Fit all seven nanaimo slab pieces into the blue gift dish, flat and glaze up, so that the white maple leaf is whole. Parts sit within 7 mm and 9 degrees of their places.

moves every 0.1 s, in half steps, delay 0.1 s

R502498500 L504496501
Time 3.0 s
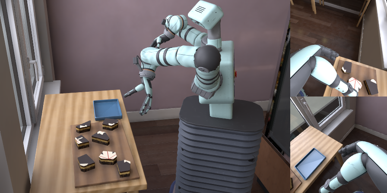C527 R514647666456564438453543577081t513490603i518589604m503590605e546629745 L493655538430565470435460565080t513510603i518411604m503411605e557599519

R504490501e511482505 L504490499e506482512
R506474499e531446507 L504474499e515450526
R508458500500500502500e539428507 L506458499500500502500e517428533
R508456502e538432505 L508456500e513424534
R503466503e530446505 L504464501e503434530
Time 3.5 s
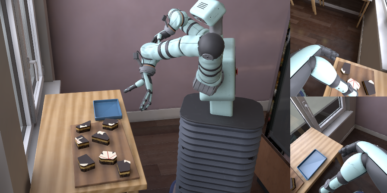C527 R514640666455564438453542577081t513490603i518589604m503590605e551618746 L493648538430564470435459565080t513510603i518411604m503411605e560589524

R498482501e520464503 L500482502e498454528
R494496501e510484502 L496496501e497476520
hold
hold
R504494501500500500500
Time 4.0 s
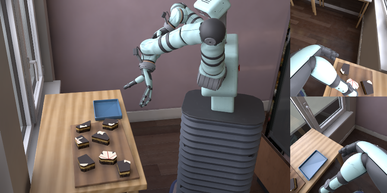C527 R513638666456564437453543577081t513490603i518589604m503590605e556610746 L492646538430565470435460565080t513510603i518411604m503411605e561578530

hold
R506496499 L506494501500500500500 B500502503
B500510513
L500498498 B500520527
B500530540
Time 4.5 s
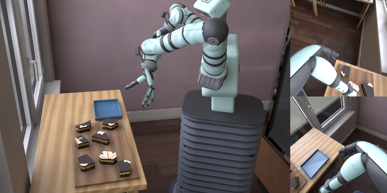C527 R513637663458564436450543575081t513490603i518589604m503590605e554609744 L495644534431564468434460563080t513510603i518411604m503411605e562578527

B499539551
B499547560
B499552567
B498554571
B497555572
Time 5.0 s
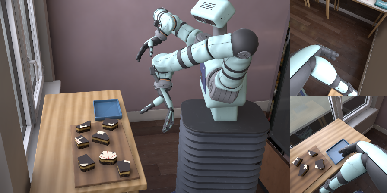C527 R502637616473564428435543563081t513490603i518589604m503590605e527609709 L514646487440565454421460547080t513510603i518411604m503411605e580578499

B498554570
R505496503 B498550566
B499544559
B499538550
B500529538
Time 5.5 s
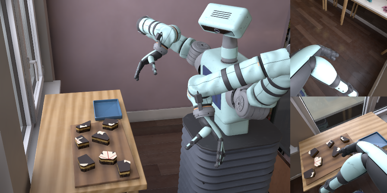C527 R505637565492565424421542545081t513490603i518589604m503590605e504609660 L548646442453565440412459525080t513510603i518411604m503411605e610578471

B500519525
B500509512
hold
hold
hold
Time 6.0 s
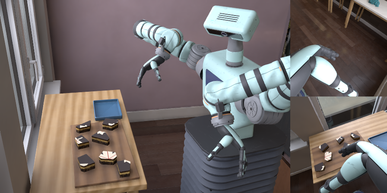C527 R507637553497564424419543540081t513490603i518589604m503590605e500610644 L559645434457565437411460520080t513510603i518411604m503411605e620578463

hold
hold
hold
hold
hold
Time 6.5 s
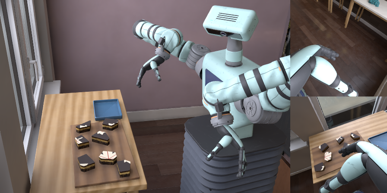C527 R507637553497565424419543540081t513490603i518589604m503590605e500609643 L558645433457565437411460520080t513510603i518411604m503411605e620578463

hold
E487500
E462499
E428497
E398496
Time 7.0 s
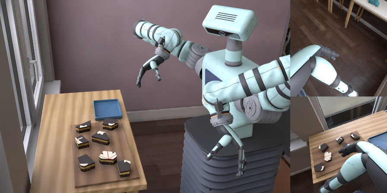C527 R507637553497564424419543540081t513490603i518589604m503590605e500609643 L558645434457565437411460520080t513510603i518411604m503411605e620578463

E376495
E368495
E374495
E394496
E425497
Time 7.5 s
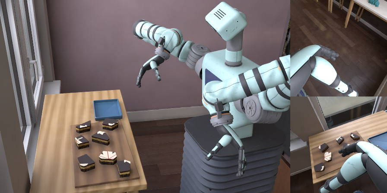C527 R507637553497564424419543540081t513490603i518589604m503590605e500609643 L558645434457565437411460520080t513510603i518411604m503411605e620578463

hold
hold
hold
hold
hold
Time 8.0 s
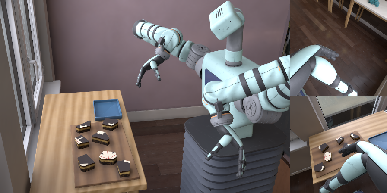C527 R507637553497564424419543540081t513490603i518589604m503590605e500609643 L558645434457565437411460520080t513510603i518411604m503411605e620578463

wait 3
Ri498500500m500490501
Ri497500500m500463490
Ri496500500m501451469
Ri497500500m502463462
Rm501484471
hold
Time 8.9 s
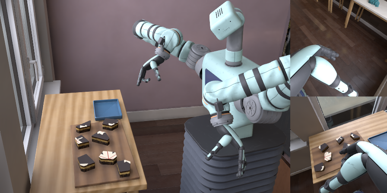C527 R507637553497564424419543540063t513490603i514589604m504541578e500609643 L558645434457565437411460520080t513510603i518411604m503411605e620578463

Rm500498494
Rm500499496
hold
R498496498495508493500
R487496494483522482500
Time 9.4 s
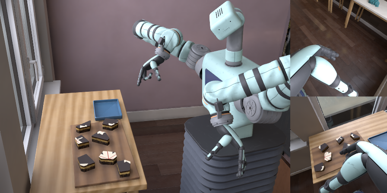C527 R507637553497564424419543540061t513489603i513589604m505536563e500609643 L558645434457565437411460520080t513510603i518411604m503411605e620578463

R476496490473536470500e492522499
R463498486465552457500e487532494
R451502485457568444500e487536494
R442506489451584435500e487542496
R434514494450596425500e488548498
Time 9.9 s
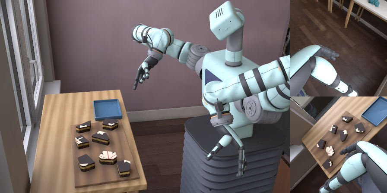C527 R498637549481545413460577549061t513489603i513589604m505536563e498615642 L558645434457565437411460520080t513510603i518411604m503411605e620578463

R429524499448606417500e488558498
R428536503452612412500e489558498
R429544509455614410500e494556499
R435550514461614407500e496558501
R444554517466610410500e498558500
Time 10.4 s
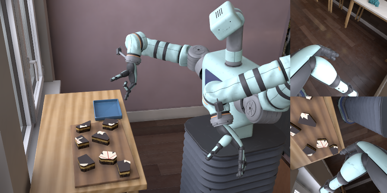C527 R476646549434546441561579494061t513489603i513589604m505536563e495630642 L558645434457565437411460520080t513510603i518411604m503411605e621578463

R454554517472602415500e500554500
R462550516478590423500e505546503
R470544513481578432500e505540503
R476534512485562446500e505534503
R483524509490544461500e504526501
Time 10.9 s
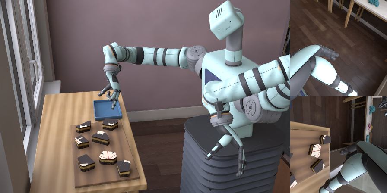C527 R463662555453587483556514418061t513489603i513589604m505536563e495643642 L558645434457565437411460520080t513510603i518411604m503411605e621578463

R493512505495524479500e502514500
R500504502499510492500
R502498502
hold
hold
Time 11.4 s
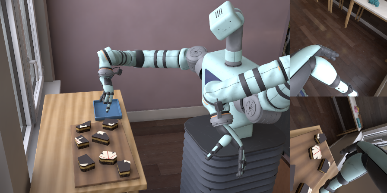C527 R461666556469594488537500407061t513489603i513589604m505536563e496647643 L558645434457565437411460520080t513510603i518411604m503411605e621578463

hold
hold
R504496501
R504494501
hold
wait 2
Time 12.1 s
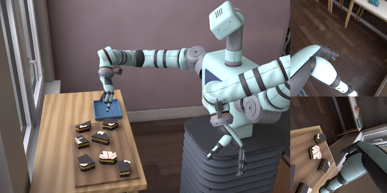C527 R462666556468594488537500407061t513489603i513589604m505536563e496647643 L558645434457565437411460520080t513510603i518411604m503411605e621578463

R499506494498498502500t500502501i500498501
R497518482497494505500t500506502i500494502m500500498
R489542459495488509500t500502501i500498501m500501500
R482566440492484513500t500499500i500501500
R477578429491482518500
R476584425489480518500
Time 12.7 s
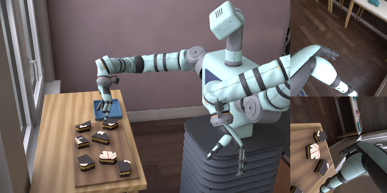C527 R459675547464591481545499411057t513492604i513586605m505537562e495654636 L558645434457565437411460520080t513510603i518411604m503411605e621578463

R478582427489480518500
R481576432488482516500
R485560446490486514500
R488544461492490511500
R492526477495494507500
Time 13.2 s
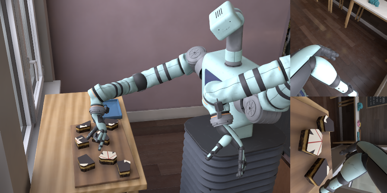C527 R452697527457583465560498420059t513491604i513587604m505537562e498669617 L558645434457565437411460520080t513510603i518411604m503411605e621578463

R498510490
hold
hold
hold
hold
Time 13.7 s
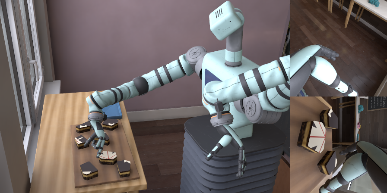C527 R451701524455581462562498422059t513491604i513587604m505537562e499671614 L558645434457565437411460520080t513510603i518411604m503411605e621578463

hold
hold
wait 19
R503496493
R507494483498502500500
R516494463498508500500
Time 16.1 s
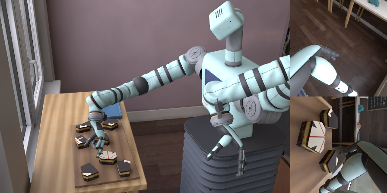C527 R451701523455581463562498422059t513491604i513587604m505537562e499671613 L558645434457565437411460520080t513510603i518411604m503411605e621578463

R524496448500510502500
R522498450500510502500
R518502461500508500500
R511500478
R505498491498502500500
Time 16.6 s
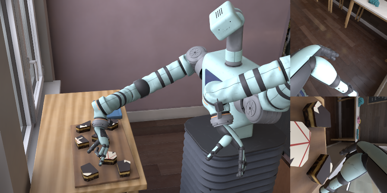C527 R456701511452581466556498417059t513491604i513587604m505537562e500671605 L558645434457565437411460520080t513510603i518411604m503411605e621578463

R504498499
hold
hold
hold
hold
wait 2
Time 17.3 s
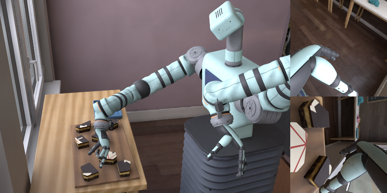C527 R457701510452581466555498417059t513491604i513587604m505537562e500671605 L558645434457565437411460520080t513510603i518411604m503411605e621578463

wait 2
R493510497
R486522490
R482528489
R482528489
R486522490
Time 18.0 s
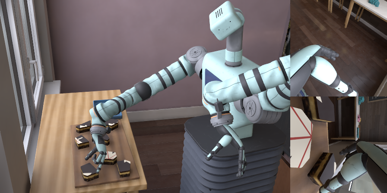C527 R453707507452581466555498417059t513491604i513587604m505537562e501671600 L558645434457565437411460520080t513510603i518411604m503411605e621578463

R491514495
R496506499
hold
hold
Rt500506501i500495501
Rt500508501i500493501
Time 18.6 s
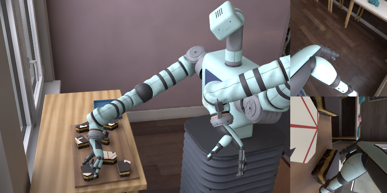C527 R451710506452581466555498417059t513491604i513587604m505537562e503671595 L558645434457565437411460520080t513510603i518411604m503411605e621578463

Ri500493500
R503496504t500505500i500495500
Rt499504500i499495500
Rt499505500i499494500
Rt500502500
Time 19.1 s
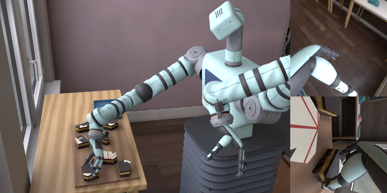C527 R451710506452581466555498417045t513500605i513578605m505537562e503671596 L558645434457565437411460520080t513510603i518411604m503411605e621578463

Rt500504500i500497500
Rt500507501i500495501m501500497
Ri501495501
Rt500508500i501493500
Rt500507500m500500497
hold
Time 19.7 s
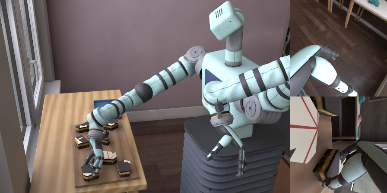C527 R451710506452581466555498417041t513502605i513575605m506537559e503671596 L558645434457565437411460520080t513510603i518411604m503411605e621578463

Rm500500497
R503486504
R503472504
R503452508500502500500
R503436520500508500500t500507500i500493500m500500499
R508446553500526500500
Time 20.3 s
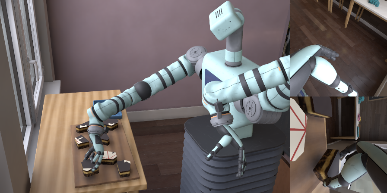C527 R451703507451581467554498416040t513503605i513574605m506537556e501669597 L558645434457565437411460520080t513510603i518411604m503411605e621578463

R513466585500544500500
R519486608500554500500
R521494620500558500500
R519498622500562498500e529534593
R517498621500564498500e537536577
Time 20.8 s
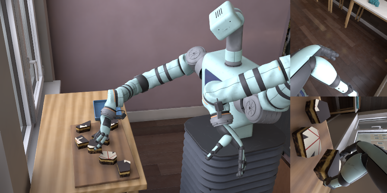C527 R455697534441580492511498401038t513505605i513573605m506537555e500673624 L558645434457565437411460520080t513510603i518411604m503411605e621578463

R515498621500564500500e537532569
R515498623500564500500
R515498623502564500500
R515498623502564500500
R513498623502564500500
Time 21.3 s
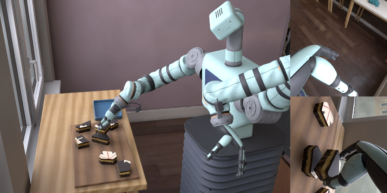C527 R459697568447581526453497412037t513505605i513572605m506537555e510681644 L558645434457565437411460520080t513510603i518411604m503411605e621578463

R514498625502564500500
R514498625502566500500
R513500623504566499500
R513506619504562499500
R512510612502558500500
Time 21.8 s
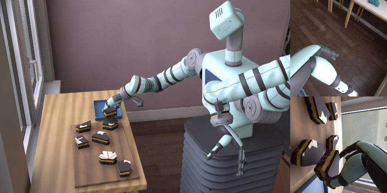C527 R463697603471581551411497454037t513505604i513572605m506537555e521687654 L558645434457565437411460520080t513510603i518411604m503411605e621578463

R510514591502548500500t500507500i500493500
R509518569504536499500
R507514541502522500500
R503506520502510498500
R501500508
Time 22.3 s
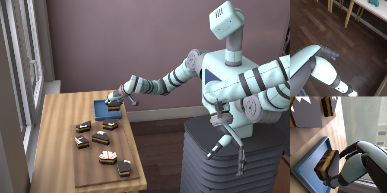C527 R465701622490581558401497486036t513506605i513571605m506537555e530692657 L558645434457565437411460520080t513510603i518411604m503411605e620578463

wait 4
R502498500
hold
R502498500
hold
hold
R502512500500500502500
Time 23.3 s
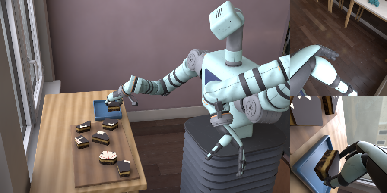C527 R465701623491580559401499487036t513506605i513571605m506537555e531693656 L558645434457565437411460520080t513510603i518411604m503411605e620578463

R500528500
R500532500500500502500
R502526500
R506518499
R508510497
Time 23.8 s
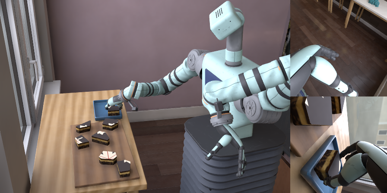C527 R465708622490580559401497487036t513506605i513571605m506537555e532692659 L558645434457565437411460520080t513510603i518411604m503411605e620578463

R506506497
R502506500e497494505
R502502500
R502498500
hold
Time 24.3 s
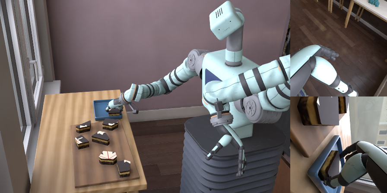C527 R465711622490580559401497487036t513506605i513571605m506537555e533692659 L558645434457565437411460520080t513510603i518411604m503411605e620578463

hold
Rt500504500i501496500
Rt500501500i500499500
Rt500499500i500501500
Rt500499500i500501500
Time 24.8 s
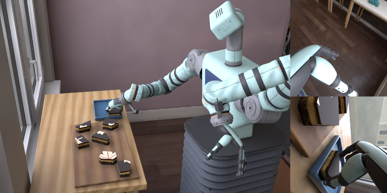C527 R465711622490580559401497487037t513505604i512572605m506537555e533692659 L558645434457565437411460520080t513510603i518411604m503411605e620578463

Rt500498500i500502500
Rt500498500i500502500
Rt500494500i500507500m500500501
Rt500490500i500511500m500499504
Rt500492500m500500505
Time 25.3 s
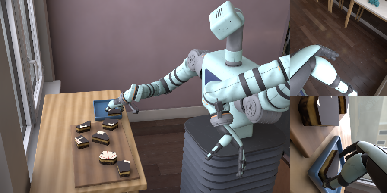C527 R465711622490580559401497487045t513500605i512578605m506537556e533692659 L558645434457565437411460520080t513510603i518411604m503411605e620578463

Rm500500505
R502496502
R502486502
R502472498t500501500m500500501
R500452488498500500500
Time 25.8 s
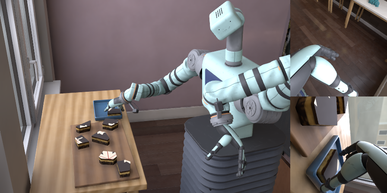C527 R466709622490580559401497487055t513494605i512585605m506537562e533692659 L558645434457565437411460520080t513510603i518411604m503411605e620578463

R500438474496500499500t500497499i500503499
R497452442489502498500t500496499
R494474412484506499500e470528399
R494488400482506499500e474520397
R495494402482504499500e479514406
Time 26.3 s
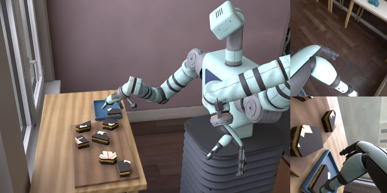C527 R464699606493586551401498490059t513491604i512587604m506537562e527698642 L558645434457565437411460520080t513510603i518411604m503411605e620578463

R497498419484504499500e484506428
R499498441486502498500
R499498468
R500498488496500501500
R501498496
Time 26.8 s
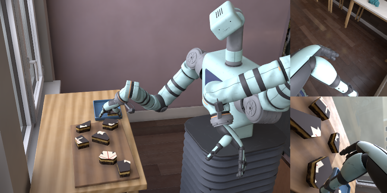C527 R464699589496591541400498493059t513491604i512587604m506537562e524700624 L558645434457565437411460520080t513510603i518411604m503411605e621578463

hold
hold
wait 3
R501496504
hold
hold
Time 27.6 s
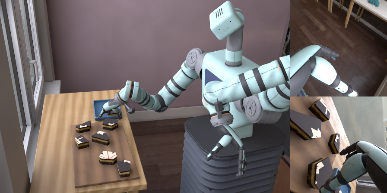C527 R464699589495592540400498493059t513491604i512587604m506537562e524700624 L558645434457565437411460520080t513510603i518411604m503411605e621578463

hold
R501512508500502500500
R503528516
R501536520
R501536518
R500526514
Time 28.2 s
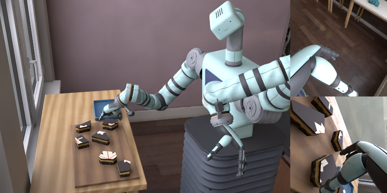C527 R463705591496591540400498493059t513491604i512587604m506537562e525700629 L558645434457565437411460520080t513510603i518411604m503411605e621578463

R500518510
R501508506
hold
hold
Rt500506501i500497501
Rt500508501i500495501
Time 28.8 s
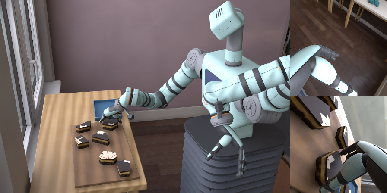C527 R463710593496592540400498493059t513491604i512587604m506537562e526700634 L558645434457565437411460520080t513510603i518411604m503411605e620578463

Ri500495501
Rt500505500i500496500
Rt500499500i500496500
Ri500496500
Rt500502500i500499500
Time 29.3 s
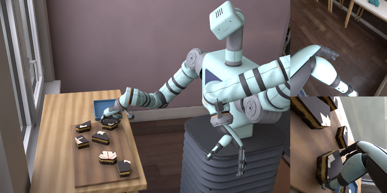C527 R463710593496592540400498493048t513498605i512580606m506537562e526700634 L558645434457565437411460520080t513510603i518411604m503411605e620578463

Rt500508501i500496501m500500499
Rm500500497
Ri501495501
Rm500500497
Rt500505500m500500497
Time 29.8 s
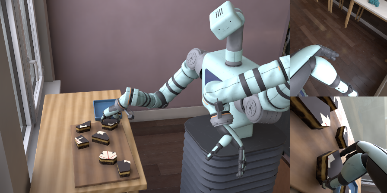C527 R463710593496592540400498493045t513500605i513579606m506537559e526700634 L558645434457565437411460520080t513510603i518411604m503411605e620578463

hold
Ri500495500m500500497
hold
R502496502
R502486502t500506500i499495500e494496501
R500474502
R500452502500496500500
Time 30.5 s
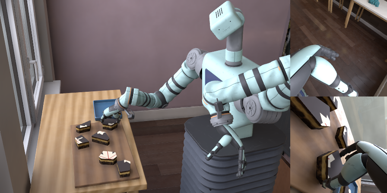C527 R463709593496592540400498493043t513501605i513577606m506537555e525699634 L558645434457565437411460520080t513510603i518411604m503411605e620578463

R499436506500490500500
R496448515500474500500t500506500i501494500
R492468526500456500500
R490484536500442500500
R490494540498434500500
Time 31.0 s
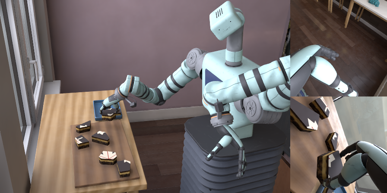C527 R462697596488592538404498473041t513502604i513575605m506537555e522695639 L558645433457565437411460520080t513510603i518411604m503411605e621578463

R488496540498432500500
R488498538500430500500
R486498537500430500500t500508500i500494500
R486496539498432500500
R486496541498432500500e518472538
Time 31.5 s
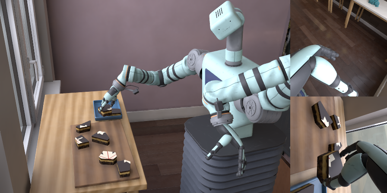C527 R457697606467592524440499420040t513503604i513575605m506537555e528682666 L558645434457565437411460520080t513510603i518411604m503411605e620578463

R484498541500432500500e505478519
R484498539500432500500e491480507
R484496539500432502500e480480499
R486500537498434502500e470484491
R487506532500438500500
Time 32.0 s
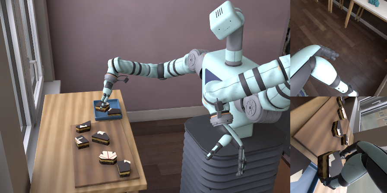C527 R452697616460592498501499400039t513505604i513575605m506537555e528676672 L558645434457565437411460520080t513510603i518411604m503411605e620578463

R490510526500450502500
R493512517500464502500
R498510511500478500500
R501504506502490500500
hold
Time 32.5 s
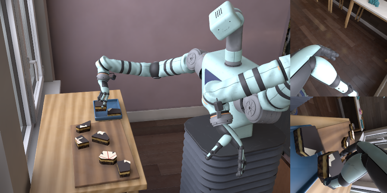C527 R449701622464591481542497409038t513505604i513574605m506537555e521673667 L558645434457565437411460520080t513510603i518411604m503411605e621578463

hold
hold
hold
hold
R502496498
hold
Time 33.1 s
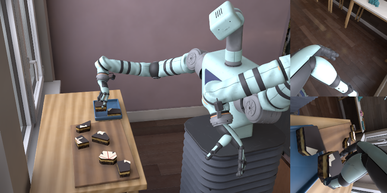C527 R449701622464592481543498410038t513505604i513574605m506537555e521672667 L558645434457565437411460520080t513510603i518411604m503411605e621578463

R504496497
hold
Rt501506500i500492500
R502498500
R500502502500498500500
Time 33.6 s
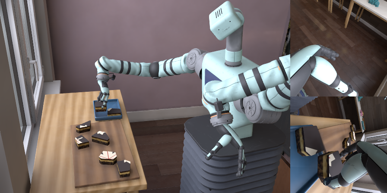C527 R449701622464592482543498410038t513505604i513574605m506537555e521672667 L558645434457565437411460520080t513510603i518411604m503411605e621578463

R501506504
R502508502500498502500
R504510501
R504514501
R504516501
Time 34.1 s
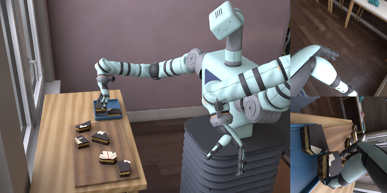C527 R449704623464591481544499410037t514505604i513573605m506537555e521674667 L558645434457565437411460520080t513510603i518411604m503411605e621578463

R504518501
R502518502
R502516498
R501512494
R501508496
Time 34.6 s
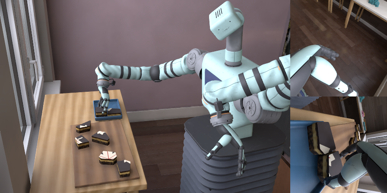C527 R449710623464591481544499410037t514505604i513573605m506537555e522676665 L558645434457565437411460520080t513510603i518411604m503411605e621578463

R502506500
hold
hold
Rt499507500
hold
Rt499505500i500495500
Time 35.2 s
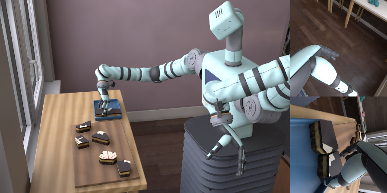C527 R449712622464591481544499410037t513505604i513573605m506537555e522677665 L558645434457565437411460520080t513510603i518411604m503411605e621578463

Rt500502500i500498500
Rt501499500i500501500
Rt501499500i500501500
Rt500498500i500502500
Rt500497500i500502500
Rt500494500i500506500m500500501
Rt499490500i500510500m500500504
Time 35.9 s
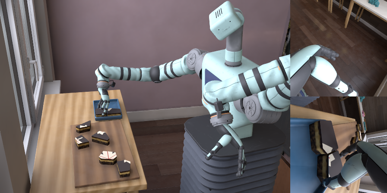C527 R449712622464591481544499410041t514503604i513576605m506537555e522677665 L558645434457565437411460520080t513510603i518411604m503411605e621578463

Rm500500505
Rm500500505
hold
Rm500500502
R502496500
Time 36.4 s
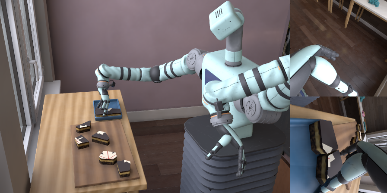C527 R449712622464591481544499410056t513493604i512586605m506537561e522677665 L558645434457565437411460520080t513510603i518411604m503411605e621578463

R502486500
R504470497
R506450487500496500500
R511438470498490502500t500503500i500497500
R523452438497478505500t500506500i500495500
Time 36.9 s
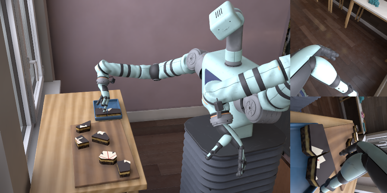C527 R449704620464591480546499411056t513493604i512586605m506537562e521675666 L558645434457565437411460520080t513510603i518411604m503411605e621578463

R534474406497468505500i500495500
R539488387497462505500t500505500i500495500
R540494380497460505500
R540496380495460505500t500507501i500492501m500500498e468520436
R542496382493460505500t500503500i500498500m500500501e468520428
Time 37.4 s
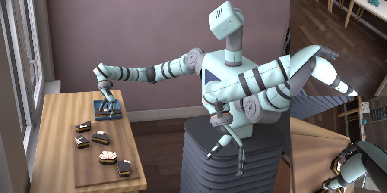C527 R459699592469589467572499431044t513501605i513577605m506537562e515675658 L558645434457565437411460520080t513510603i518411604m503411605e620578463

R542496382492460503500t500500499i500501500e467514422
R540498380494460503500t500498500
R540498380495460505500t500498500
R540496382492460503500
R540496382492460503500
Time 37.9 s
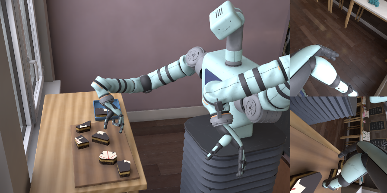C527 R471699558482586452593499464043t513501605i513577606m506537563e506679636 L558645434457565437411460520080t513510603i518411604m503411605e620578463

R540496382492460503500
R539498387492462501500
R536500395494466501500
R529500416494472501500
R523502438496480501500
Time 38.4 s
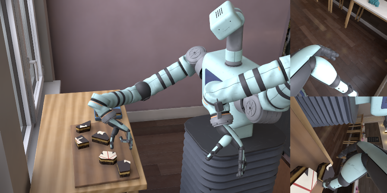C527 R482700526501582443600499500043t513501605i513577606m506537563e502674607 L558645434457565437411460520080t513510603i518411604m503411605e621578463

R513500466496488503500
R506498487
hold
R501496504500500500500
hold
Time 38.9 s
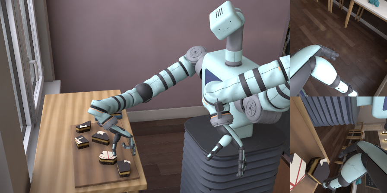C527 R484700519505581442600500508043t513501605i513577606m506537563e503671596 L558645434457565437411460520080t513510603i518411604m503411605e621578463

hold
R502498502
hold
R502504498
R502516489
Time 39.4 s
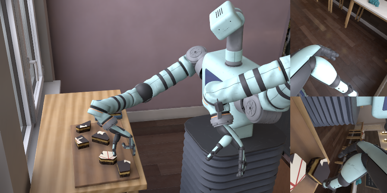C527 R484701519505582442600500508043t513501605i513577606m506537563e503671596 L558645434457565437411460520080t513510603i518411604m503411605e621578463

R503526483
R503530479
R503528481
R504520485
R503510493
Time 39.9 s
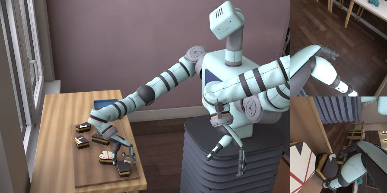C527 R485709513505581442600499508043t513501605i513577606m506537563e505671590 L558645433457565437411460520080t513510603i518411604m503411605e621578463

hold
hold
hold
R502498502t500504500i500496500
hold
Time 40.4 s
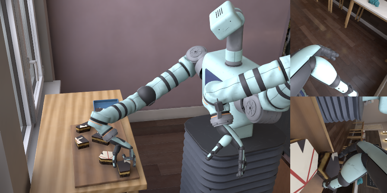C527 R485710513505582442600500508043t513502605i513577606m506537563e506671588 L558645434457565437411460520080t513510603i518411604m503411605e621578463

Rt500504500i500496500
Rt500504500i500496500
Ri500496500
Rt500503500i500496500
Rt500503500i500496500
Rt500504500i500496500
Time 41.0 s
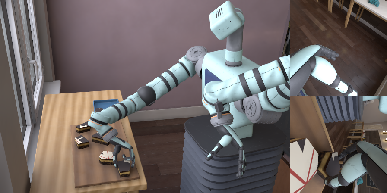C527 R485710512505582442600500508033t513507605i513569606m506537563e506671588 L558645434457565437411460520080t513510603i518411604m503411605e621578463

Rt500504500i500495500
Rt500501500i500499500
Rt500505500i500495500m500500498
Ri501494499m500500497
Rt501507499i501493499
Rt501507499i501493499m500500497
Rt500507499m500500497
hold
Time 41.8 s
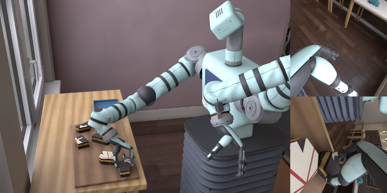C527 R485710512505582442600500508028t513510604i513565605m506537559e506671588 L558645434457565437411460520080t513510603i518411604m503411605e621578463

Rm500500497
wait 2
R501494504
R501494506
Rt500507500i500493500
hold
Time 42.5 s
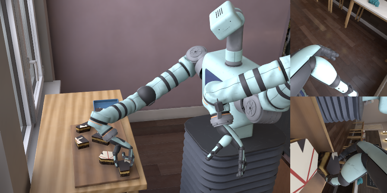C527 R485710513505582442600500508026t513512604i513564605m506537555e506671588 L558645434457565437411460520080t513510603i518411604m503411605e621578463

hold
R500486502
R501474504
R502452510500504500500
R501436518500512500500
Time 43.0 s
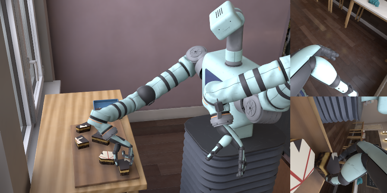C527 R484707513505582442600500508025t513513605i513563606m506537555e505670589 L558645434457565437411460520080t513510603i518411604m503411605e621578463

R497448547500530500500
R494468578500548500500e503558609
R492484601498562498500e522570624
R491494609498570498500
R491498609500572498500
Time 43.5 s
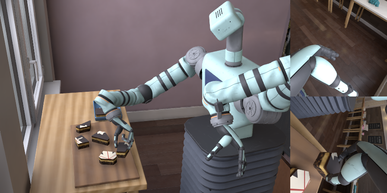C527 R482696528484582444596500472025t513513605i513563606m506537555e505681613 L558645434457565437411460520080t513510603i518411604m503411605e621578463

R489500607500572498500
R489500607500572500500e562536598
R489498607500572500500e566530585
R488498605500572498500e564522575
R486498603500572500500e565516565
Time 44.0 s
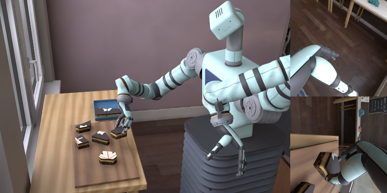C527 R477696559452581468555500416024t513513605i513563606m506537555e521692644 L558645434457565437411460520080t513510603i518411604m503411605e621578463

R486500603502572500500e563514553
R486498603502572500500e559512541
R484498604500572500500e553514530
R482500604500574500500e546514521
R482500604502574500500e538514510
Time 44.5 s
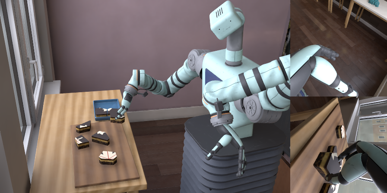C527 R472696589443582506489499401024t513513605i513563606m506537555e538696658 L558645434457565437411460520080t513510603i518411604m503411605e620578463

R482498606502574500500e530512499
R480500606502574500500e521512493
R480500606502574498500e510514486
R480500606502574498500e499514478
R478500605502574500500
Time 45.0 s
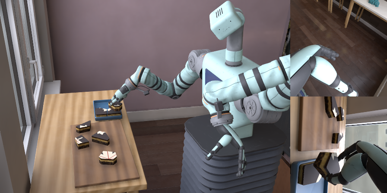C527 R467697620460582541427499432024t513513605i513563606m506537555e546699659 L558645434457565437411460520080t513510603i518411604m503411605e620578463

R480504602502572500500
R483510596502566498500
R486514577502552498500
R491518556502540498500
R495512533502524500500
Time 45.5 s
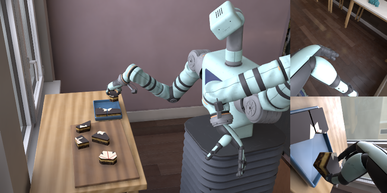C527 R463699647493582556401499488024t513513605i513563606m506537555e543702653 L558645434457565437411460520080t513510603i518411604m503411605e620578463

R498506514502510500500
R499502504502504498500
hold
hold
hold
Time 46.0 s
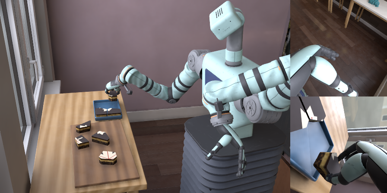C527 R462701652500582557400500500024t513513605i513563606m506537555e542702652 L558645434457565437411460520080t513510603i518411604m503411605e620578463

hold
hold
R504498497
hold
R502498498
hold
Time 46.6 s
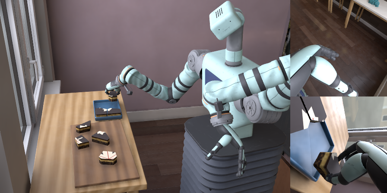C527 R462701652500582558400500500024t513513605i513563606m506537555e542702651 L558645434457565437411460520080t513510603i518411604m503411605e620578463

hold
R502512502500498502500
R501528504t499505499
R501530504
R502526502
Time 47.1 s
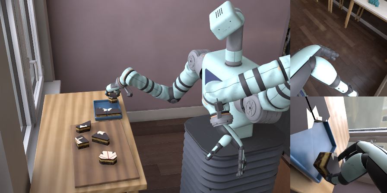C527 R461705652499582558400499499024t513513605i513563606m506537555e544702653 L558645434457565437411460520080t513510603i518411604m503411605e620578463

R505520503
R505516505
R505510503
R504506501
R502502500
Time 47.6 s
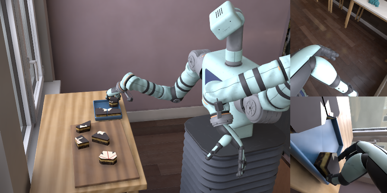C527 R462711653499582558400499499024t512513604i513563606m506537555e547702655 L558645434457565437411460520080t513510603i518411604m503411605e620578463

hold
hold
Rt500504500i501496499
Rt500501500i500499500
Rt500499500i500501500
Rt500499500i500502500
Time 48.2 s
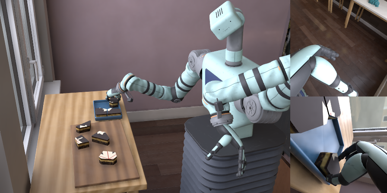C527 R462711653499582558400499499026t512511604i512564606m506537555e548703655 L558645434457565437411460520080t513510603i518411604m503411605e620578463

Rt500498500i500502500
Rt500498500i500503500
Rt500495500i500507500m500500501
Rt500491500i500511500m500500504
Rt501493500i501508500m500500505
Rt501497500i500504499m500500505
R502496500
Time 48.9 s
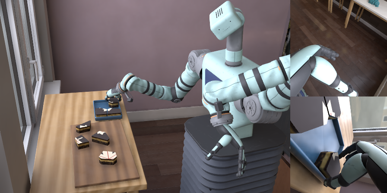C527 R462712653499582558400499499040t512503604i512575606m506537559e548703655 L558645434457565437411460520080t513510603i518411604m503411605e620578463

R502486500
R502472498498498500500e490494502
R500452488494494501500e479494497
R497438470488486500500t500498500i500502500
R493452432475470496500t500496500i500504500
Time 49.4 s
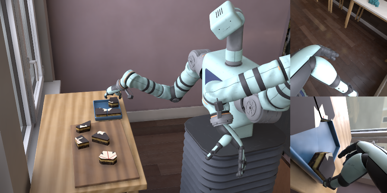C527 R462706651497583556400499497040t512503604i512575605m506537562e545702655 L558645434457565437411460520080t513510603i518411604m503411605e620578463

R488472397462454492500m500500501
R485486377456446489500
R484492371453444483500
R481496369452442477500
R479496370455442473500
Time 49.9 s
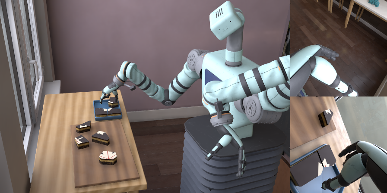C527 R458699622490597521410501456046t513499604i512579605m506537562e535702644 L558645434457565437411460520080t513510603i518411604m503411605e620578463

R479498368458442468500
R477498366462442465500
R477498370468444463500e422448427
R479500378474448462500e424438415
R484500399481458467500e435438423
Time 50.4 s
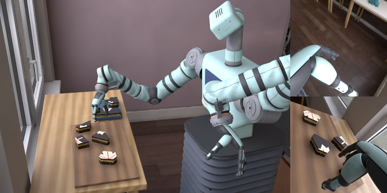C527 R453699585521597488447501415046t513499604i512579605m506537563e515691630 L558645434457565437411460520080t513510603i518411604m503411605e620578463

R490500425488470476500e452444437
R495500456492482487500
R499498482497492494500
R503496495
hold
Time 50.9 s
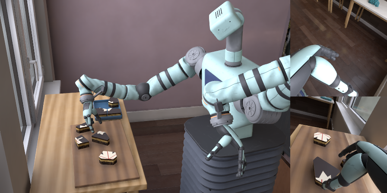C527 R451700567544589486471500404046t513499604i512579605m506537563e504679615 L558645434457565437411460520080t513510603i518411604m503411605e621578463

R502498502
hold
R502500500
R508514499
R514528498
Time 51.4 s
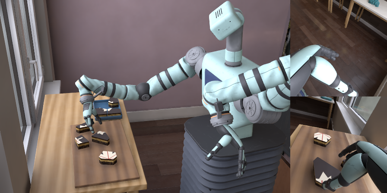C527 R451700566544589486471500404046t513499604i512579605m506537563e504679615 L558645434457565437411460520080t513510603i518411604m503411605e621578463

R518534497498500500500
R519534495
R515526496
R512516498
R508508501
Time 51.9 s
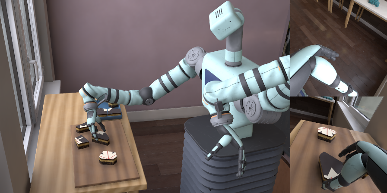C527 R455709565544589485471499404046t513499604i512579605m506537563e508685615 L558645434457565437411460520080t513510603i518411604m503411605e621578463

hold
hold
Rt500503500i500496500
Rt500505500i500493500
Rt500505500
Rt500505500i500493500
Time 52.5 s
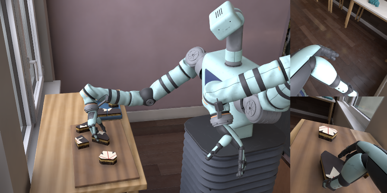C527 R455710565544589485471499404041t513502604i512574605m506537563e509686615 L558645434457565437411460520080t513510603i518411604m503411605e621578463

Rt500504500i500494500
Rt500504500i500494500
Rt500499500i500498500
Rt501503500i501496500m500500499
Rt501506500i501494500m500500497
hold
Rt500508500i500493500m500500497
Rm500500497
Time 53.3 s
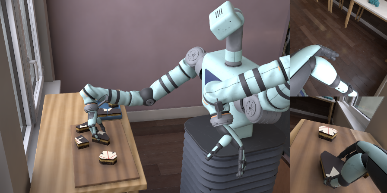C527 R455710565544589485471499404033t513506604i513567605m506537560e509686615 L558645434457565437411460520080t513510603i518411604m503411605e621578463

hold
R502494500m500500497
R502486500
R502474502
R501452506500504500500
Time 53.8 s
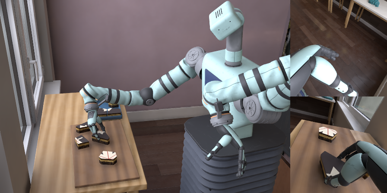C527 R455709565544589485471499404031t513508604i512566605m506537556e509686615 L558645434457565437411460520080t513510603i518411604m503411605e621578463

R501438516500510500500
R500448538500528500500t500507500i501493499m500501499e511510531
R500466561500548500500
R498482577500560500500
R498494587500568498500e553546554
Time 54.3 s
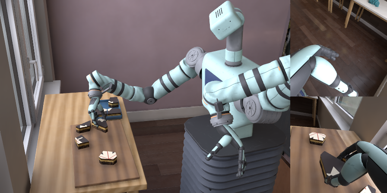C527 R454697574538589474445499416030t512509605i513565605m506538555e511688623 L558645434457565437411460520080t513510603i518411604m503411605e621578463

R498498587498570498500e558546544
R499498585500570500500e557538538
R499498585500570500500e553532530
R499498585500568500500e550528520
R499500583500568500500e545524513
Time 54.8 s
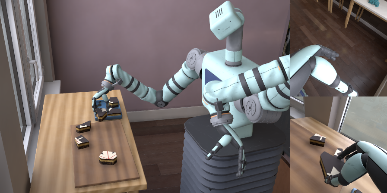C527 R452697598513589455405499470029t512509605i513565605m506538555e526699636 L558645434457565437411460520080t513510603i518411604m503411605e621578463

R499498583502570500500e539520506
R499498583502570498500e532518499
R499498581500570498500e523516492
R498500579502570500500e518514485
R498500579502570500500
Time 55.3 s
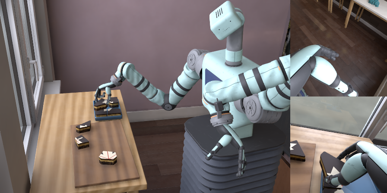C527 R451697621483588457407499536029t512510605i513564605m506538555e537705638 L558645434457565437411460520080t513510603i518411604m503411605e620578463

R498500579502572500500
R496500580502570498500
R496504576502568498500
R497510569502564500500
R499516555502552500500e490498489
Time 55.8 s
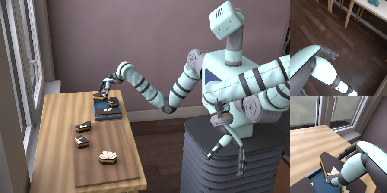C527 R449698644460588477449499586029t512510605i513564605m506538555e537706632 L558645434457565437411460520080t513510603i518411604m503411605e620578463

R498518541502538498500t501506499e491496497
R498512525500522498500
R500506510500510500500
hold
hold
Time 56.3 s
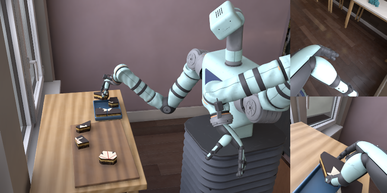C527 R448702653455589488472499596028t513510604i513564605m506538555e535706630 L558645434457565437411460520080t513510603i518411604m503411605e620578463

hold
R502506500
R500516500502502502500
R502520500
R504520497500500500500
R506520499
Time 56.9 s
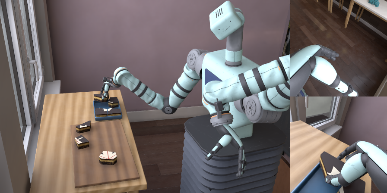C527 R448705652455589489473498596028t513510604i513564605m506538555e537707631 L558645434457565437411460520080t513510603i518411604m503411605e620578463

R504518499
R500516500
R499514504
R501508504
R502506502
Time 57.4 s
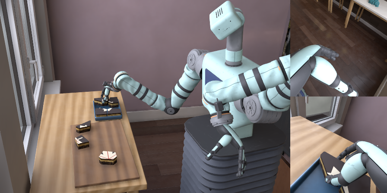C527 R448711653455589489473498596028t513510604i513564605m506538555e540708631 L558645434457565437411460520080t513510603i518411604m503411605e620578463

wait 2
Rt501504500i500496500
R500498500t500501500i500499500
Rt500499500i500501500
Rt500499500i500501500
Rt500498500i500502500
Rt500498500i500502500
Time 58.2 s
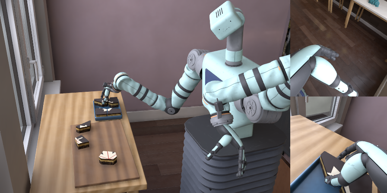C527 R448712653455589489473498596031t513508604i513566605m506538555e540708632 L558645434457565437411460520080t513510603i518411604m503411605e620578463

Rt500494500i500507500m500500501
Rt500491500i500511500m500499504
Rt500494500i500509500m500499506
hold
R502494502m500500503
R502486502m500500502
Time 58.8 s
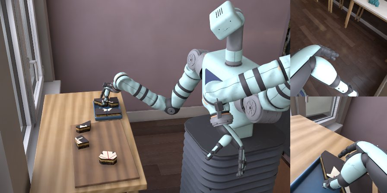C527 R447712653455589489473498596044t513501604i513577605m506537560e540708632 L558645434457565437411460520080t513510603i518411604m503411605e620578463

R502472498
R500452488500498500500e476492490
R497438470500496500500t500504500i500497500e467488481
R490452437500490500500t500506500i500495500
R485474405498486500500i500495500e480494463
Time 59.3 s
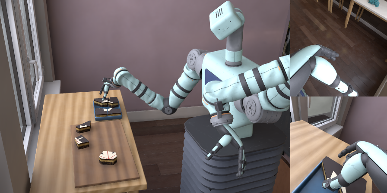C527 R447703649455589488472498596043t513501604i513577605m506537562e535706629 L558645434457565437411460520080t513510603i518411604m503411605e620578463

R484488387498484500500t500505500i500495500e485494472
R483494381498484500500t500502500i500497500e485492482
R481498380498482500500t500506500i500494500m500500498e479490483
R481498381498482500500t500500501i500499500m499500500e475488480
R482498385498484500500t500501500e474484478
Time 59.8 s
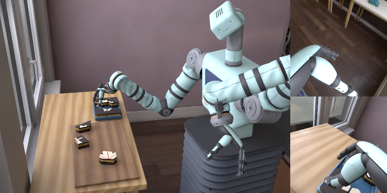C527 R442700618457588481458499591032t513508604i513569605m506537562e530704621 L558645434457565437411460520080t513510603i518411604m503411605e620578463

R483498393498484500500t500499500e473480480
R488500413498486500500m500500501e477484481
R492502436498490500500e485490480
R496500462498494500500e488492490
R497496484e490494504
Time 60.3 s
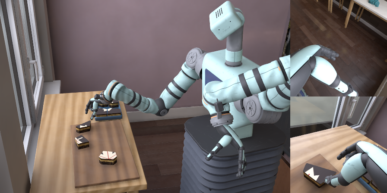C527 R439700591460588476447499585032t513508604i513569605m505536562e524700615 L558645434457565437411460520080t513510603i518411604m503411605e621578463

R500498498498498500500
R502498502
hold
hold
hold
hold
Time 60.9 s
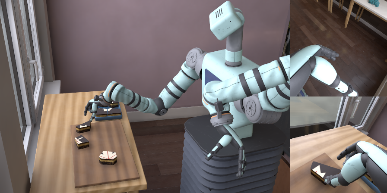C527 R438700589460588474445500584032t513508604i513569605m505536562e523700615 L558645434457565437411460520080t513510603i518411604m503411605e621578463

hold
R501498504
hold
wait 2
R495510497
R489526494
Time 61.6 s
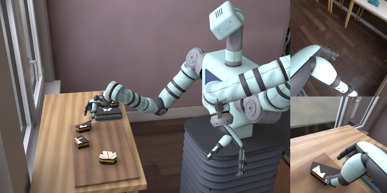C527 R438700589460588474445500584032t513508604i513569605m505536562e523700615 L558645434457565437411460520080t513510603i518411604m503411605e621578463

R485532492
R485532492
R489526494
R493516497
R498506498
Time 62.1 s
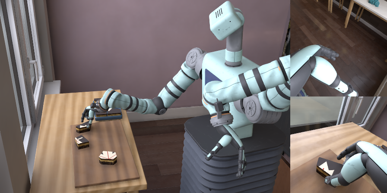C527 R434709587460588474445500584032t513508604i513569605m505536562e523699616 L558645434457565437411460520080t513510603i518411604m503411605e621578463

hold
hold
Rt500503500i500497500
Rt500505500i500495500
Rt500505500i500495500
Rt500505500i500495500
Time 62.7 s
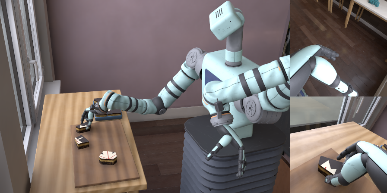C527 R434710587460588474445500584029t513511605i513567605m505536562e522699616 L558645434457565437411460520080t513510603i518411604m503411605e621578463

Rt500504500i500495500
Rt500504500i500495500
Rt500504500i500495500
Rt500504500i500495500
Rt500501500i500498500
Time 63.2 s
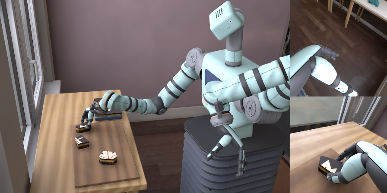C527 R434710586460588474445500584019t513516605i513560606m505536562e522699616 L558645434457565437411460520080t513510603i518411604m503411605e621578463

Rt500505499i500495499m500500498
Rm500500497
Rt500507499i500493499
Ri501493499m500500497
hold
Rm500500497
R500496502t501507499
R500488502m500500498
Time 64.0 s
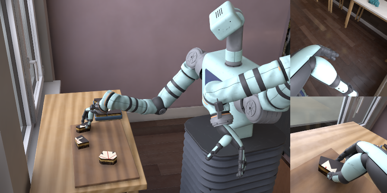C527 R434710587460588474445500584017t513518605i513558606m505537557e522699616 L558645434457565437411460520080t513510603i518411604m503411605e621578463

R503474504m500501498
R503452508500496500500e488490500
R505438521500490500500e486488512
R510448561500470500500e500498563
R514470601500448498500e517500621
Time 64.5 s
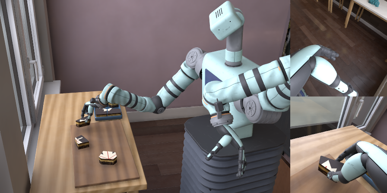C527 R434701589461588473442500582016t513519604i513558606m505537555e521698617 L558645434457565437411460520080t513510603i518411604m503411605e621578463

R519486631498434498500
R523494644498428500500
R525500642498426502500
R521504632498430500500
R517508607500444500500
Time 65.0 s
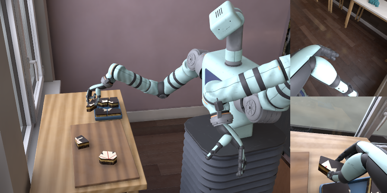C527 R439698622485588456406501534016t513519604i513557605m505538555e531693656 L558645434457565437411460520080t513510603i518411604m503411605e621578463

R512512579500460502500
R507508547498476502500
R505502521500488500500
R503500506t500506499i501493498
hold
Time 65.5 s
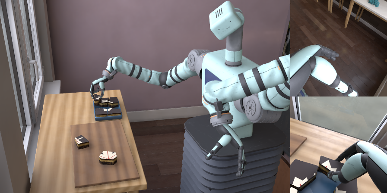C527 R442701641500588452400500500016t513519604i513557605m505538555e534687667 L558645434457565437411460520080t513510603i518411604m503411605e620578463

hold
hold
hold
hold
R504496497
hold
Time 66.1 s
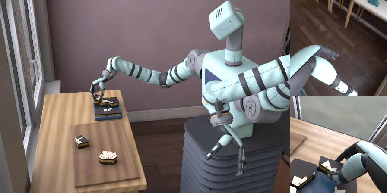C527 R442701641501588453400501500015t513519604i513556605m505538555e534687667 L558645434457565437411460520080t513510603i518411604m503411605e620578463

hold
hold
R502506500
R502516500498500502500e502514488
R504520499e504518485
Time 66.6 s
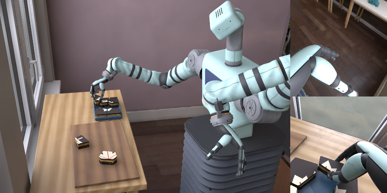C527 R442703640500588453400500500015t513519604i513556605m505538555e535687667 L558645434457565437411460520080t513510603i518411604m503411605e620578463

R506520499
R506520499
R504518499
R500516500t501507499i500495499
R498512500
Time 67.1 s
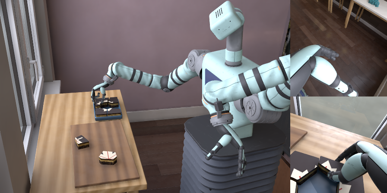C527 R443709640500588452400500500015t513519604i513556605m505538555e536691664 L558645434457565437411460520080t513510603i518411604m503411605e620578463

R500508500
R502506500
hold
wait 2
Rt500503499i500497499
Rt500499500i500499500
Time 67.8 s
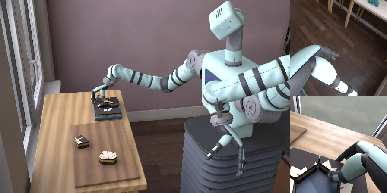C527 R442712640500588452400500500015t513520605i513557605m505537555e537692663 L558645434457565437411460520080t513510603i518411604m503411605e620578463

Ri500501500
Rt500499500i500502500
Rt500498500i500502500
Rt500497500i500503500
Rt500492500i500508500m500499503
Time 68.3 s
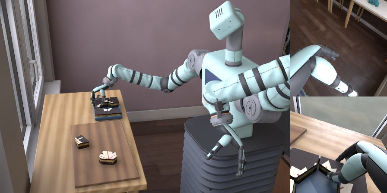C527 R442712640500588452400500500019t513517605i512559605m505537555e537692663 L558645434457565437411460520080t513510603i518411604m503411605e620578463

Rt500494500i500508500m500500505
Rm500499506
hold
Rm500500503
hold
R502490500
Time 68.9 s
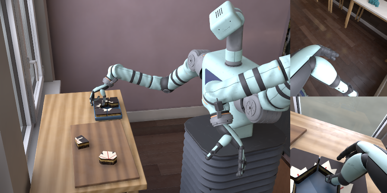C527 R442712640500588452400500500028t512511605i512568605m505536561e537692663 L558645434457565437411460520080t513510603i518411604m503411605e620578463

R502480500
R501462494500498500500
R499442480500496500500
R494444452496490501500t500495500i500505500
R487466417494484499500t500493500i500507500e459496472
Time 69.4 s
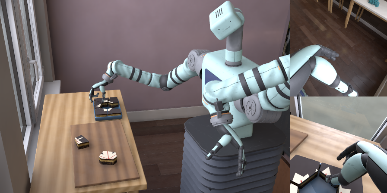C527 R442704638500588452400500499029t512511605i512568605m505537562e535689665 L558645434457565437411460520080t513510603i518411604m503411605e620578463

R481484392492478499500e452502453
R479492380490476500500e451504445
R479496378490476500500e450502439
R481498378489476498500e449498433
R481496378489476498500e448492427
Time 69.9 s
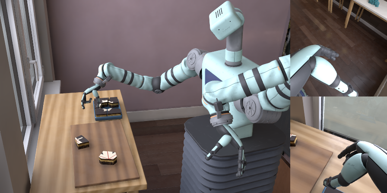C527 R437700609512584447402500478039t512504605i512574605m505537562e522688653 L558645434457565437411460520080t513510603i518411604m503411605e620578463

R481496378489476498500e449488421
R479498380491476497500
R480500384491478497500
R484502399492482499500
R488506423494486499500
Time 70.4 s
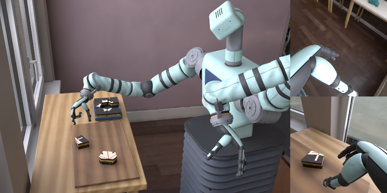C527 R432700575528578444410501456039t512504605i512574605m505537562e508684631 L558645434457565437411460520080t513510603i518411604m503411605e621578463

R492506451496490499500
R498500474
R501498492
hold
R502498502500500500500
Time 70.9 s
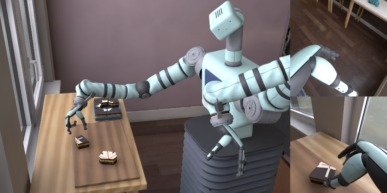C527 R430702562533576444414500449039t512504605i512574605m505537562e504679621 L558645434457565437411460520080t513510603i518411604m503411605e621578463

hold
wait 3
R503496506
hold
hold
hold
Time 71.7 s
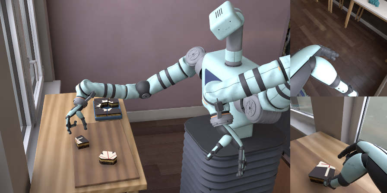C527 R430702562533576444414500449039t512504605i512574605m505537562e504679621 L558645434457565437411460520080t513510603i518411604m503411605e621578463

R507510491
R511522482
R515526477
R515526477
R512522484
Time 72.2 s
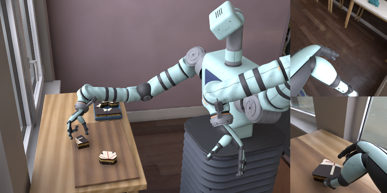C527 R432707558533576444414500449039t512504605i512574605m505537562e505682620 L558645434457565437411460520080t513510603i518411604m503411605e621578463

R510514488
R507506495
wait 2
Rt500503500i500497500
Rt500505500i500495500
Ri500495500
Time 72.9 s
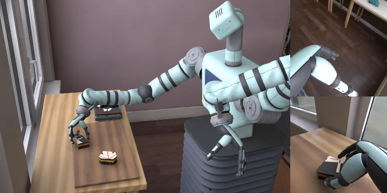C527 R434711556533576444414500449038t512504605i512574605m505537562e507684618 L558645434457565437411460520080t513510603i518411604m503411605e621578463

Rt500504500i500495500
Rt500503500i500495500
Rt500503500i500495500
Rt500504500i500495500
Rt500504500i500495500
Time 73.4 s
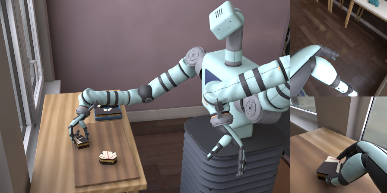C527 R434710556533576444414500449028t512510605i512566605m505537562e507684618 L558645434457565437411460520080t513510603i518411604m503411605e621578463

Rt501500500i500499500
Rt501504500i501496500m500500499
Rt501506499i501494499m500500497
Rt500507499i501493499
Rt500507499m500500497
Rm500500497
Ri500494499
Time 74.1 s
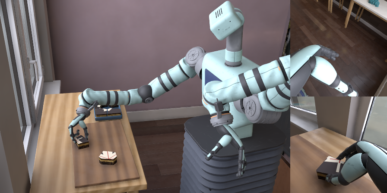C527 R434711556533576444414500449024t513513604i513563605m505537558e507684618 L558645434457565437411460520080t513510603i518411604m503411605e621578463

Rm500500497
hold
R502494500
R502486500
R502474502i501494499
R503452508500502500500
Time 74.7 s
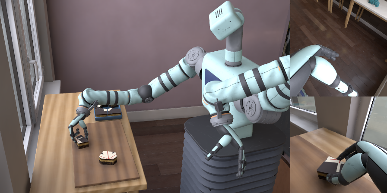C527 R434710556533576444414500449023t512514604i512562605m505537555e507684618 L558645434457565437411460520080t513510603i518411604m503411605e621578463

R509438519500504500500
R522448547500508500500
R535466580500514500500
R543482603498518500500e551540577
R549494616498520500500
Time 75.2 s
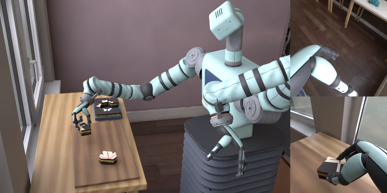C527 R437698566529577442410500456023t512514604i513561605m505537555e510686629 L558645434457565437411460520080t513510603i518411604m503411605e621578463

R551498617500520498500
R549500616500520498500
R549500618500520500500t501506500e572516574
R551498617500520500500e575512567
R549498616500520498500e575504563
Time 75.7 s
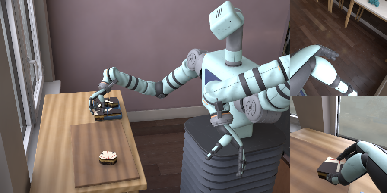C527 R450697598516576437403499474022t513514604i513561605m505537555e529694652 L558645434457565437411460520080t513510603i518411604m503411605e621578463

R549500616500520498500e576500557
R548504614500520498500e576500547
R545510604500518500500
R536516585500514500500
R528518562500512498500
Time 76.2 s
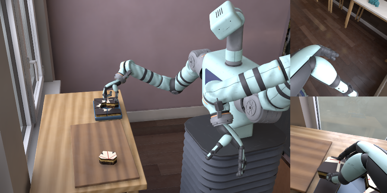C527 R462698629504576435400500493022t513515605i513561605m505537555e550695667 L558645434457565437411460520080t513510603i518411604m503411605e620578463

R518512538
R509506517500504500500t500506499i500494499
hold
R502498502
hold
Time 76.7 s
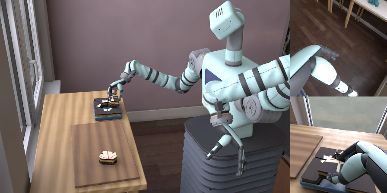C527 R466702638500576435400500500021t513515604i512561605m505537555e557696669 L558645434457565437411460520080t513510603i518411604m503411605e620578463

hold
hold
R502496500
R502496498
hold
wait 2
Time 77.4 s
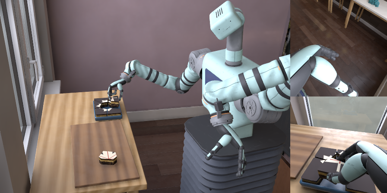C527 R466702638501576435400500500021t513515604i512560605m505537555e557695669 L558645434457565437411460520080t513510603i518411604m503411605e620578463

R504504499502498500500
R504514497
R500520498502498500500
R498520500
R500520500e501514484
R500518500
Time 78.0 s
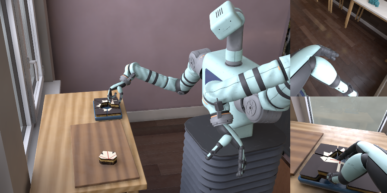C527 R465706638502577436400501498021t513515604i512560605m505537555e557697667 L558645434457565437411460520080t513510603i518411604m503411605e620578463

R502514500
R506512499
R506510501
R502506502
R502502500
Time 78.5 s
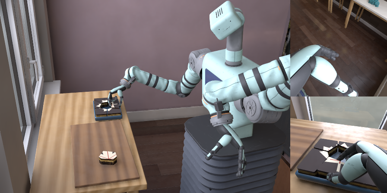C527 R466711638502577436400501498021t513515604i512560605m505537555e558699665 L558645434457565437411460520080t513510603i518411604m503411605e620578463

R502498500
hold
hold
Rt499504500i501495500
Rt500501500i501498500
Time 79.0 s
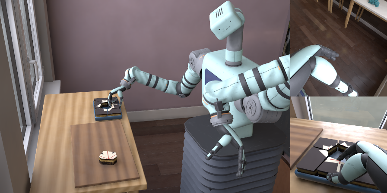C527 R466712638502577436400501498021t513515604i512560605m505537555e558699664 L558645434457565437411460520080t513510603i518411604m503411605e620578463

Rt500499500i500501500
Ri500502500
Rt500498500i499502500
Rt501498500i500502500
Rt501495500i500506500m500500501
Rt500493500i500509500m500500504
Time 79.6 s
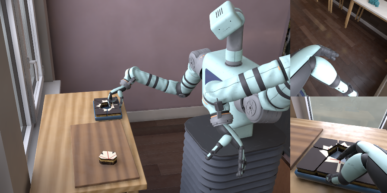C527 R466712638502577436400501498025t513512605i512564605m505537555e558699664 L558645434457565437411460520080t513510603i518411604m503411605e620578463

Rm500500505
Ri501504500m500500505
Rt500499500
Rm500500502
R502496500
R502486500
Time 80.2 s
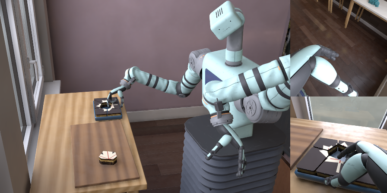C527 R466712638502577436400501498036t512506605i513572605m505537561e558699664 L558645434457565437411460520080t513510603i518411604m503411605e620578463

R502472498
R504450485502502502500
R505438465502504502500t501497500i500503500e490490512
R504454424504508499500t501492500i500509500e484504490
R504474386506514499500t500487499i500511500e481520467
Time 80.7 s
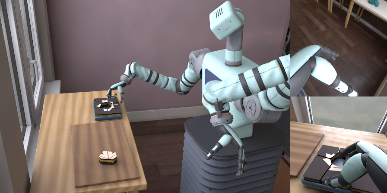C527 R466703634500578437400500500036t512506605i513573605m505537562e557697667 L558645434457565437411460520080t513510603i518411604m503411605e620578463

R505486366506516501500i500509500e474530449
R506494359506516501500i500506500e463534433
R506496359508516501500t500497500e454534416
R506494359508518501500e452530400
R506496359508518499500e454524388
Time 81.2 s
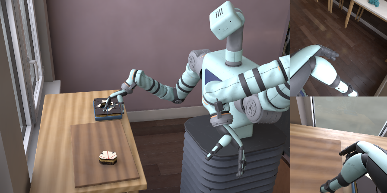C527 R467700598491582443401500514056t513493604i513585605m505537562e548705651 L558645434457565437411460520080t513510603i518411604m503411605e620578463

R506496359508516499500e458516377
R506496359508516499500e461506379
R506496359508516499500e442484404
R505496366508516499500e428464428
R505498378506516499500e427454433
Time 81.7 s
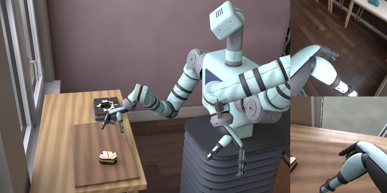C527 R468700558483586452405499531056t513492604i513584605m505537562e535707620 L558645434457565437411460520080t513510603i518411604m503411605e620578463

R505498402504512499500e440456443
R503498429504508497500e456462454
R502498459502504498500e472474474
R500498486e483486493
R500498498e490494500
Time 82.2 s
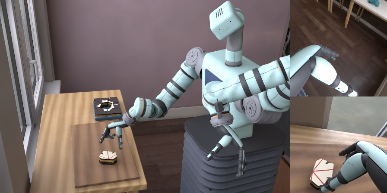C527 R469700534479589459409497541056t513492604i513584605m505537562e521696605 L558645433457565437411460520080t513510603i518411604m503411605e621578463

Re496496501
hold
hold
hold
hold
R501498504500502500500
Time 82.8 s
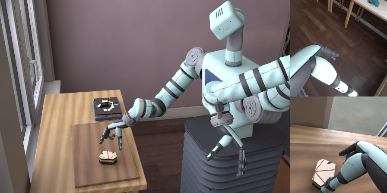C527 R469700533480589459408498540056t513492604i513584605m505537562e520696605 L558645434457565437411460520080t513510603i518411604m503411605e621578463

R501498506
hold
hold
hold
R497512496
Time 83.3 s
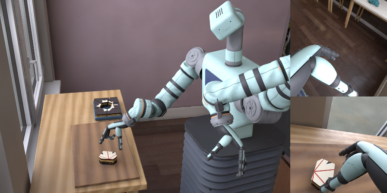C527 R469700533479589459409498541056t513492604i513584605m505537562e520696605 L558645434457565437411460520080t513510603i518411604m503411605e621578463

R494526489
R494532485
R494532487
R496524490e490494504
R497516494
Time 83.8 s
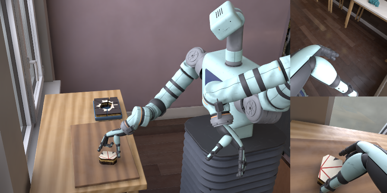C527 R467708530479589459409498541056t513492604i513584605m505537562e520695605 L558645434457565437411460520080t513510603i518411604m503411605e621578463

R498506498
R500498500
hold
Rt500504500i500499500
Rt500506500i500496500
Rt500506500i500497500
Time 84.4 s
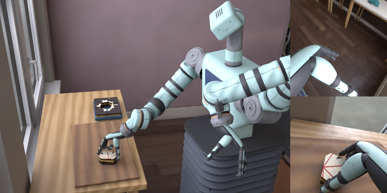C527 R467710529479589459409498541054t513493604i513583606m505537562e519695605 L558645434457565437411460520080t513510603i518411604m503411605e621578463

Rt500505500i500500499
Rt500506500i500503498
Rt500503501i500506499
Rt500506501i500501500m500500499
Ri500498501m500500497
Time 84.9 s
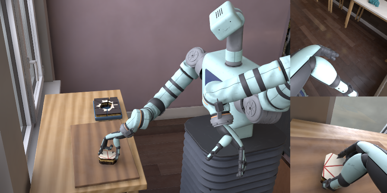C527 R467710529479589459409498541045t513500604i513579607m505537562e519695605 L558645434457565437411460520080t513510603i518411604m503411605e621578463

Rt500505500i500498500
Rm500500497
Rt500504500i500498500m500500497
Rt500504500i500497500
Rt500504500i500496500m500500497
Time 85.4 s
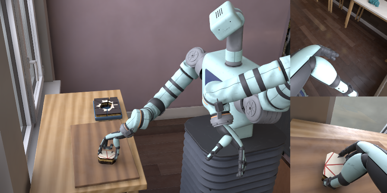C527 R467710529479589459409498541042t513504605i513579606m505537557e519695605 L558645434457565437411460520080t513510603i518411604m503411605e621578463

Rt500504500
Rt500505500i500496501
hold
Ri500495501
hold
R502488502
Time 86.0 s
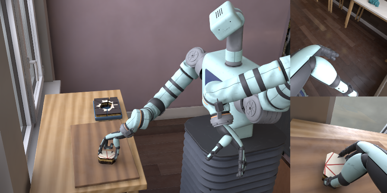C527 R467710529479589459409498541040t512505605i513578606m505537555e519695605 L558645434457565437411460520080t513510603i518411604m503411605e621578463

R503474504498498500500
R502452510498496500500
R498438523500492500500
R493448556500478500500e482492555
R489468595500464500500e478488615
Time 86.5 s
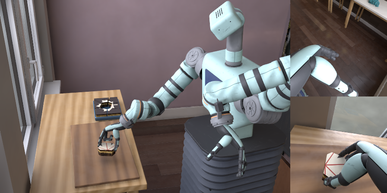C527 R466700532482589457407498535039t512506605i513578607m505537555e518694605 L558645433457565437411460520080t513510603i518411604m503411605e621578463

R485484622500454500500e486480656
R485494634500448500500t501504500i500497500
R485496638500444500500
R485498636500444500500
R485496634500444500500i500496500
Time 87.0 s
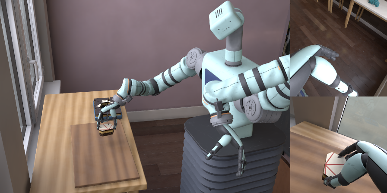C527 R462698566503589454401498489038t513506605i513577606m505537555e517687646 L558645434457565437411460520080t513510603i518411604m503411605e621578463

R483496634500444498500t500504500e538442599
R483496636500446500500e534454572
R483496636500446500500t500505500e522464547
R483496634500446500500e504470524
R482496632498446500500i500496500e489472508
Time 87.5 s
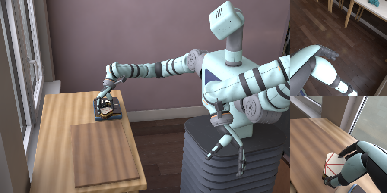C527 R458698603526589462420498441038t513507605i513577606m505537555e526674671 L558645434457565437411460520080t513510603i518411604m503411605e621578463

R486502628500448500500
R488508617500450500500
R491514595500460500500t500505500i501495501
R493516570502470502500
R499512543504482501500
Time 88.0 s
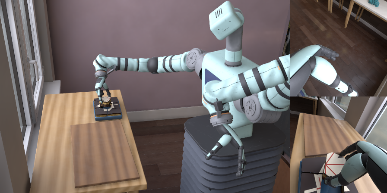C527 R454700634539589475453496412037t512507605i513576606m505537555e519666669 L558645434457565437411460520080t513510603i518411604m503411605e621578463

R501506520504492499500
hold
hold
hold
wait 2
R504496497
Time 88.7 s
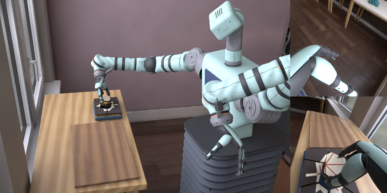C527 R454702639541589479458498409036t512507605i513576606m505537555e516665667 L558645434457565437411460520080t513510603i518411604m503411605e621578463

hold
hold
hold
R504500497503500506500
R504504497506500511500
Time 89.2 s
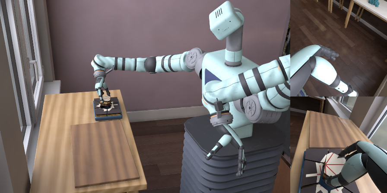C527 R454702638540589479458498409036t512508605i513575606m505537555e516665667 L558645434457565437411460520080t513510603i518411604m503411605e621578463

R504506499
R504510499
R502514498
R502516498
R502510500
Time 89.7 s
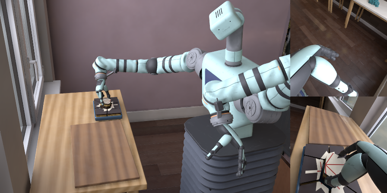C527 R454706638536591481458498409036t512508605i513575606m505537555e518667668 L558645434457565437411460520080t513510603i518411604m503411605e621578463

R504506499
R504504499t502505500
R502504500
hold
hold
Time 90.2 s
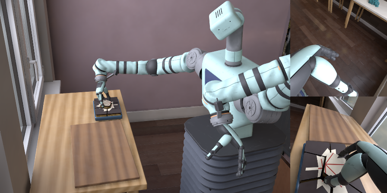C527 R454709638536591481458498409035t513508605i513575606m505537555e518668667 L558645434457565437411460520080t513510603i518411604m503411605e621578463

hold
Rt500502500i500498500
Rt499500500i500500501
Rt500499500i500501500
Rt500498500i500501500
Rt500497500i500502500
Rt500494500i500505500m500500501
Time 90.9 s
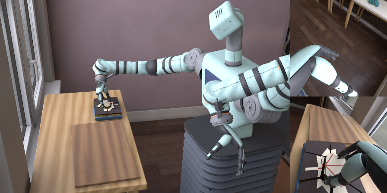C527 R454709638536591481458498409037t513507605i513577607m505537555e518668667 L558645434457565437411460520080t513510603i518411604m503411605e621578463

Rt500491500i500505499m500500504
Rt500492500m500500505
R502492500i500501499m500500505
R504486499i500502499
R504466501t500499500m500500502
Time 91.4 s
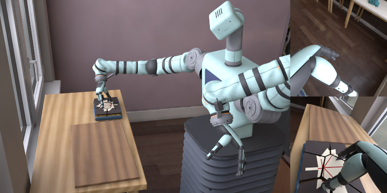C527 R454708638536591481458498409049t513497605i513580607m505537560e518668667 L558645434457565437411460520080t513510603i518411604m503411605e621578463

R505438505
R506416515t500493498i500510497m500500501
R510404527
R512410535
R512430537
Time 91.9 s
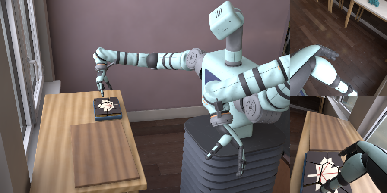C527 R455691642536591481458498409056t513492604i513584606m505536562e518659672 L558645434457565437411460520080t513510603i518411604m503411605e621578463

R511458533500498500500t500499500
R510482525
R507492517500500500500
R503496508
hold
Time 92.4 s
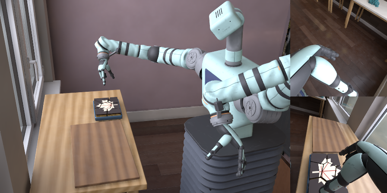C527 R457681650536591482458498409059t513489603i513586605m505537562e520653675 L558645434457565437411460520080t513510603i518411604m503411605e620578463

R504498499
hold
hold
R502496500
hold
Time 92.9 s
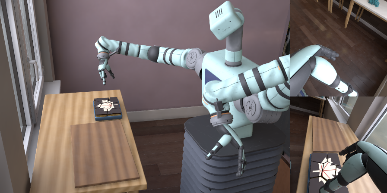C527 R457681650536591482458498409059t513489603i513586605m505537562e520653675 L558645434457565437411460520080t513510603i518411604m503411605e621578463

hold
hold
hold
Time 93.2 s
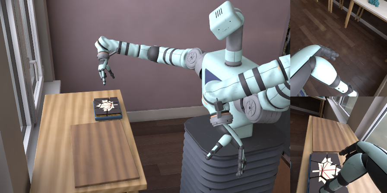C527 R457681651536591482458498409059t513489603i513586605m505537562e520652675 L558645434457565437411460520080t513510603i518411604m503411605e621578463

hold
hold
hold
hold
hold
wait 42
done
